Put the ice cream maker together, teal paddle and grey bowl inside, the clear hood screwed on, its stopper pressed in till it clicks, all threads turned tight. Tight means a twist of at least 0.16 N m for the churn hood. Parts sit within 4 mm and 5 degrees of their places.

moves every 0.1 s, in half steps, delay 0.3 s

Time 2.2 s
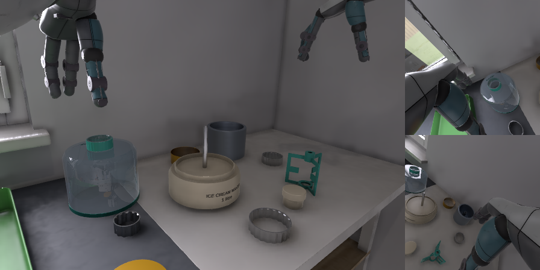C517 R582498420499600500427500569119t521486652i530630654m506630655e706474365 L450516361500600500573500431119t522514652i530370654m506370654e447512241

hold
Rt500498500i500503499m500501500
Rt500490496i500512494m500507496
Rt499481490i500520489m500517490
Rt502475484i500524483m500519486
Rt503480484i500521481m500518484
Rt500488488i500512487
Rt499495493i500506492m500510491
Rt498498497m500506496
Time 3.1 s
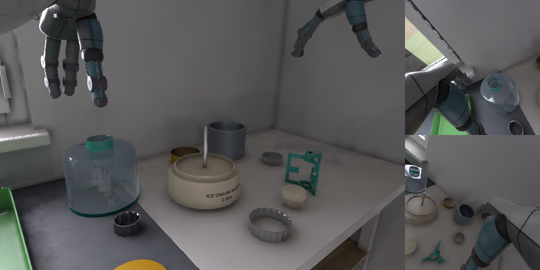C517 R582498420499600500427500568119t522463639i530651642m506648642e706474365 L450516361500600500573500431119t522514652i530370654m506370654e447512241

hold
R492506506500498500500
R482514516500494500500
R466528531500488500500
R449542543500482500500
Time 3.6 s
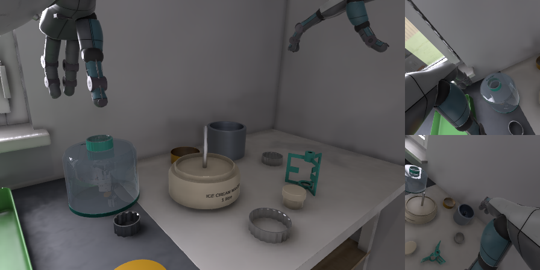C517 R582498420499600500427499568119t521455630i530660630m506660632e706474365 L450516361500600500573499431119t522514652i530370654m506370654e447512241

R437552556500478500500
R430554561500476500500
R429556562499474501500
R429558562500474503500
R429558562500474503500
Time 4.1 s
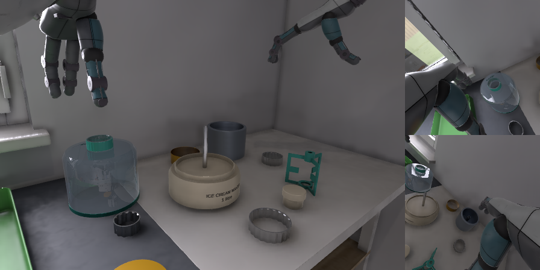C517 R570507430500600500418500557119t521455630i530660630m506660632e697469369 L450516361500600500573500431119t522514652i530370654m506370654e447512241

R427558563501474501500
R427556563501476501500
R427556563501476501500
R427556563500474503500
R427558563500474503500
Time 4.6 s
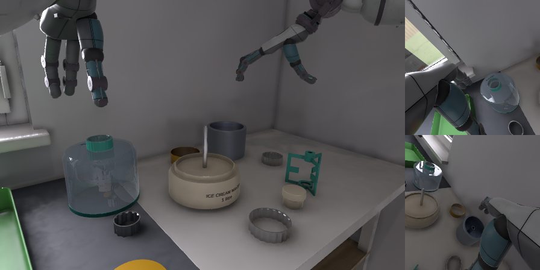C517 R552522446501600499407501537119t521455630i530660630m506660632e676466379 L450516361500600500573500431119t522514652i530370654m506370654e447512241

R430558563501476501500
R430556561501476501500
R437548553501478501500
R446540546501482501500
R459530535501488501500
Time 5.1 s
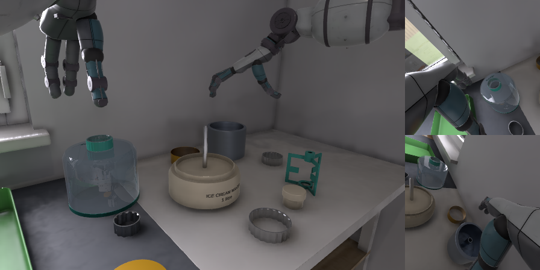C517 R534536462501600499401501516119t521455630i530660630m506660632e650474390 L450516361500600499573500431119t522514652i530370654m506370654e447512241

R473522524501492501500e452538510
R485512513501494501500e475528507
Re492512503
hold
hold
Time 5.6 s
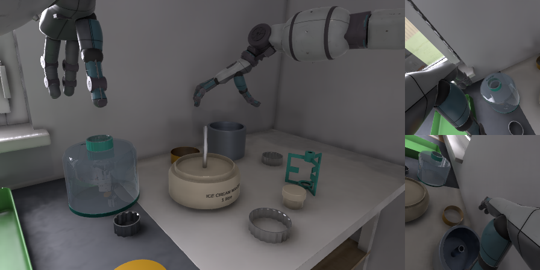C517 R523545471500600499400500503119t521455630i530660630m506660632e628485395 L449517361500600500573500431119t522514652i530370654m506370654e447512241

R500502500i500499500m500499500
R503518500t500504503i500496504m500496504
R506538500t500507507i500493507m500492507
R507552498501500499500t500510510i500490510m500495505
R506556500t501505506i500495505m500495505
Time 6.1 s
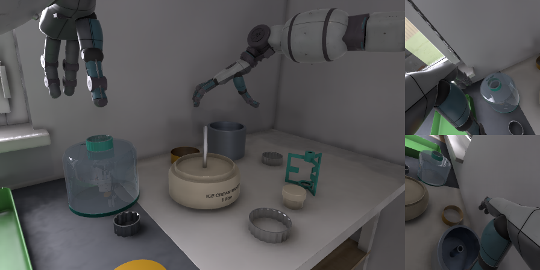C517 R523545472500600500400500502119t521455630i530659631m506660632e627487395 L450516360500600500573500431119t522514652i530370654m506370654e447512241

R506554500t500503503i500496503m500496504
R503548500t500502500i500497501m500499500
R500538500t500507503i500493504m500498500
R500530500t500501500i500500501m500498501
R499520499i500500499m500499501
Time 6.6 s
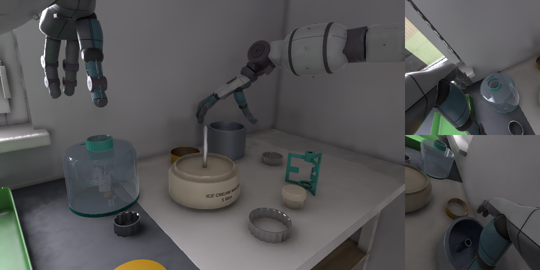C517 R524558472501600500400501502119t521465640i530650640m506651641e629491397 L450516361500600500573499431119t522514652i530370654m506370654e447512241

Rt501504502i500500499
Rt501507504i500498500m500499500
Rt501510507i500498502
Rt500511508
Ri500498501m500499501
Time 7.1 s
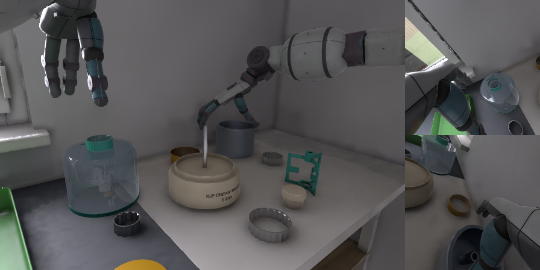C517 R525562471503600501400503502119t521458634i530647641m506650641e629493397 L450516360500600500573500431119t522514652i530370654m506370654e447512241

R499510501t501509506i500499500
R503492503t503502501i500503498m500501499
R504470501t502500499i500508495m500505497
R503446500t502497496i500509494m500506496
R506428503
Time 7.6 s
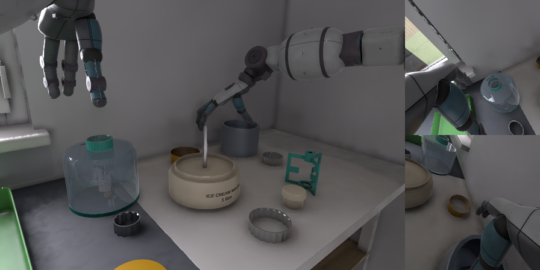C517 R524562471503600501400503501119t519465639i530644643m506648642e628493397 L449517360500600500573499431119t522514652i530370654m506370654e447512241

R519428512500500503500
R535444521499500504500t500499499
R546474529499500504500
R549496532499500504500
R541506527
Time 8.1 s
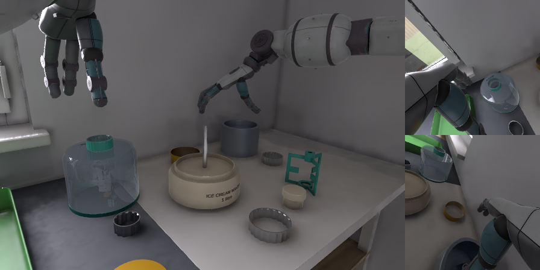C517 R527547473500600501400500502119t521463636i530654636m506654637e630488396 L449516360500600500573500431119t522514652i530370654m506370654e447512241

R526504516
R512500505
hold
hold
hold
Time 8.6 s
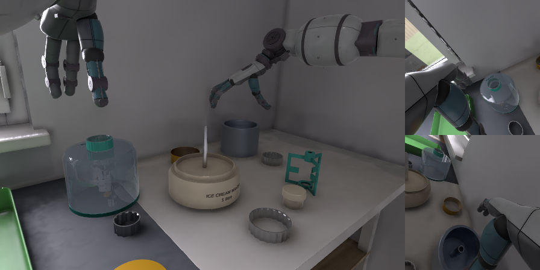C517 R537546479497600500400497502119t521462635i530654636m506654637e635490396 L450516361500600500573500431119t522514652i530370654m506370654e447512241

R501518501t500502503i500497502m500497502
R503536503500500497500t500504505i500499501m500499500
R504550501t500507504i500495502m500497501
R503554503500500497500t500499500i500499501m500499501
R503550503t500501501i500499501
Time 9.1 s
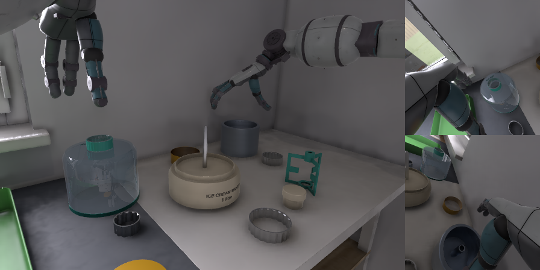C517 R537548479498600500400498502119t521463637i530652637m506653638e635490396 L450516360500600500573500431119t522514652i530370654m506370654e447512241

R501544501t500507504i500496503m500498501
R501536499t500498499i500500501m500500501
R500530497t500499500i500501500m500501500
R500518500t500506503i500495502m500497501
Rt500499499i500499501m500499501
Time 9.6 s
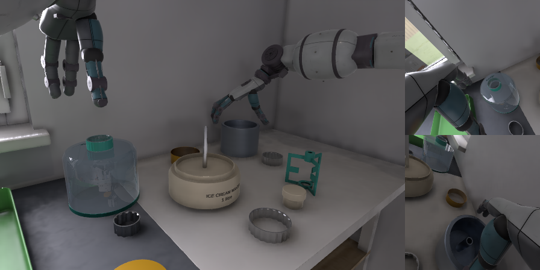C517 R538560479500600500400500502119t521470642i530648640m506651639e635495398 L450516361500600500573499431119t522514652i530370654m506370654e447512241

Rt500501500i500498501m500499501
R499498499t500507503i500495503m500497502
Rt500498499i500501500m500499501
hold
Rt500499500i500501501m500499502
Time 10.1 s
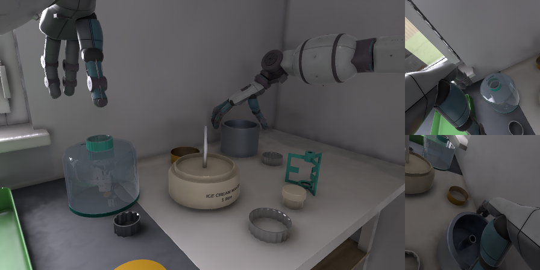C517 R538564479500600500400500502119t521469642i529647641m506650641e636497398 L450516361500600500573499431119t522514652i530370654m506370654e447512241

Rt500503502i500496504m500496504
Rt500504502i500494504m500495504
Rt500504502i500493505m500495504
Rt500502501i500494504m500495504
Ri500494504m500495504
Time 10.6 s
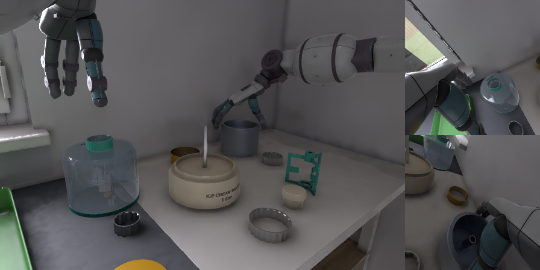C517 R538563479500600500400500502119t521471643i529645644m506646645e636497398 L450516361500600500573499431119t522514652i530370654m506370654e447512241

Rt500502501i501497501m500494503
Rt500503502i501499500m500494503
Rt500504502m500494503
Rt500502501m500495503
Rt500498498m500498501
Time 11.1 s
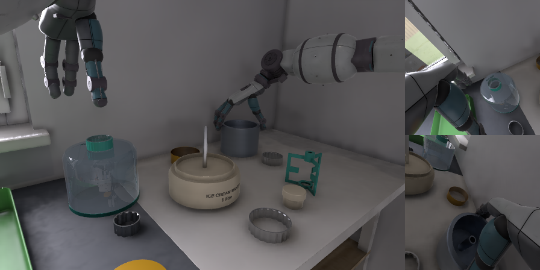C517 R537563479500600500400500502119t521475645i530638649m506638650e635497398 L449516360500600500573499431119t522514652i530370654m506370654e447512241

Rt500511503i499491503m500496500
Rt501526506i499482505m500491500
Rt501537507i499476506m500486501
Rt501533506m500485502
hold
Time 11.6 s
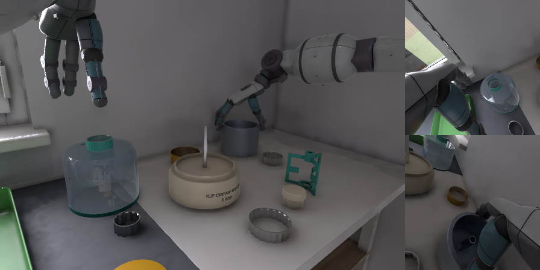C517 R538563479500600500400500502119t521479647i530637649m506634652e635497398 L449516361500600500573499431119t522514652i530370654m506370654e447512241

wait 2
R500500500
R499484501
R497462500
R494426492501502501500t499530505i499477506m501483502
R491398478501504501500
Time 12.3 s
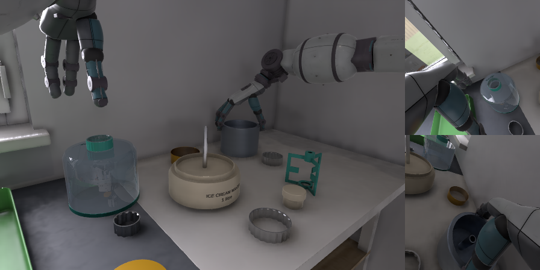C517 R538563479500600500400500501119t522482649i530636649m505635652e635497398 L450516361500600500573500431119t522514652i530370654m506370654e447512241

R484386455500506500500
R475398433500506500500t498529504e529436483
R464416418500508500500e535438480
R461430409500510500500e535444480
R460436408500510500500e528446479
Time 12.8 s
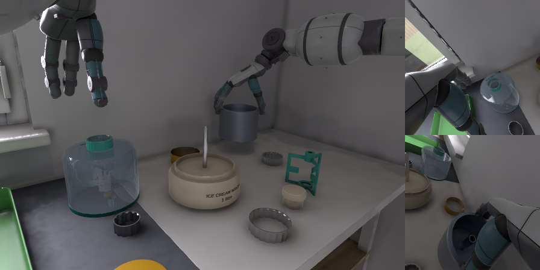C517 R535544474500600500400500505119t522483649i530636649m505635653e638489396 L450516361500600499573499431119t522514652i530370654m506370654e447512241

R461434407500510500500t496527503i499474506m501480501e522444477
R461434407500510500500e515444475
R461434407501510501500e509444476
R461436407501510501500e505444474
R460438405500510500500e498442473
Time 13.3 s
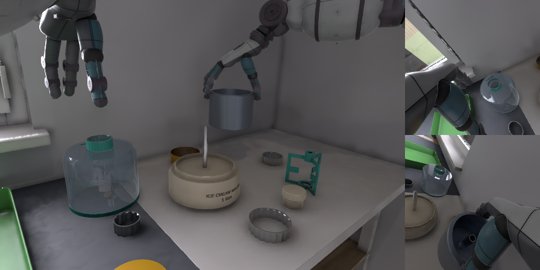C517 R525528451500600500401500513119t522484650i531638648m505636652e645474391 L449517361500600499573499431119t522514652i530370654m506370654e447512241

R460446402499510501500e492440471
R457454400500510500500e488442469
R458470398500510500500t496525503i499473507m501479502e482446470
R458480401500510500500e479444467
R464492412500508500500
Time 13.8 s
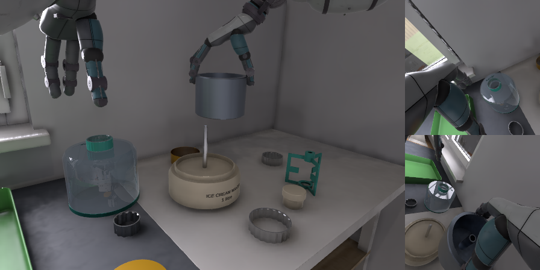C517 R514515427500600500403500523119t522484650i531638648m505637652e646459384 L449517361500600499573499431119t522514652i530370654m506370654e447512241

R469496428500508500500e481472482
R478498447e489496498
R486498465499504501500e493502502
R494496483
R498492493
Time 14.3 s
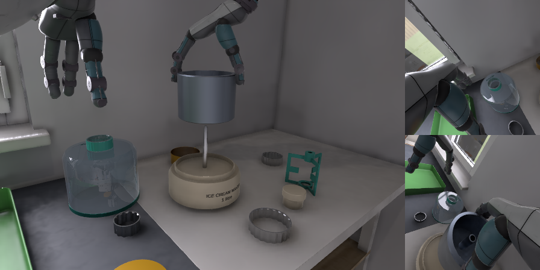C517 R504513405501600500405501531119t521484650i531638648m506637652e641447377 L449517360500600499573499431119t522514652i530370654m506370654e447512241

Rt497524503i498473507m501478503
hold
R501494499501500501500
hold
R503498497500500500500
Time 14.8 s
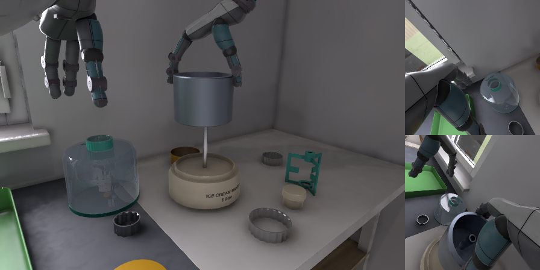C517 R502513402500600500405500531119t521484650i531638648m506637652e640447377 L449517361500600499573499431119t522514652i530370654m506370654e447512241

R508506494499500499500
R510514493
R507518496499500499500t498523503i497472507
R503518500
R500522500
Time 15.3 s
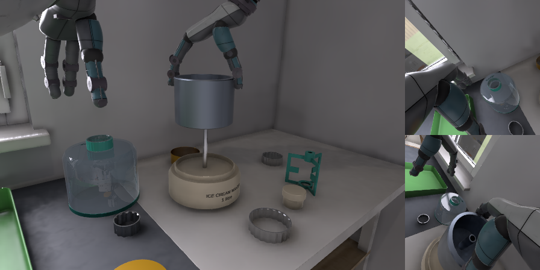C517 R503515401501600499405501532119t521484650i531637649m506636653e640447377 L449517361500600500573499431119t522514652i530370654m506370654e447512241

R500530500
R501542499
R501552499
R501558499
R501558499499500501500t497522503m502478502
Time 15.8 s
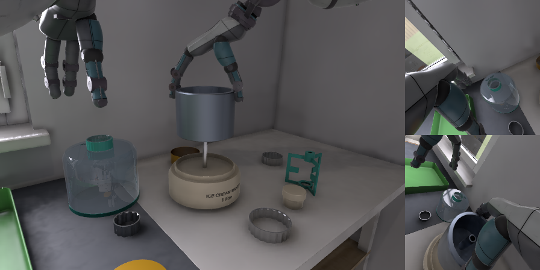C517 R504523401501600499405502532119t521484650i531637649m506636653e640449378 L449517361500600499573499431119t522514652i530370654m506370654e447512241

R501552499
R501540499
R501530499
R503522497
R500518497e497514509
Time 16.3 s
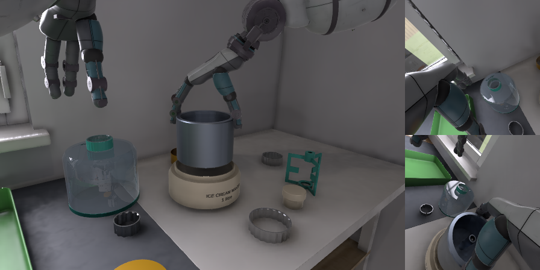C517 R504539401501600498405501532119t521483650i530637649m506636653e638453381 L449517361500600499573499431119t522514652i530370654m506370654e447512241

R500512497e500514508
hold
R501498499
hold
hold
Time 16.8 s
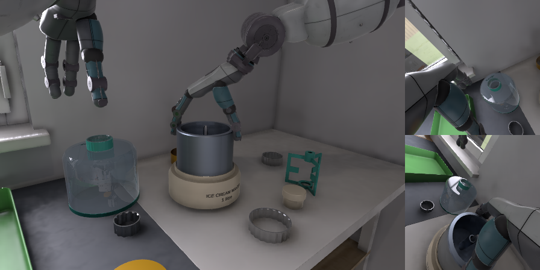C517 R504545401500600498405501532119t521483649i530637649m506636653e637456383 L450517361500600499573499431119t522514652i530370654m506370654e447512241

R499502499t499511502i499486504m501489502
R499500499t501500500i500500501m500500501
Rt500499500i500501500m500501500
R500498500t500499499i500499500m500500499
R500496500i500498500m500500499
R501490499t500500499i500500499m500501498
R501474499t500496497i500505496m500505496
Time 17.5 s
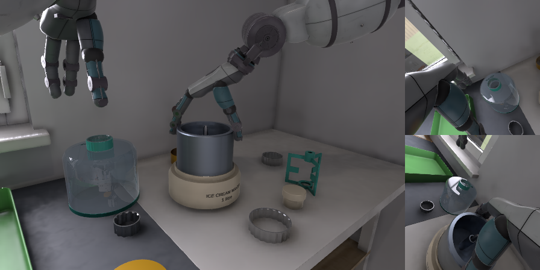C517 R504545401500600499405500532119t521480649i530640648m505638653e638456383 L450516361500600500573499431119t522514652i530370654m506370654e447512241

R500458500t506490494i500510492m500509492
R500448500t504488494i500512491m500512490
R500448500t499488493i499511491m500511491
R500464500i499506495m500506495
Ri500502499
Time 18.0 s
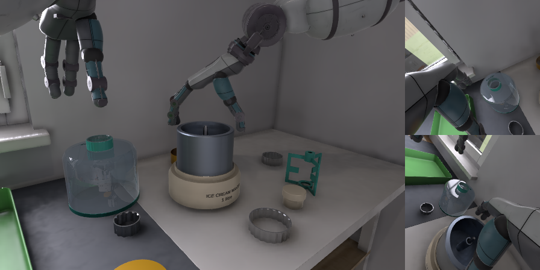C517 R504539401500600499405501532119t524473644i530646642m505644646e639455382 L450516361500600500573499431119t522514652i530370654m506370654e447512241

Rt499499499i500499502
Ri500498502
hold
hold
B501502498
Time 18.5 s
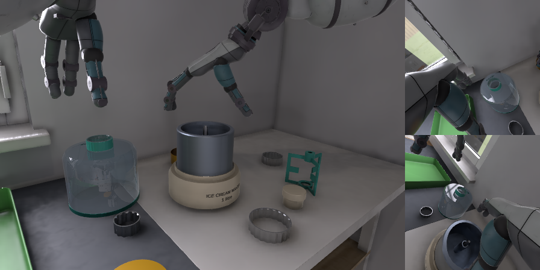C517 R504533401501600498405501532119t521463638i530653637m505653639e640454381 L449517361500600500573499431119t522514652i530370654m506370654e447512241

B503508490
B507516480
B511524470
B513530464
B514532462
B513531463
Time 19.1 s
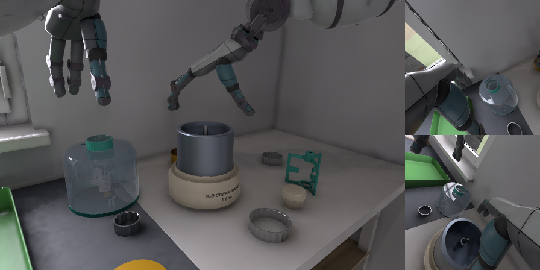C517 R506532403500600498406501534119t521463638i530652638m505653639e641454379 L451516364500600500571500429119t522514652i530370654m506370654e445512244

B512526468
B509519475
B505511486
hold
hold
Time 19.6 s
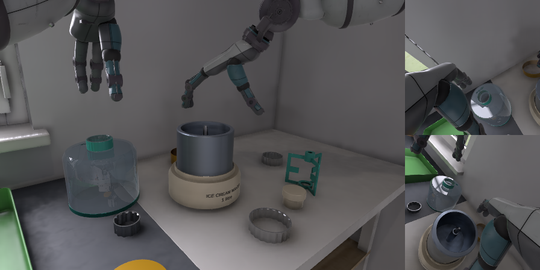C517 R513533409500600498411501546119t521463638i530652638m505653639e645454369 L454517377500600499561499421119t522514652i530370654m506370654e433512260

hold
hold
hold
hold
hold
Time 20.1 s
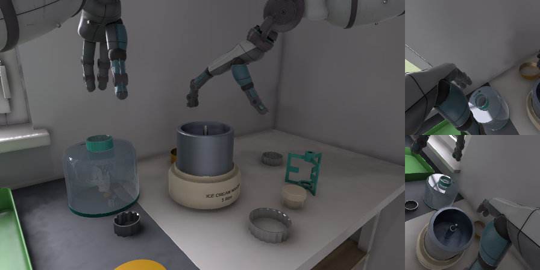C517 R516532410500600498412501548119t521463638i530652638m505653639e646454367 L455516380500600500559500420119t522514652i530370654m506370654e431512263

hold
R516498501t500502501i500498501m500498501
R533498500t500506503i500495504m500495504
R559498501500498500500t500509505i500492507m500491507
R578496501500496500500t500510506i500490508m500490508
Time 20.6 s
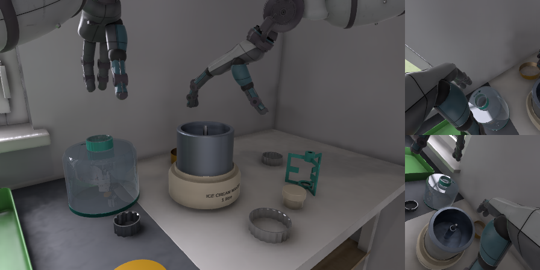C517 R516533410500600498412501548119t521463638i530652638m505652639e646454367 L455516380500600500559500420119t522514652i530370654m506370654e431512263

R593494502t500507505i500489508m500489508
R599494502500496500500t500504503i500489507m500489507
R602502502500496500500t500502502i500489507m500489506
R601512503t500504502i500489505m500489503
R599522502500498500500t500507503i500489503m500489501
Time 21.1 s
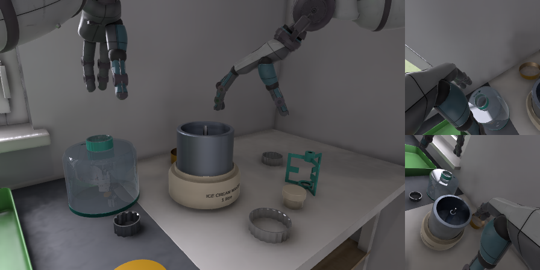C517 R534532410500600499411500546119t521475646i530639648m505639650e662458364 L455516380500600500559500419119t522514652i530370654m506370654e431512263

R595532501501496499500t500509505i500490502m500489501
R586542501t500510505i500492501m500490501
R577550503499496499500t500510503i500492500m500490500
R562546503t500511502i500491500m500489500
R551540501t500511501i500490500m500489500
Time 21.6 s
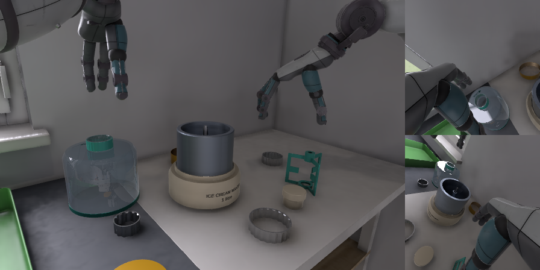C517 R559537411499600500410499543117t521484651i530622655m506621654e687474358 L455516380500600500559500420119t522514652i530370654m506370654e431512263

R535526500t500510501i500490500m500489500
R524518501t500506499i500489500m500490500
R511508500t500504499i500490500m500495500
Rt500506499i500496500m500496500
Rt500509500i500497500m500498500
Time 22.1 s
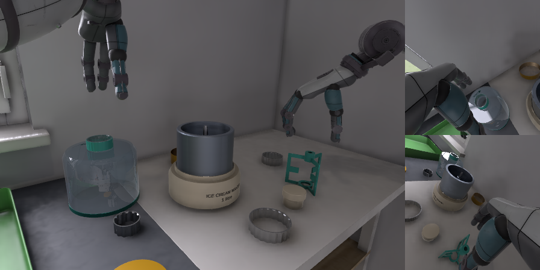C517 R573547411499600500409499542083t521501654i529606655m506604655e700490354 L455516380500600500559500420119t522514652i530370654m506370654e431512263

R500500500t500510500
Rt500510500
Ri500494499m500497499
Rt500499500i500499500m500499500
R501510501t500501500i500497500m500496500
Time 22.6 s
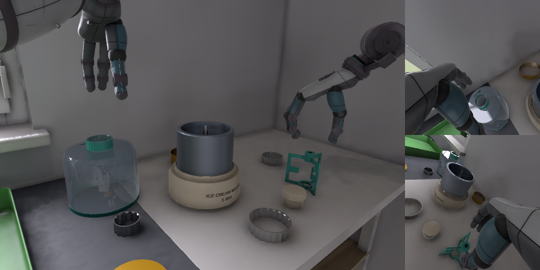C517 R574547411500600500409500542066t521512654i529598655m506598655e701492354 L455516380500600500559499420119t522514652i530370654m506370654e431512263

R501522501501498499500t500504499i500495500m500496500
R503536503t500508500m500495500
R503544503t500505500i500496500m500495500
R504546501t500504500
R503540500t500504500
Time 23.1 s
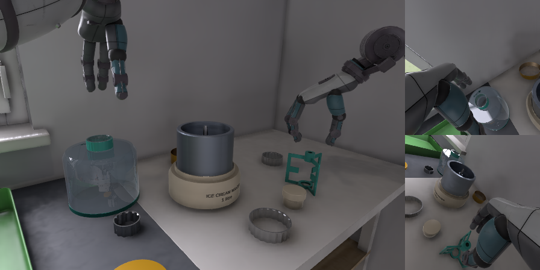C517 R574550411500600500409500542054t521518653i529592655m506594654e701492354 L455516380500600500559500420119t522514652i530370654m506370654e431512263

R501530501t500504500
R500524500t500507499i500495499m500497499
R500514500t500501500i501500500m500500501
R500506500t499500500m500501500
Rt500499500
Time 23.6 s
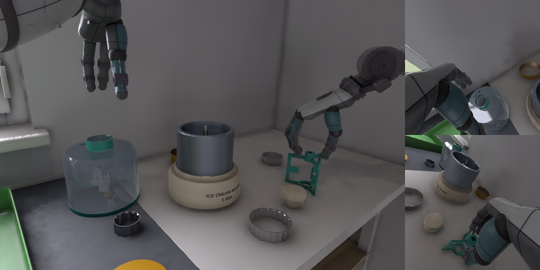C517 R575560412500600500409500542044t522525653i529589655m506589654e701495354 L455516380500600500559500420119t522514652i530370654m506370654e431512263

hold
Ri500499500m500499500
R497502500t500504500i500495500m500496500
R496504502m500496500
R496504502t500504500i500495500m500496500
Rt500503500i500495500m500496500
Rt500503500i500495500m500496500
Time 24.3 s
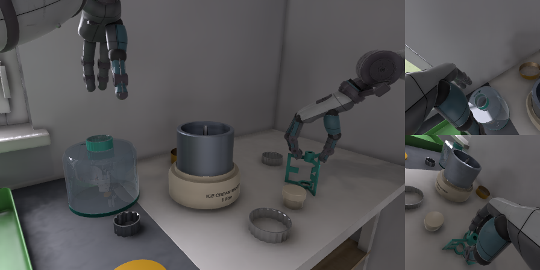C517 R574562412500600500409500542037t522529653i530586655m506587654e701495354 L455516380500600500559500420119t522514652i530370654m506370654e431512263

Rt500503500i500495500m500496500
Rt500503500i500495500m500496500
Rt500503500i500495500m500496500
Rt500504500i500495500m500496500
Ri500495500m500496500
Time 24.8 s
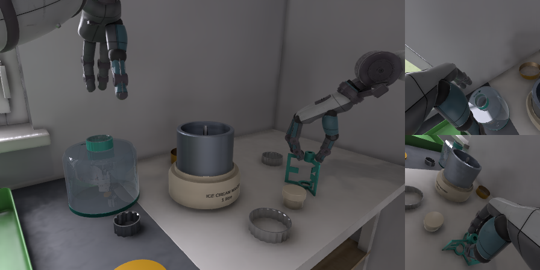C517 R574562412500600500409500542026t522534653i530579655m506581654e700494355 L455516380500600500559500420119t522514652i530370654m506370654e431512263

Rt499501500m500495500
Rt500499500i500500499m500495500
Rt500501500i499498499m500501500
Rt500506499i499496499m500501500
Rt501510498i500494499m500500499
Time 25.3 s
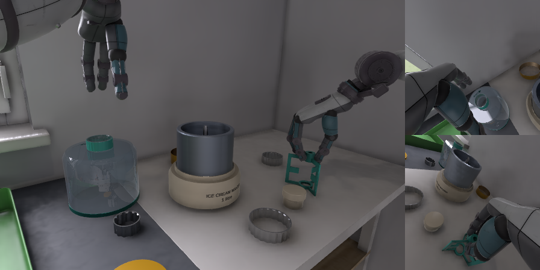C517 R574562412500600500409500542018t521536653i530573655m506575655e700494355 L455516380500600500559500420119t522514652i530370654m506370654e431512263

Rt500507498i500495499m500498499
R500498500t501507498i500495498 L499502501t500499500i500501500m500502500
R500484500 L492514509500496500500t500495501i500505501m500505500
R500466500 L484530518500492500500t500492501i500508501m500508500
R494438500 L473552529500486500500t500490501i500509501m500510500
R487418499 L466564537500482500500t500490500i500510500m500511500
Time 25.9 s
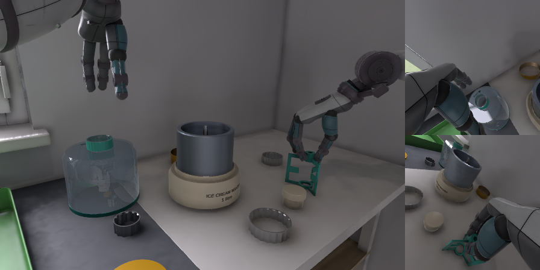C517 R574562412500600500409500542016t521537653i530572655m505575654e700494355 L455517380500600500559500420119t522513652i530371654m506370654e431512263

R472406495 L465566538501482501500t500490500i500510500m500511500
R457408493 L469558534501484501500t500497500i500501500m500501500e509520514
R440414491e448424515 L477544525501488501500t499499500i500499500m500501500
R427420490e438422516 L485528516501492501500t499498500i500502500m500502500
R423426489499502499500 L493514507t500496500i500501500m500502500
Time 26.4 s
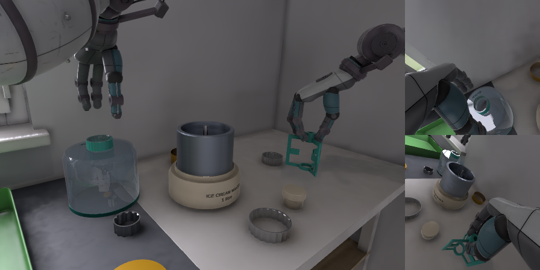C517 R571546411500600500409500542015t522538653i530572654m505575654e699488354 L448529387501600499569499427092t522498653i530386655m506386654e433517267

R423426489 Lt500492500i500503500m500502500
R420428489 Lt500499500i500501500m500502500
R419434487 Lt500499500i500501500
R410446488t500507499m501497499 L500500500t500503500i500501500m500501500
R403458487
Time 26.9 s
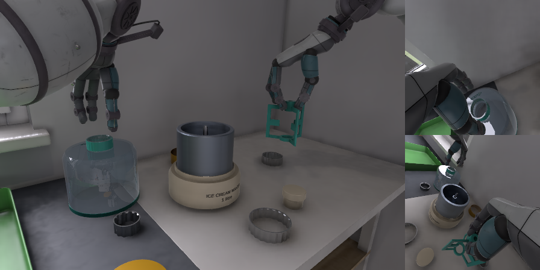C517 R554525409501600499409501542015t522538653i530572654m505575654e683468358 L445536391500600500573500432086t521494653i530387655m506388654e435519268

R399472485
R396484485501502501500t501508498i499495499
R399496485t501509497m500496498
R402502485t501510497i500494498
R416506487500500500500i500493498e424500520
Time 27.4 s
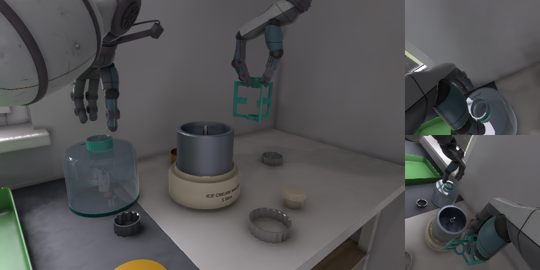C517 R530512406501600499409501542016t521538653i530572654m506575654e662452360 L445536391500600500573500432085t521494653i530389655m506389654e435519268

R432506491e440512523
R452504496e461514518
R467500497e475510512
R484500496e489508506
Re497504503
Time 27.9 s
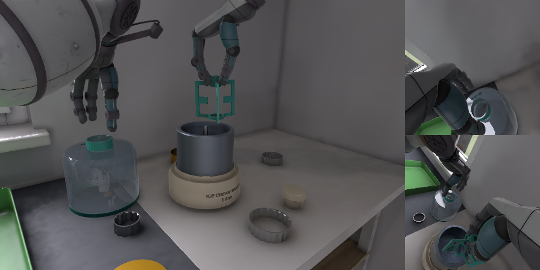C517 R507512402502600499410502543015t522538653i530571655m506575654e640448364 L444536391500600500573500432085t521495653i530389655m506389654e435519268

R500498500
hold
R501502499t501508498i499495498m500497499 L500504500t500498500m500502500
R503508497500498503500t500506499i499496499 L499518501t500495500i500503500m500505500
R503518494500494506500t500505499i500497499m500498499 L499534501m500505500
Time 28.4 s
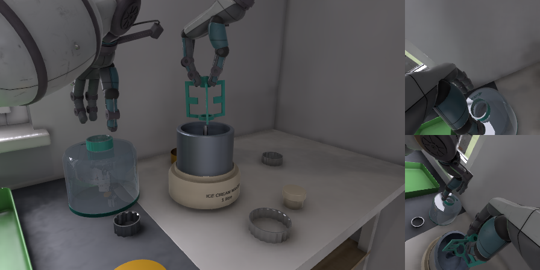C517 R502512402502600499410502543015t522538653i530571655m506575654e637449366 L445535391500600500573500432085t521495653i530389655m506389654e435519268

R504534496499494507500t500504499 L500546503t500495500i500504500m500505500
R503548497i500497499 L500546503t500496500i500504500m500504500
R500556500t500504499i500498499 L499540501i500504500
R499560499 L500532500t500501500i500499500m499500500
R500558500t500504499 L500516500t500497500i500501500m500502500
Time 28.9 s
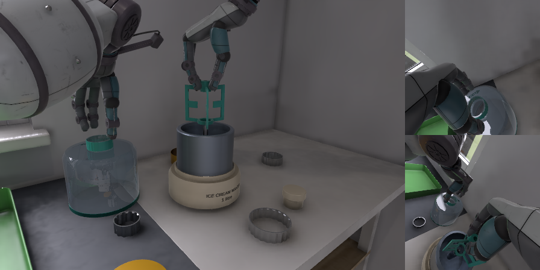C517 R503516401498600499408499540015t521538653i530571655m505575654e639451367 L445541392500600500573500432076t521490653i530392655m506395654e434523268

R503552500 L500506500t500499500m500501500
R501540499i499499500 Li500500499
R500528500t500503500 Li500502500m500499500
R500514500
hold
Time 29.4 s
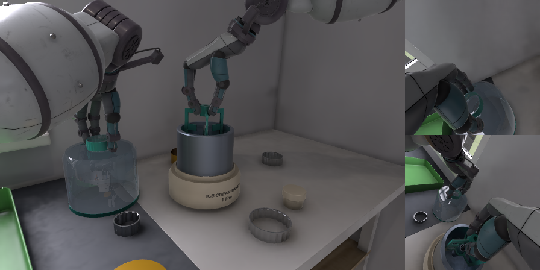C517 R503530401498600499408499540016t521537653i530571654m505575654e638455369 L444548392500600500573500432070t521486653i530395655m506398655e434527267

Ri500498499m500499500
hold
R499500501 Lt500499500i500501500m500502500
R499506501499500499500m501498499 Lt500495500i500505500m500505500
R497514503498500496500 Lm500505500
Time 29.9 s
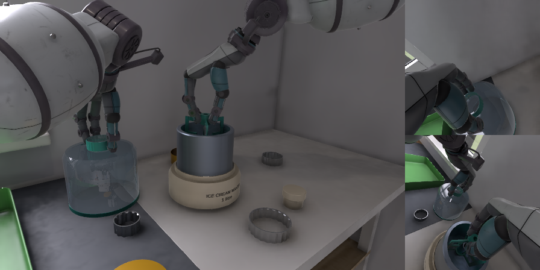C517 R503534401498600499408498540016t521537654i530572655m505575654e638456370 L444548392500600500573500432069t521487653i530397655m506397655e434527267

R499518504 Lt500496500i500505500m500505500
R500518503 Lt500496500i500505500m500505500
R500516500 Lt500496500i500505500m500505500
R500518500 Lt500496500i500506500m500501500
R499520499 Lt500496500i501500500m500499500
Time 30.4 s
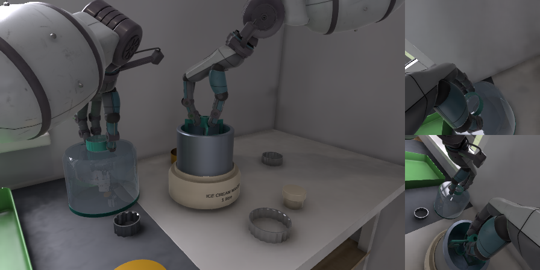C517 R502536401500600498408500540016t521537654i530572655m506575654e636457371 L444548392500600500573500432060t522482653i529402655m506402655e434527267

R500520500 Lt500500499i500501500m500501500
R500512500 Lt500498499i500503499m500503499
L500500500
Lt500497500
Lm500501500
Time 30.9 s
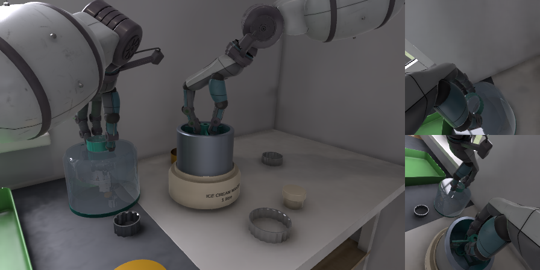C517 R503541401500600498408500540016t521537654i530572654m506575654e636458371 L444548392500600500573500432053t522478653i530406655m506405655e434527267

Rt501503499i500499500m500499500
Rt500501500
R500500500t500499500i500501500m500501500
hold
R500496500t500499500i500502500m500502500
R500490500t500499500
R500478500t500497500i500504500m500504500
R500462500t500497500i500504500m500504500
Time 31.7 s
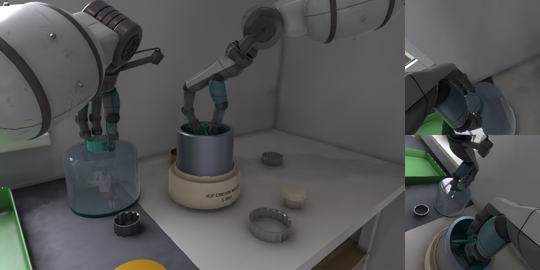C517 R503541401500600498408500540018t521535654i530572654m506576654e636458371 L444548392500600500573500432052t522479653i530407654m506406654e434527267

R500452500t500498500i500504500m500502500
R500466500t501501499i500504500m500501500
R500488500t501502499i500503500
hold
Rt500501500i500501500
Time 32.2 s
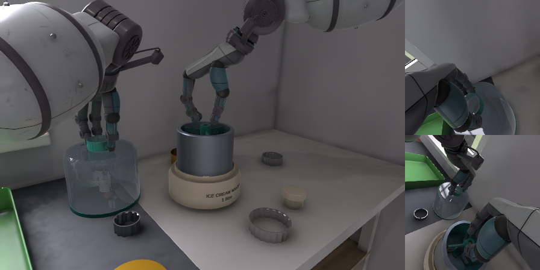C517 R502533401499600498408500540026t521532654i530578654m506580654e637456370 L444548392500600500573500432052t522479653i530407654m506406654e434527267

R500502500t500498500i500503500m500503500
R500510500500498500500t500496500i500505500m500505500
R500522500500496500500
R503530500501494499500
R503532500501494499500
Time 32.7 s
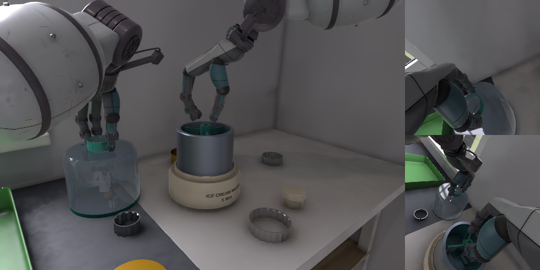C517 R503533401500600498408500540028t521533653i530582654m506582654e637456370 L444548392500600500573500432052t522479653i530407654m506406654e434527267

R503526500503494500500
R501522499
R501512499
R500506500
hold
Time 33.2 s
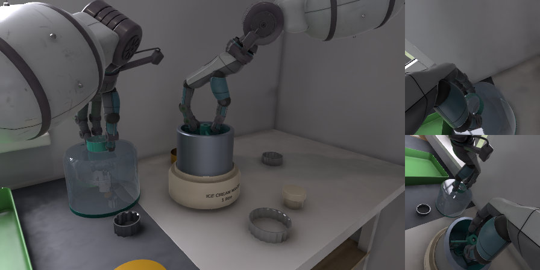C517 R503540402500600500406500535034t521531653i530585654m506585654e637459372 L444548392500600500573500432052t521479653i530407654m506406654e434527267

hold
Rt500501500i500499500m500499500
Rt500504500i500496500m500496500
hold
Rt500504500i500495500m500496500
Rt500503500i500495500m500496500
Ri500495500m500496500
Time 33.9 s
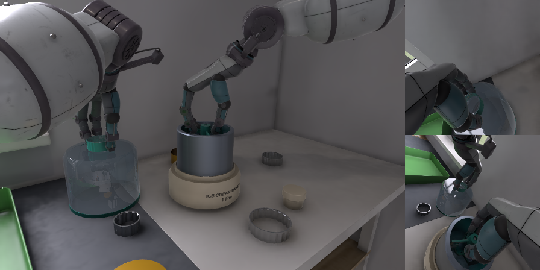C517 R503541401500600500406500535030t521533653i530583655m506583654e637459372 L444548392500600500573500432052t522479653i530407654m506406654e434527267

Rt500503500i500495500m500496500
Ri500495500m500496500
Rt500500501i500495500m500496500
Ri500499500m500501500
Rt500504499i499498499m500501500
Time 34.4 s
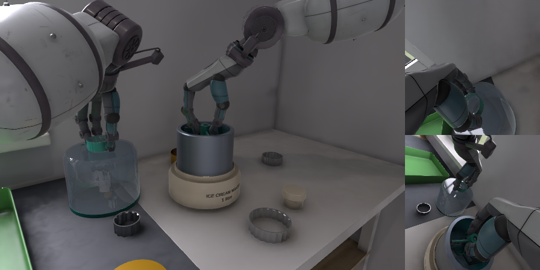C517 R503541401500600500406500535019t521537653i530575655m506577654e637459372 L444548392500600500573500432052t521479653i530407654m506406654e434527267

Rt501506499
Ri500497499m500498500
Rt500504499
hold
Rm500498499
hold
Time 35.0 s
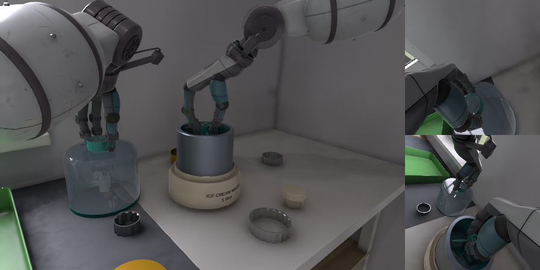C517 R503541401500600500406500535017t522538653i530574655m506576655e637459372 L444548392500600500573500432052t521479653i530407654m506406654e434527267

hold
R500500500500508500500e503506503
R500498500500516500500e503512506
R500500500500514500500 Le499492499
hold
hold
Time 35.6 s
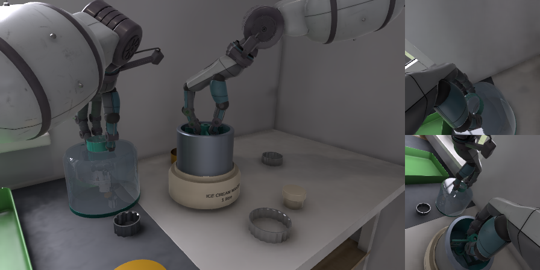C517 R503541402500600500407500537017t521538653i530573655m505576654e637459372 L444548392500600500573500432052t522479653i530407654m506406654e434527267

hold
R500498500t500503500i500498500
R500496500t500501500i500499500m500499500
R500496500t500499500i500501500m500501500
R500494500
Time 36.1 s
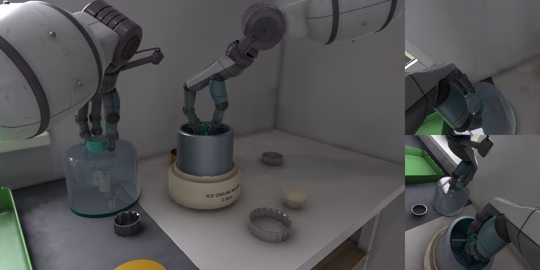C517 R503541401500600500410500543016t521538653i530573655m505576654e637460372 L444548392500600500573500432052t521479653i530407654m506406654e434526267

R500488500t500499500i500501500m500501500
R500480500t500499500i500502500m500502500
R500464500t500497500i500504500m500504500
R500454500m500503500
R500464500t500499500i500504500
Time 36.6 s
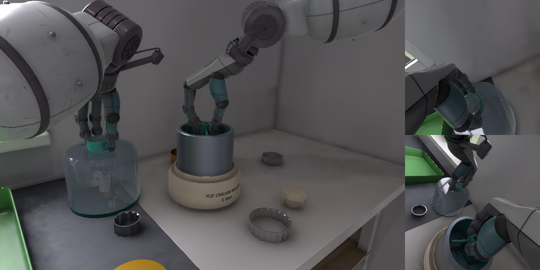C517 R503540402500600500410500543019t521536653i530574655m505577654e637460372 L444548392500600500573500432052t521479653i530407654m506406654e434526267

Rt500501500i500503500
hold
hold
hold
R518498495i499501500m500501500 Lt500493500i500504500m500502500
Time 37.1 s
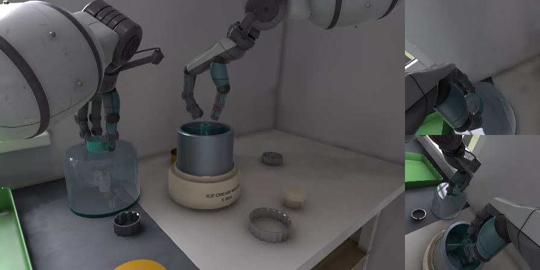C517 R503532401500600500410500543026t521534654i530579655m505580654e638458371 L444548392500600500573500432052t521479653i530407654m506406654e434526267

R539496490500502500500t500496500i499505500m500505500 L500496500t501482497i500511498m500506498
R569494482500504500500t500493500i500508500m500508500 L500482500t502469493i500519496m500510497
R590494477500506500500t500490500i500510500m501510500 L503460500t503463490i500523495m500512497
R607492473500506500500t500489500i500511500m501511500 L506428500m501512497
R611494472500506500500t500489500i500511500m500511500 L513400501500498500500t503463489i499524494m501514496
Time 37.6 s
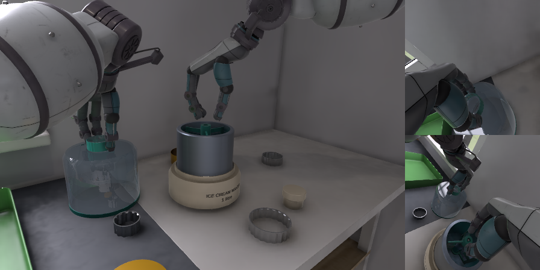C517 R506532401500600500410500543028t521534654i530582655m505582654e642458370 L444548392500600500573500432050t521478653i530408654m506407654e434526267

R609508471499506499500t500488500i500511500m500511500e610542476 L521390503500494500500m501515496e517436529
R604526474499506499500t500489500i500510500m500511500 L531388507500492500500e522430535
R591554478499504499500t500489500i500510500m500511500 L541392508499490501500e530430539
R576578480t500491500i500508500m500508500 L548394510499486501500e537432543
R562592484499502499500 L556398511500484503500e543428545
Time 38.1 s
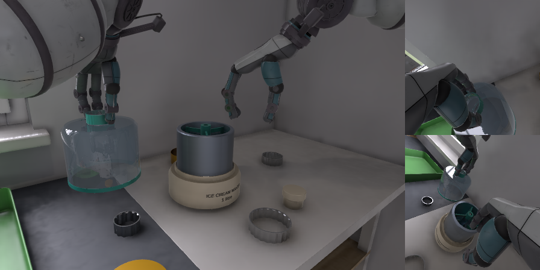C517 R532531394499600501412499548061t521518654i530599655m506599655e668462364 L446530392500600500574500433047t521476653i531409655m506407654e436517271

R553594487499504499500 L561404513500484500500e548426545
R543582489 L576416516500482500500
R538568489 L588432517499478501500e561392535
R527552492 L601464520500474503500e563384526
R520534494 L607480520500470503500e572388523
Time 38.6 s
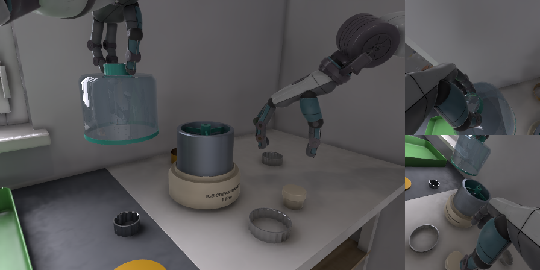C517 R551550389500600500414500551085t521505654i530610655m506610655e687479361 L459504394500600500582500442047t521475653i531409655m506407654e445499281

R508514497 L614498521501470501500e583408534
R503506500500502500500 L606500522500470500500e589418534
L593502518500476500500e581448537
L574502514500480500500e568474536
L553504511500486500500e550482525
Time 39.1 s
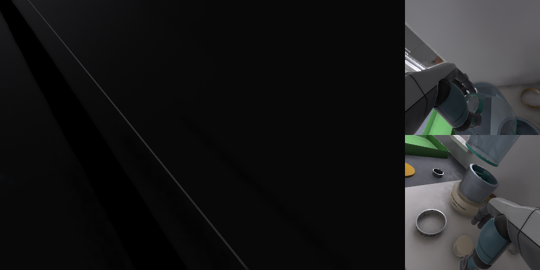C517 R557562387500600500414500551085t521505654i530610655m506610655e692487360 L485495399499600500593501463047t521475653i531409655m506407654e463474290

L537500507500490500500e540474513
L520498502e523478502
hold
hold
hold
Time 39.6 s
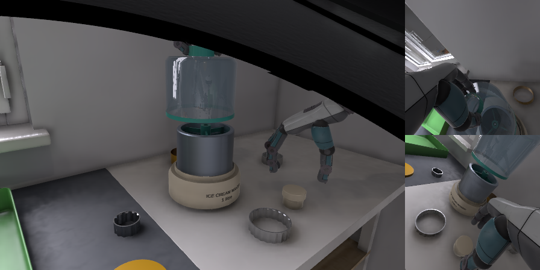C517 R557562388500600500415500552085t521505654i530610655m506610655e692487360 L502496403499600500598501479047t521475653i531409655m506407654e479464296

hold
hold
R501512499t501502500i500498500m500497500 L508510494
R499524499t501505500i500496500m500495500 L514524491499500501500t504463490i498525494
R499538499t500508500m500495500 L511542491
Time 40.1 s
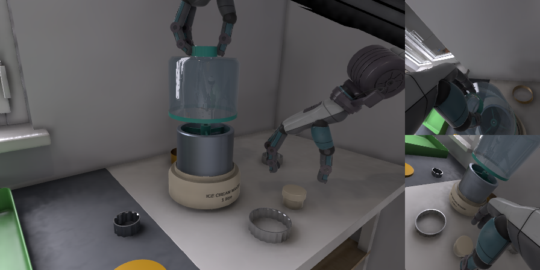C517 R557562387500600500415500552085t521505654i530610655m506610655e692487360 L503497403499600500598501479047t521475653i531409655m506407654e480463296

R500542500t500503500i500496500m500495500 L507554496
R500542500t500503500i500496500 L503568497e483526503
R499534499t500498500i500501500m500499500 L501572499
R500528500t500507500i500496500m500498500 L500568500
R501522499t500499500i500499500m500499500 L500566500
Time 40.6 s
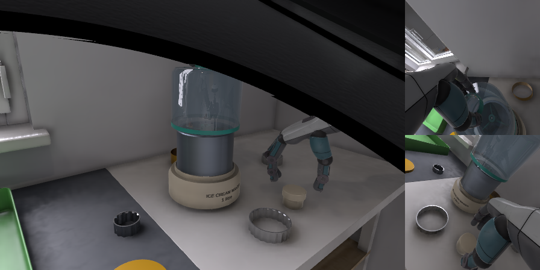C517 R557569387500600500415500552074t521511654i530606655m506605655e691488361 L505504401498600499598502479047t522476653i530409655m506408654e478467297

R500512500t500502500i500498500 L500550500
L500536500
L500514500
hold
L501498499
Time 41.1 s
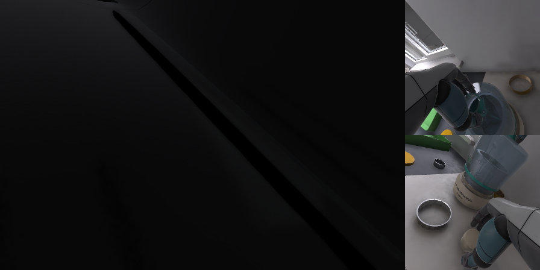C517 R557576387500600500415500552070t521513654i530603655m506602655e690489362 L505522401498600499598502479047t522476653i530410655m506408654e474475298

hold
Ri500499500m500498500 L500500500
Rt500504500i500496500m500495500 L500506500
Rm500495500 L501512499501500501500
Ri500495500m500495500 L501514499e497500497
Rt500504500i500495500m500495500 L500514500
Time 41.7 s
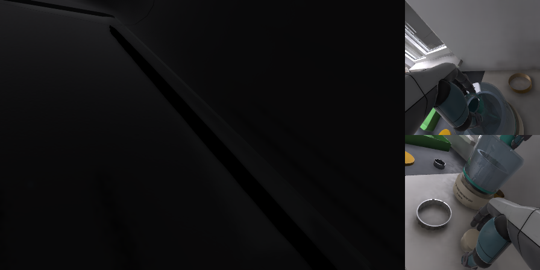C517 R557575387500600500415500552069t521513654i530603655m506602655e690489362 L505524401498600499598502479047t522476653i530410655m506408654e473477298

Ri500495500m500495500 L500512500
Rt500504500i500494500m500495500 L500512500
Rt500504500i500494500m500495500 L499506499
Rt500504500i500494500m500495500
Rt500500499i500494500m500499500
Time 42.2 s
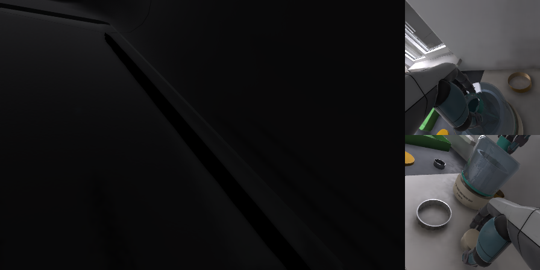C517 R557575387500600500415500552055t522519654i530595655m506594655e690489362 L505528401498600500598502479047t522476653i530410655m506408654e473478299

Rt500501500i500498500m500499500
Rt501516497i500492498m500495498 L501498501500502500500
Rt502531494i500483496m500490497 L501498501500514500500
Rt503540489i500476493m500487496 L501500499500532500500
L501500499500552500500e453500465
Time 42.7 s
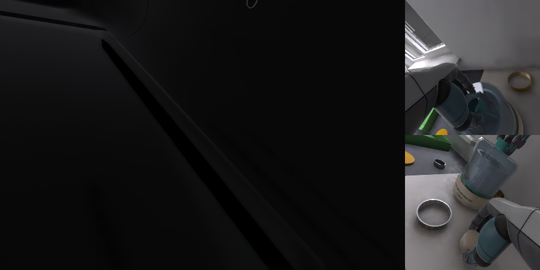C517 R557575387500600500415500552049t522520653i530588655m506590655e690489362 L505529401498600500598502479047t522476653i530409655m506408654e472478299

R499500499t503538489i499475493m501485496 L501500499500564500500
Ri499475492 L501500499500570500500e439508451
L503500497500572500500
Rt503532492i499479494m500487496 L503500497500574500500e440522453
Rt502528494i499483496m500489497 L501502499501574499500
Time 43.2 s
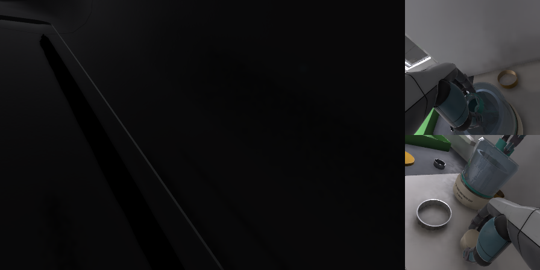C517 R557575387500600500415500552043t522524653i531587655m506589655e690489362 L506529401497600500586502449047t522476653i530409655m506408654e464479293

L500502497500574497500t502463489m501514496e446532455
Ri499482495 L500502497500572497500
L501504499501572499500
L501504499501572499500
L500504497500574497500e472550483
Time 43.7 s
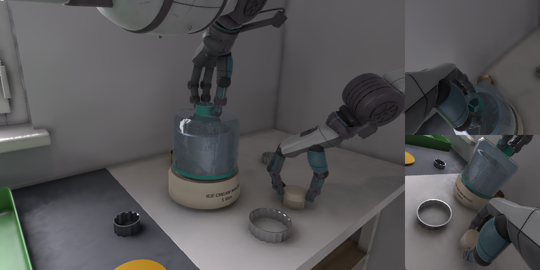C517 R557575387500600500415500552044t522524653i531587655m505589655e690489362 L506529401498600501539502408047t522476653i530409655m506408654e450484282

L501506499500574497500
L500506500500574497500
L500508500500572497500
L500508500500572497500e511548524
L501508499499574499500e521542530
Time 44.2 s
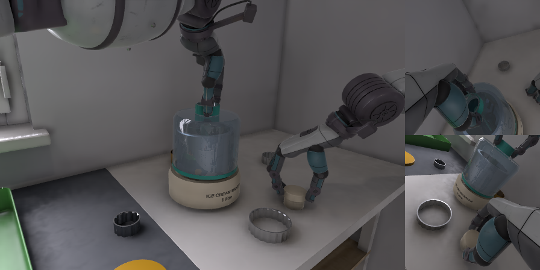C517 R557575387500600500415500552044t522523654i530587655m505588655e690490362 L507529400499600502476501403047t522476653i530409655m505408654e443495277

L504508498499574499500e531538540
L504510498499574499500e540534548
L504510498499574499500e549526553
L503510500499574499500e557514559
L503512500499574499500e564506560
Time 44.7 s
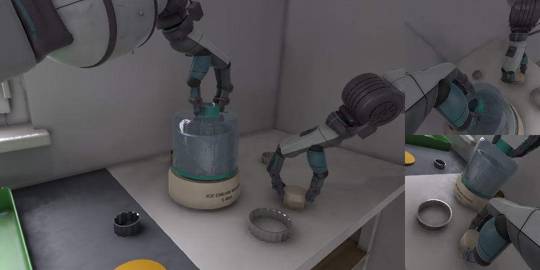C517 R557575387500600500415500552044t522523654i530587655m505588655e690489362 L506529399500600502423501436047t522476653i530409655m505408654e447506284

L504512498499572499500e569498561
L504512498496558499500t501462489i500523494m501513496e563492550
L506512500496542499500
L506512500499532499500
L506512500499528499500
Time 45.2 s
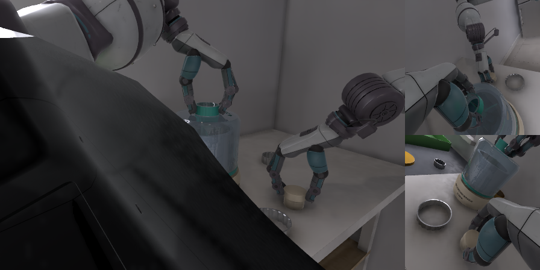C517 R557575387500600500415500552044t522523654i530587655m505588655e690489362 L505529399502600502400502494047t523477653i529410655m505409654e461508297

L506514500497528500500
L506514500496530499500
L506514500497530497500t499462489e538486524
L506514500497528497500t502462489i499524493e535482519
L506512500499520499500e523490510
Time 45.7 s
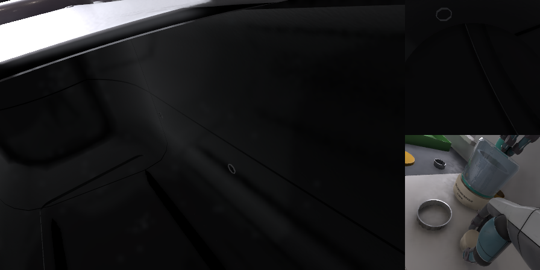C517 R557575387500600500415500552044t522523654i530587655m505588655e690489362 L505528399501600501403501523047t523477653i530410655m505409654e471505304

Le512502505
hold
hold
L506512500497510497500
L506512500497518497500e524492512
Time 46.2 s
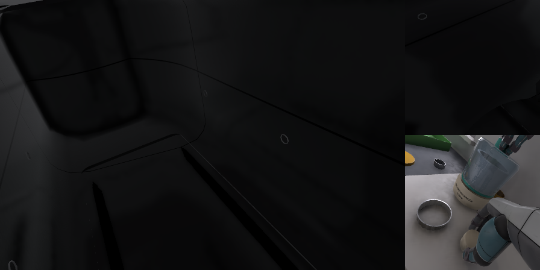C517 R557575387500600500415500552044t522523654i530587655m505588655e690489362 L505529399501600501408500539047t525478653i530411654m505410654e477501308

L506512500497522497500e530484514
L506512500497520497500e530480514
L504512501497514497500t498461489m501510497
hold
hold
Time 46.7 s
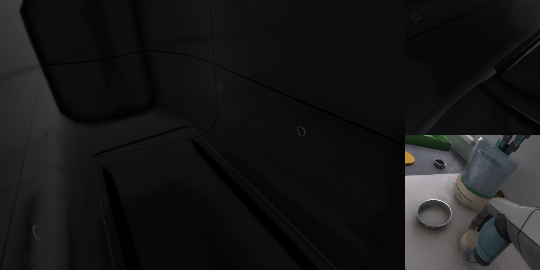C517 R557575387500600500415500552044t522523654i530587655m505588655e690489362 L505529399501600501412501547047t526478653i529411654m505411654e480498309

hold
L507514498497510497500e513486504
Re500504500 L507512498497518497500e529466507
Re500504500 L510514498496522499500t499461490e544456511
L506512500497522497500e551458509
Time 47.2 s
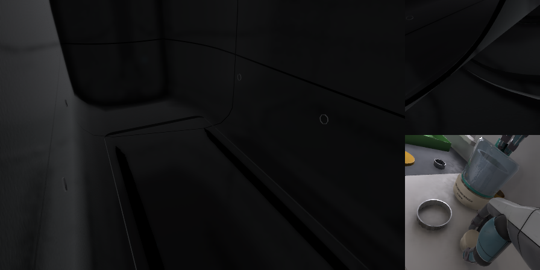C517 R557575387500600500415500552044t522523654i530587655m505588655e690489362 L504529399501600501414501552047t526478653i529411654m505411654e483496310

L504510501499516499500e539474509
Le520492505
L504510498
hold
Lt499466492i500520495m501509498
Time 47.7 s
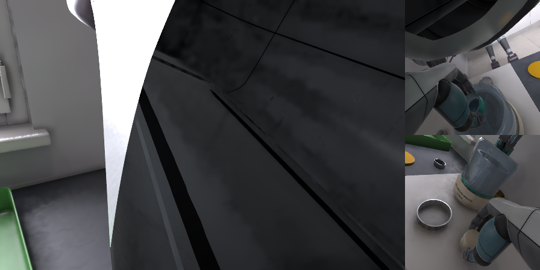C517 R557575387500600500415500552044t522523654i530587655m505588655e690489362 L505529399501600500422500563047t527478653i529411654m505411654e492485312

Lt499486498i500508499m500504499
Lt500501500i499500500m500499500
L504508498i500499500
L504504498t500498500i500498500m500498500e507498501
L504496498t500498500i500498500m500498500e513488501
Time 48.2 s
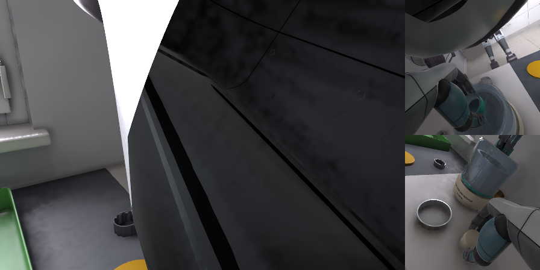C517 R557575387500600500415500552044t522523654i530587655m505588655e690490362 L505529399501600500423501563048t527479653i530411655m505411654e493484312

L504488498499498499500t500499500i500497500m500497500e517480499
L504490498499474499500t499501499i500493500m500494500e474474481
L503494500500444500500t496503499i500490500m500491500e415476454
L501498499500424500500t494505499i500489500m501489500e376488431
L501498499501418499500t494506500i500491500m501490500e367504423
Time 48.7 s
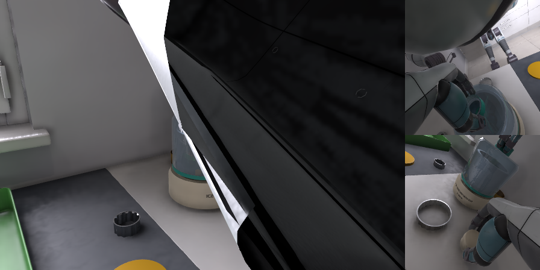C517 R557575387500600500415500552044t522523654i530587655m505588655e690490362 L505528399502600499422502562056t527485654i529408654m505408654e495483312

L503498500501416499500t497504500e373520423
L504498501503418497500t500501500e384530425
L501504501501442496500e420532445
L500512500503474494500
L501516501503494497500e481526494
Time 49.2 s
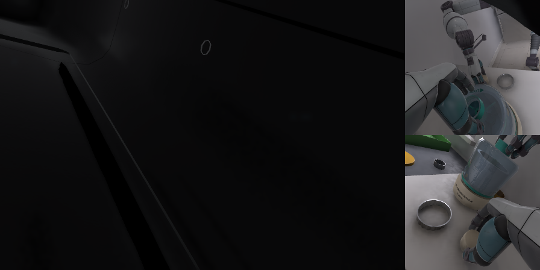C517 R557575387500600500415500552044t522523654i530587655m505588655e690490362 L506528399500600498400500501077t521492653i529395654m506394654e469481297

Le491514497
hold
Lt499499501i500499501m500500501
Lt499496501i500501501m500501501
Lt500493500i500505500m500504500
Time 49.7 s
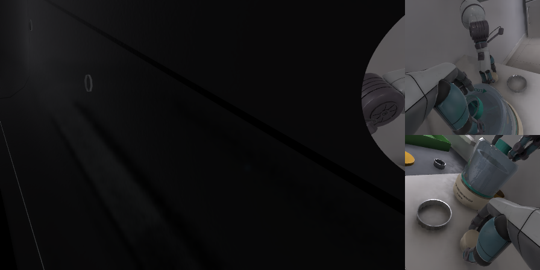C517 R557575387500600500415500552044t522523654i530587655m505588655e690490362 L506530399501600500402501482077t522491653i529395654m506394654e458486291

Lt500495500i500503500m500505500
Li500503500m500505500
Lt500495500i500504500m500505500
Lm500505500
Lm500505500
Lt500495500i500505500m500505500
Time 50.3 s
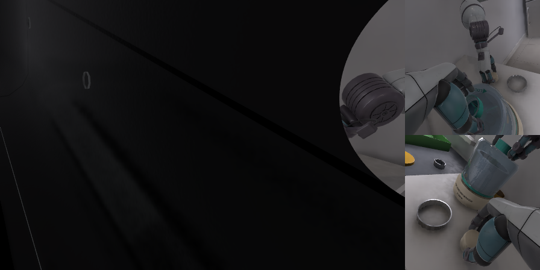C517 R557575387500600500415500552044t522523654i530587655m505588655e690490362 L506529399501600500402501482070t522489653i529398655m506399655e458486291

Lm500505500
Lt500495500i500505500m500505500
Lt500495500i501505500m500505500
Lt500495500i501506500m500505500
Lt500499500m500505500
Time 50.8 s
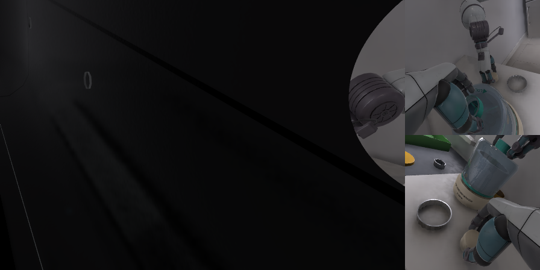C517 R557575387500600500415500552044t522523654i530587655m505588655e690490362 L506529399501600500402501482061t522486653i529401655m506407655e458486291

Li500506499m500505500
Li500507500m499500500
Li500506500
Rt501529493i498482495m502489496 Li500505500
Li500507500
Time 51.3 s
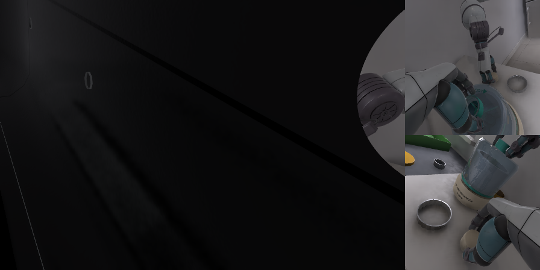C517 R557575387500600500415500552044t522523654i530587655m505588655e690490362 L506529399501600500402501482055t522486653i530408655m506413655e458486291

hold
Li500508500
Li500509499
Li500510499
Li500510499
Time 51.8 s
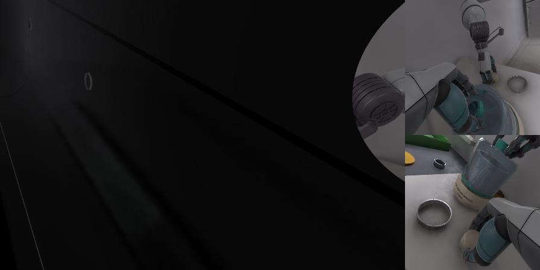C517 R557575387500600500415500552044t521523653i529587655m506588654e690490362 L507529399502600500402502482053t522486653i530413656m505412655e458486291

L497506500t500493499i499506498m501502499
Lt501478497i499514495m501507498
Lt503464494i499522492m501511497
Lt504459491i499527490m500512496
hold
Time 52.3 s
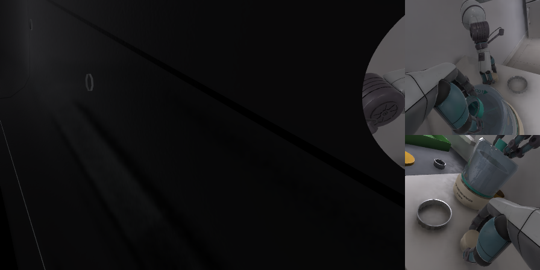C517 R557575387500600500415500552044t521523653i529587655m506588654e690490362 L507529399502600500402502482049t521485653i530418655m506413654e458487291

Lt504460491i499528490m500514496
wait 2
L499506501500508500500
L497506500500516500500
L497506500499520501500
L497506500499518501500
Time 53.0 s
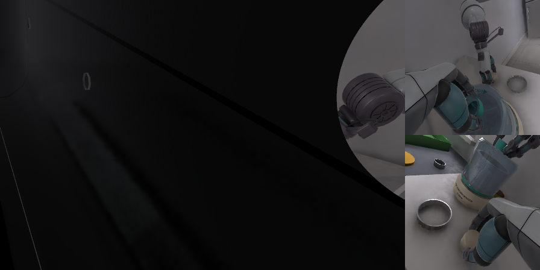C517 R557575387500600500415500552044t521523653i529587655m506588654e690490362 L506529399502600500402502483046t521483653i530419655m505415654e458486291

L497506500499512499500
hold
hold
hold
L499504501t502459490
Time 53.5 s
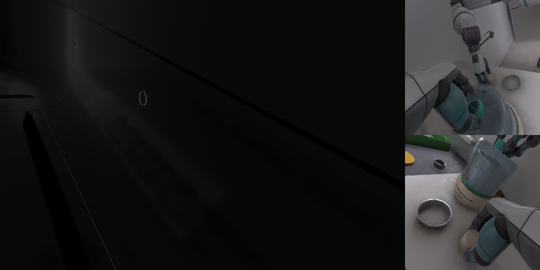C517 R557575387500600500415500552044t521523653i529587655m506588654e690490362 L506529398502600500400502496046t522483653i530419655m505415654e461489294

L499502501500500500500
L499500501
L499498501
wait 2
Lt500479497i500514496m501507498
Lt500501500i500501500m500501500
Li500499500m500499500
hold
Lt500499500i500500499m500499500
Lt500501500i500500499m500499500
Lt500504500i499496500m500495500
L500498500t499505499i499488499m500489499
Lt499505499i499481499m501488499
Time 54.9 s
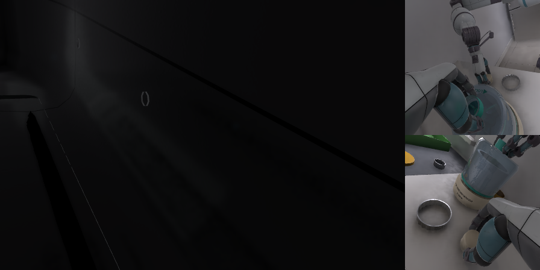C517 R557575387500600500415500552044t521523653i529587655m506588654e690490362 L506529399502600500400502496051t522485653i530416655m505412655e462489294

Lt499505500i500484500m501489500
hold
Lt500500501i501498500
Lt500498500
Lt500497500m500499500
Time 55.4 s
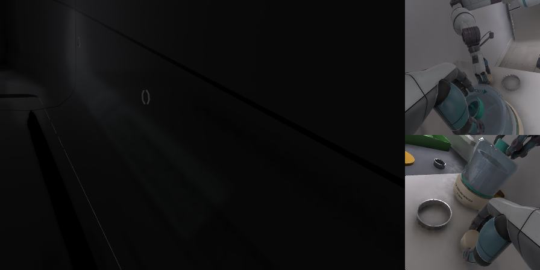C517 R557575387500600500415500552044t521523653i529587655m506588654e690490362 L506529399502600500400502496075t521492653i529396655m506398654e462488294

Lt500497500
L500498500t500497500
L497492500500500503500
L496486502t500499500
L493486502500492503500
L493492502500476503500e482480478
L493496502501454501500e462472459
L497496500503434500500
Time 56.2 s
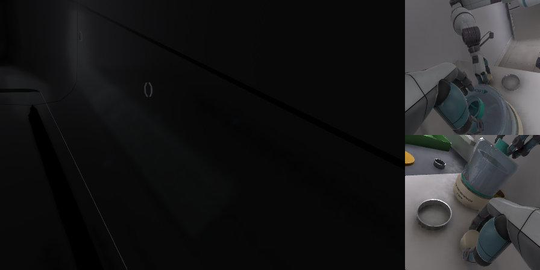C517 R557575387500600500415500552044t521523653i529587655m506588654e690490362 L506527399501600500400501496073t521489653i530396654m506396655e462487295

L500496500501420499500e449448425
L503498500501414499500
L504496501504414498500e482414431
L504498501506414500500
L504496501504416498500e536378449
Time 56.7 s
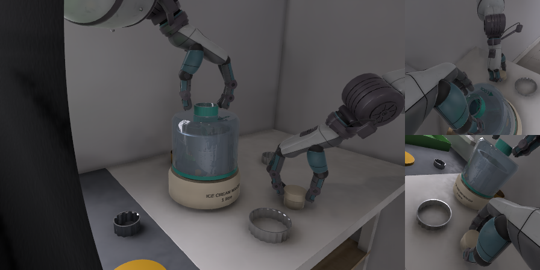C517 R557575387500600500415500552044t521523653i529587655m506588654e690490362 L504526399499600499411499454073t521489653i530396654m506396655e454480284

L504498501503418500500
Rt502529493i500483495m500490497 L504498501503422500500
L503498500504428501500e593394488
L501498501501434501500e566436499
R500500500t502532492i500480495m501488497 L499500501501434501500e540474510
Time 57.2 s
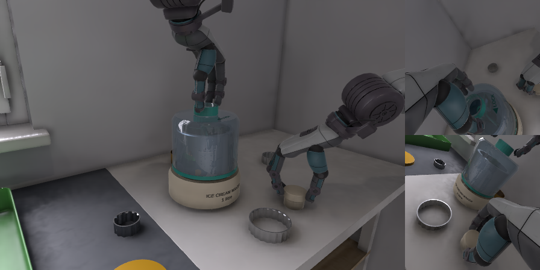C517 R557575387500600500415500552044t521523653i529587655m506588654e690490362 L505526400500600498467499406073t521488653i530396654m506396655e459453271

Rt503536490i499478494m501487496 L499502504501430501500e530492520
Rt503539489i499475493m501486496 L499502504501426501500e529502530
Rt503538489i499476493 L503498506500420503500e524518542
Rt502531492i500481494m501488496 L502500504500416503500e516540556
Rt502528494i500483496m501489497 L502502504500414503500e512558566
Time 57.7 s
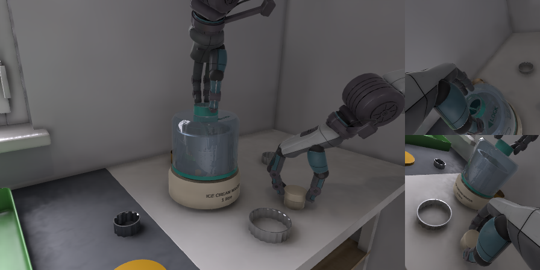C517 R557575387500600500415500552044t521524653i530587655m506588655e690490362 L505526400501600499528499404073t521488653i530396654m506396655e473439271

L499502501500412503500e511572573
L499502501499412501500e514586579
L500502500499426501500e515582572
L500504500497458503500
Rt502530493i499481495
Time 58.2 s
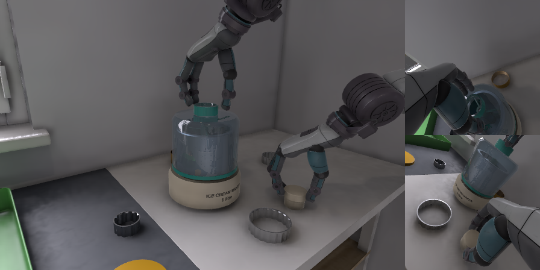C517 R557575387500600500415500552044t521523653i530587655m506589655e690490362 L505526401501600500585499447073t521488653i530396654m506396655e477450285

hold
Rt502529493i499483495 L501500499
L500504500500498500500t500497500i500503500m500503500
L500512500t500495500i500506500m500505500
L499516499t500495500m500505500
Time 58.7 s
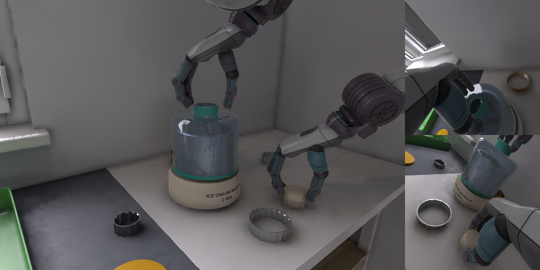C517 R557575387500600500415500552044t521523653i530587655m506588655e690490362 L505526401500600500598500479073t521488653i530396654m506396655e479460294

L499514499t500496500i500505500m500505500
L500508500t500496500i500505500m500505500
Lt500496500i500505500m500505500
L500502500t500496500i500499500m500505500
Lt500496500i500499500m500500499
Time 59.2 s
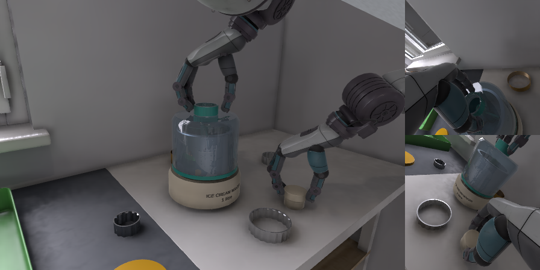C517 R557575387500600500415500552044t521523653i530587655m506588655e690490362 L505529401500600500598500479062t522483653i530402654m506401655e478461294

Lt500496500m500499500
Lt500496500m500499500
Lt500496500
Lt500501500
Lt500488498i500509499m500505499
L501500501500508500500t502474494i499518497m500510498
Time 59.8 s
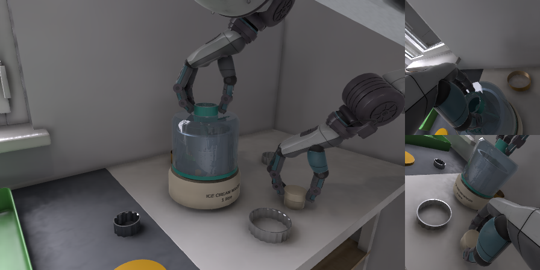C517 R557575387500600500415500552044t521523653i530587655m506589655e690490362 L505529401500600500598500479052t522476653i530403654m506404655e478462294

L501500501500524500500t503464489i499524495m500513496e474510490
L500500500500540500500e450526481
L500500500500552500500t504465490i500525495m501514497
L500500500500558500500m501514497e432540470
L501500501500560500500e432546470
L500502503501560499500t504464489
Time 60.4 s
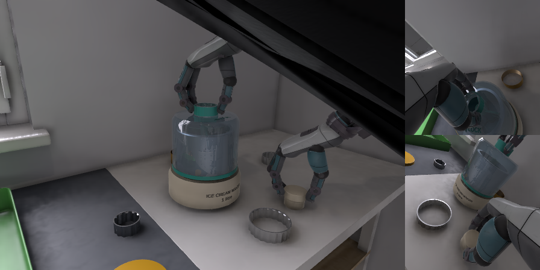C517 R557575387500600500415500552044t521523653i530587655m506588655e690490362 L505529401499600500592500461048t521473653i530405654m505406654e473464292

L500502503501560499500
L501500501500562500500
Rt503529493 L500502503499562499500
L502502504500560497500e459530470
L503502503501560499500
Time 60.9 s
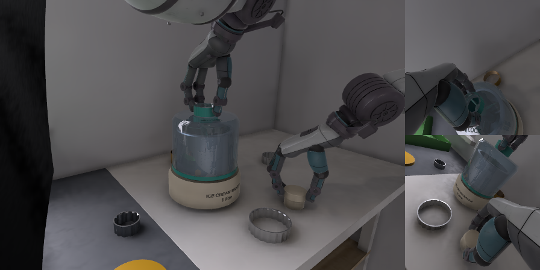C517 R557575387500600500415500552044t521523653i530587655m506589655e690490362 L505529400499600500559501419047t520474653i530406654m505406655e457473284

L503502503501548499500
L502500504500526497500
hold
hold
L504500504
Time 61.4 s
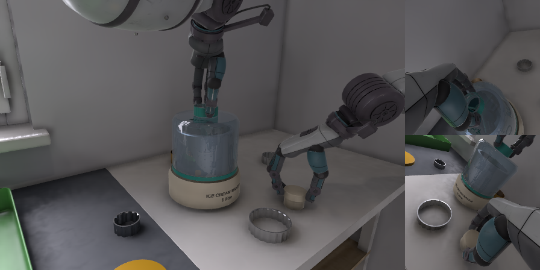C517 R557575387500600500415500552044t522523653i530587655m506588655e690490362 L505530400499600500515500401047t520475653i530407654m505407654e448481277

L504500504500508500500
L504502504500522500500
L504502504500540500500e487522493
L503502503500558500500
L503502503499568499500t506462489i499521495m501511497
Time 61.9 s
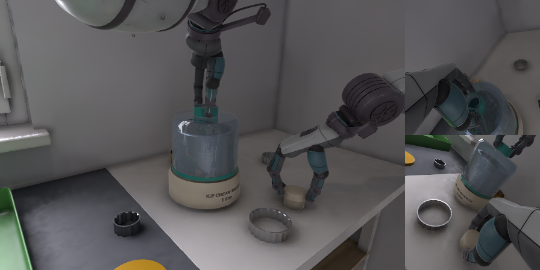C517 R557575387500600500415500552044t522523653i530587655m506588655e690490362 L505530400499600500510500401047t520475653i530408654m505407654e447482277

L503504503499570499500
L506504503499570499500
L506504503499570499500e511550526
L507504501499572499500
L509506503499572499500
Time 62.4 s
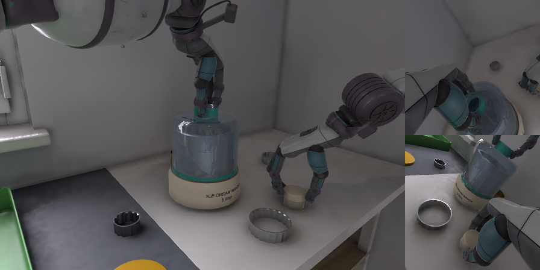C517 R557575387500600500415500552044t522523653i530587655m506588655e690490362 L505530400499600500458500409047t522475653i530407654m505407654e443493277

L509506503496572499500e543530551
L510506501496570499500e550518555
L510506501497570500500e559512563
L508506500497572500500e567510565
L510506498497562500500
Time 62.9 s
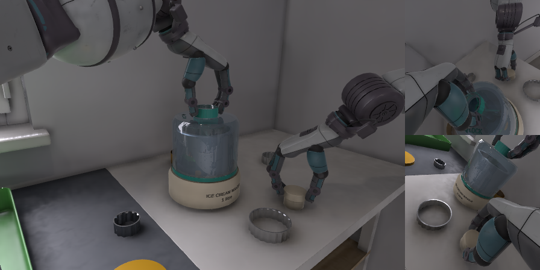C517 R557575387500600500415500552044t522523653i530587655m506588655e690490362 L504530400500600501413500451047t522475653i530408654m505408654e449504286

L511506500497544500500
L511506497496532502500
L511506497496526502500
L511506497497526500500t501462488
L511504497497526500500e532490521
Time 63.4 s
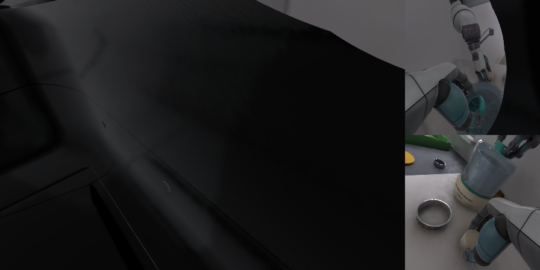C517 R557575387500600500415500552044t522523653i530587655m506588655e690489362 L504530400500600501400500498047t524476653i530408654m505408654e462505298

L510504495497526500500
L510504495497526500500
L510504495497528500500t499461488
L510504495497528500500e538488521
L510504493499522501500t495461488e525486515
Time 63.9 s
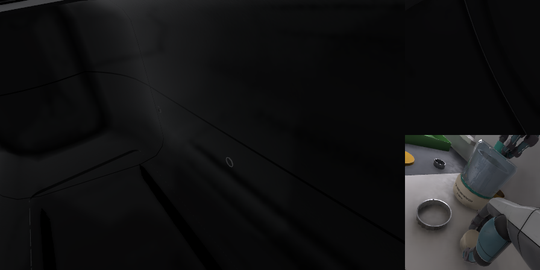C517 R557575387500600500415500552044t522523653i530587655m506588655e690490362 L504530400500600501402500518047t525476653i529408654m505409654e469503303

Rt502530493i499481495m501488496e503504500 L508504494499514501500t493461489m502507498e514492508
Rt502528493i498482495m501489496 Lt491461489
hold
Rt502531492
R500492500t503536490i500478494m501487496 Lt495480496i500510498m501504499
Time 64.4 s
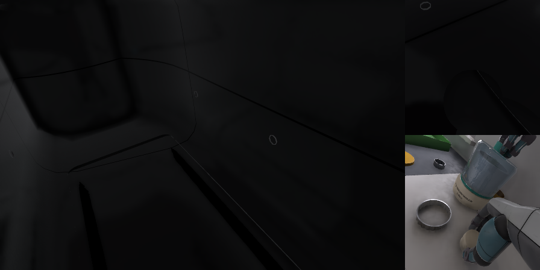C517 R557576387500600500415500552044t522523653i530587655m506588655e690489362 L504530400500600501405499532047t529476653i529408654m505410654e475501307

R500476500t503540489i500476493m501486496 L508502497t500500499i499500500m500501500
R499452501 Lt500501500i500499500m500499500e506488503
R499428501m501486495 L507500498
R492408503t502533491i499480494m500487496 L507488498t499499500i500498500m500498500e507476501
R483402503t502528493i499483495m500489496 L506472500i500498500m500498500e513472501
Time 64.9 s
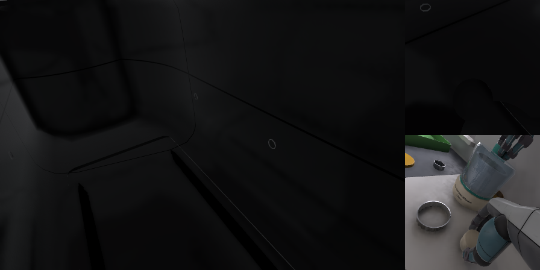C517 R557572387500600500415500552044t522523653i530587655m506588655e690490362 L504530400500600501405499533050t528479653i529408654m505409654e475501307

R472400507t502532492i499480495m501488496 L501444496499500499500t498501499i500495500m500495500e514460499
R464400510t502531492i499481495 L498418487499496499500t495505499i501492500m500492500e510450495
R461402510t501528494i499483496m501489497 L488414469500488500500t495509500i501489500m500489500e471454470
R458404510t501528493 L472430442500478500500t496510500i501488500m501489500e416472435
R455410510 L457460417500468500500t497510500i500489500m501489500
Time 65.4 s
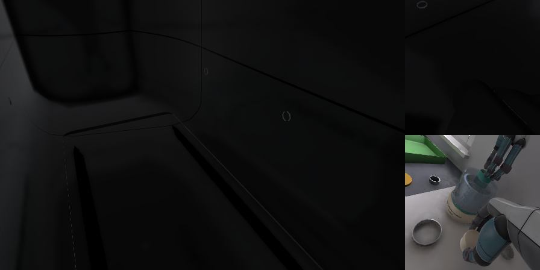C517 R553549388500600500414500552044t522523653i530587655m506588654e690482360 L505523399500600500406500533056t527481653i529404654m505405654e477494307

R448408512 L450478401500462500500m500494500
R444412513 L451488397500460497500t499503500i500498500e369506373
R437418515 L454494394500460497500i500501500e383508367
R426438518 L454494394500460497500e399508368
R412464522 L454498397498460496500e413508367
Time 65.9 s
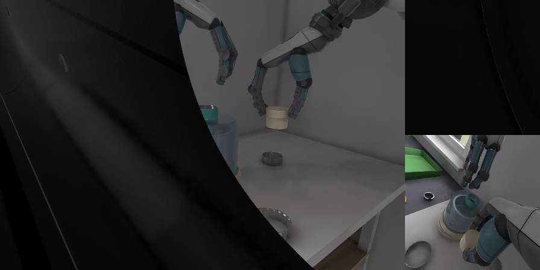C517 R541524391500600500414500552044t522523653i529587655m506588655e679467360 L497510382498600500401498510086t522495653i530388654m506390654e456488289

R400486525 L454498405498464496500e430504378
R399498526t501530493i499481495m501488496 L460500419498468496500e447506393
R409504522t502534491i499479494m501487496 L469500436500476497500e462508415
R424506520t502537490i499476493m501486495 L480500454499482499500e475504439
R443504518t502539489i500475493m501485495 L489496474499490499500
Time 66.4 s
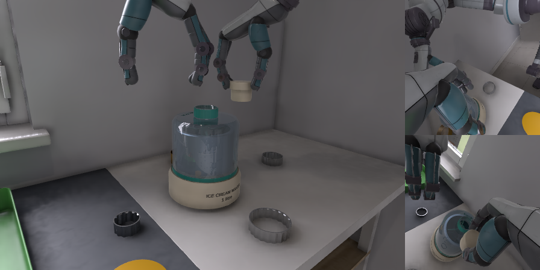C517 R519513396500600499414500552044t522523653i529587655m506588655e658453362 L485508356499600500403499476085t522495653i530389654m505390654e432489257

R462506511501500501500
R478504506
R489502503t502534491i499479494m501487496 L501500501500500500500
Rt502528493i499483495m501489496 L501500499
hold
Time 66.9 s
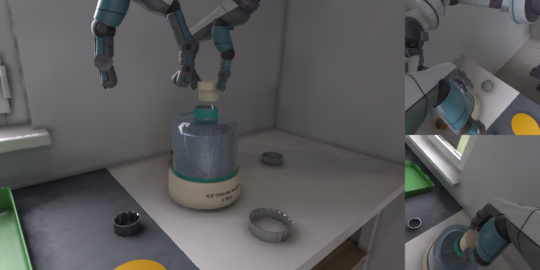C517 R503514400500600499414501551043t522524653i530586655m506588655e639449365 L481508348500600500406500466085t522495653i530389654m505390654e426490243

hold
hold
R500510503
R500520506t502531493i499482495
R500524506t503534491i499480494m500488496
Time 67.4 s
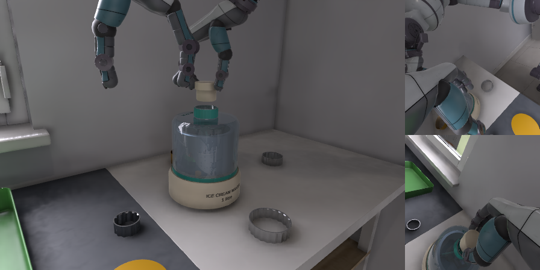C517 R502514400500600500414500552044t522523653i530586655m507588654e638449366 L481508348500600500406500466085t522495653i530389654m505390654e425490242

R500520503t503538489i499477493m500486495
R500516500t503540488i499476492
R500516500i499476493
R500520500t503533491i499480494m501488496
R500524500t502528494i499483496m501489497
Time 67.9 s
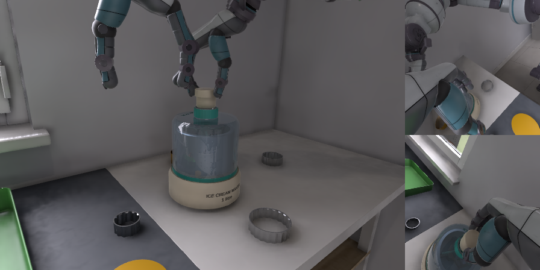C517 R502519401500600500414500552044t522523653i530586655m506588654e637450366 L481508348500600500406500466085t522495653i530389654m505390654e425490242

R500524500
R500522500
hold
hold
R500510500t503535491i499479494m501487496e503516508
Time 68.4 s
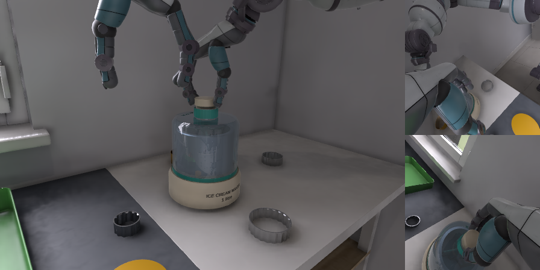C517 R502524401500600500414500552044t522523653i530586655m506588655e637451367 L481508348500600500406500466085t522495653i530389654m505390654e425490242

R500518500t503538490i499477493m501486496e503526514
R500524500t504540488i499476492m501486495e505528515
R500528500e502526515
R499532501m500487496 L497502503
R499534501
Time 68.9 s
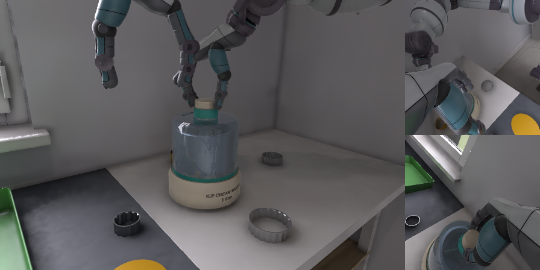C517 R502525401499600500414499552044t521523653i530586655m506588654e637454369 L482508347500600500406500466085t522495653i530389654m505390654e425490243

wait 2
R500534503
hold
R499532501
R499524501
R499514501
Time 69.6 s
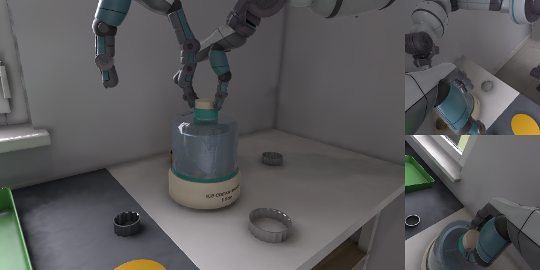C517 R502525401499600501414499552043t521523653i530586654m506588654e638456370 L482508347500600500406500466085t522495653i530389654m505390654e425490243

R499506501
R500498500
R500494500
R500492500
Rt503533492i500480495m501489497
Rt503532492i500481495
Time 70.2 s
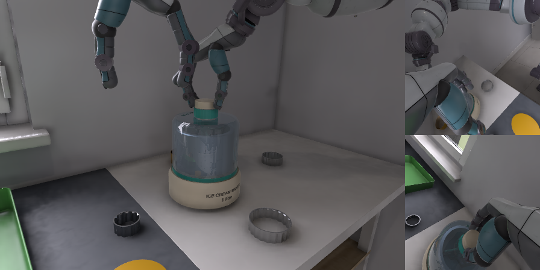C517 R502525401500600500414500552043t521523653i530586654m506588654e638456370 L481508348500600500406500466085t522495653i530389654m505390654e425490243

Rt503536491i499479494m500488497
Rt503540489i499476493m500486496
Rt502530493i499482495m500490497
Rt501510499i500494499m501497499
R500496500t500499500i500501500m501500500
R500498500m501501500
R500498500t500500499i500501500m500501500
R500486500i500501500m500501500
R500470500t500498500i500503500m500503500
R501444499t500496500i500508500m500506500
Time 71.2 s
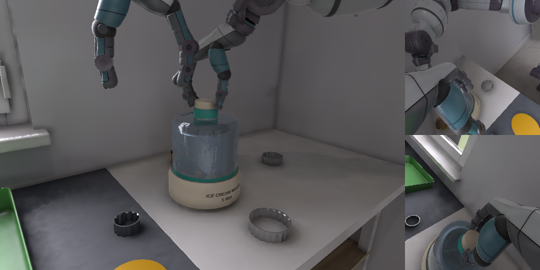C517 R502525402500600500414500552048t522520654i531587655m506589655e638456370 L481508348500600500406500466085t522495653i530389654m505390654e425490243

R508426497t500494500i499510499m500509499
R531422496501504499500t500493500i499511500m500510500
R558432494501508499500t500492500i499511500m500511500
R583460490500510500500t500491500i500511500m500511500
R597484489500512500500t500493500i500508500e590514483
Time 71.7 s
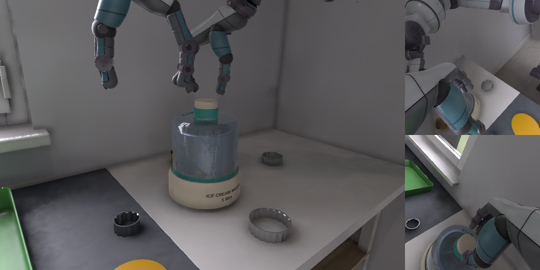C517 R503514401500600500414500552058t521517653i531595655m506596655e639453368 L481508348500600500406500466085t522495653i530389654m505390654e425490243

R597500489499512499500
R590504491499512499500
R577504490499510499500m500501500
R563504491499508499500
R546504494
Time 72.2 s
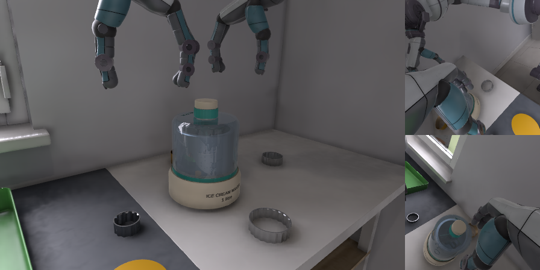C517 R523505399499600501419499559084t521506653i530610655m506610655e658453362 L482508348500600500406500466085t522495653i530389654m505390654e425490243

R531502499499504499500
R514502499
hold
R500500500501500499500
hold
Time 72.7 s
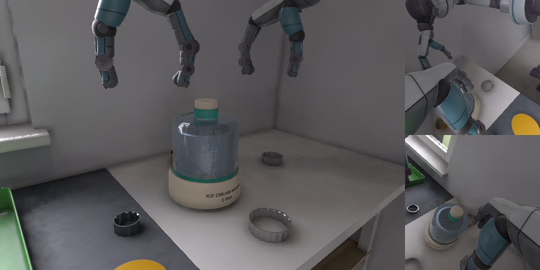C517 R538506397499600500423500564085t521505653i530610655m506611655e672458359 L481508348500600500406500466085t522495653i530389654m505390654e425490243

hold
hold
hold
hold
hold
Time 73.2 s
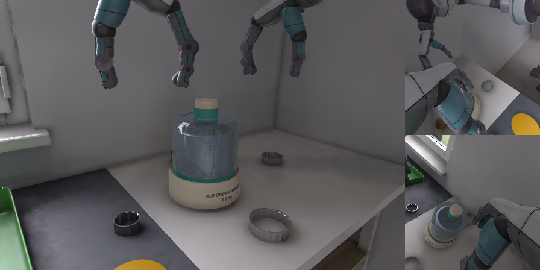C517 R539505397500600500423500564085t521505653i530610655m506611655e672458359 L481508348500600500406500466085t522495653i530389654m505390654e425490243

hold
hold
hold
hold
hold
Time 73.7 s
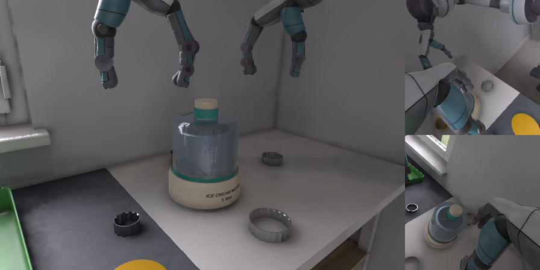C517 R539506397500600500423500564085t521505653i530610655m506611655e672458359 L481508348500600500406500466085t522495653i530389654m505390654e425490243

done
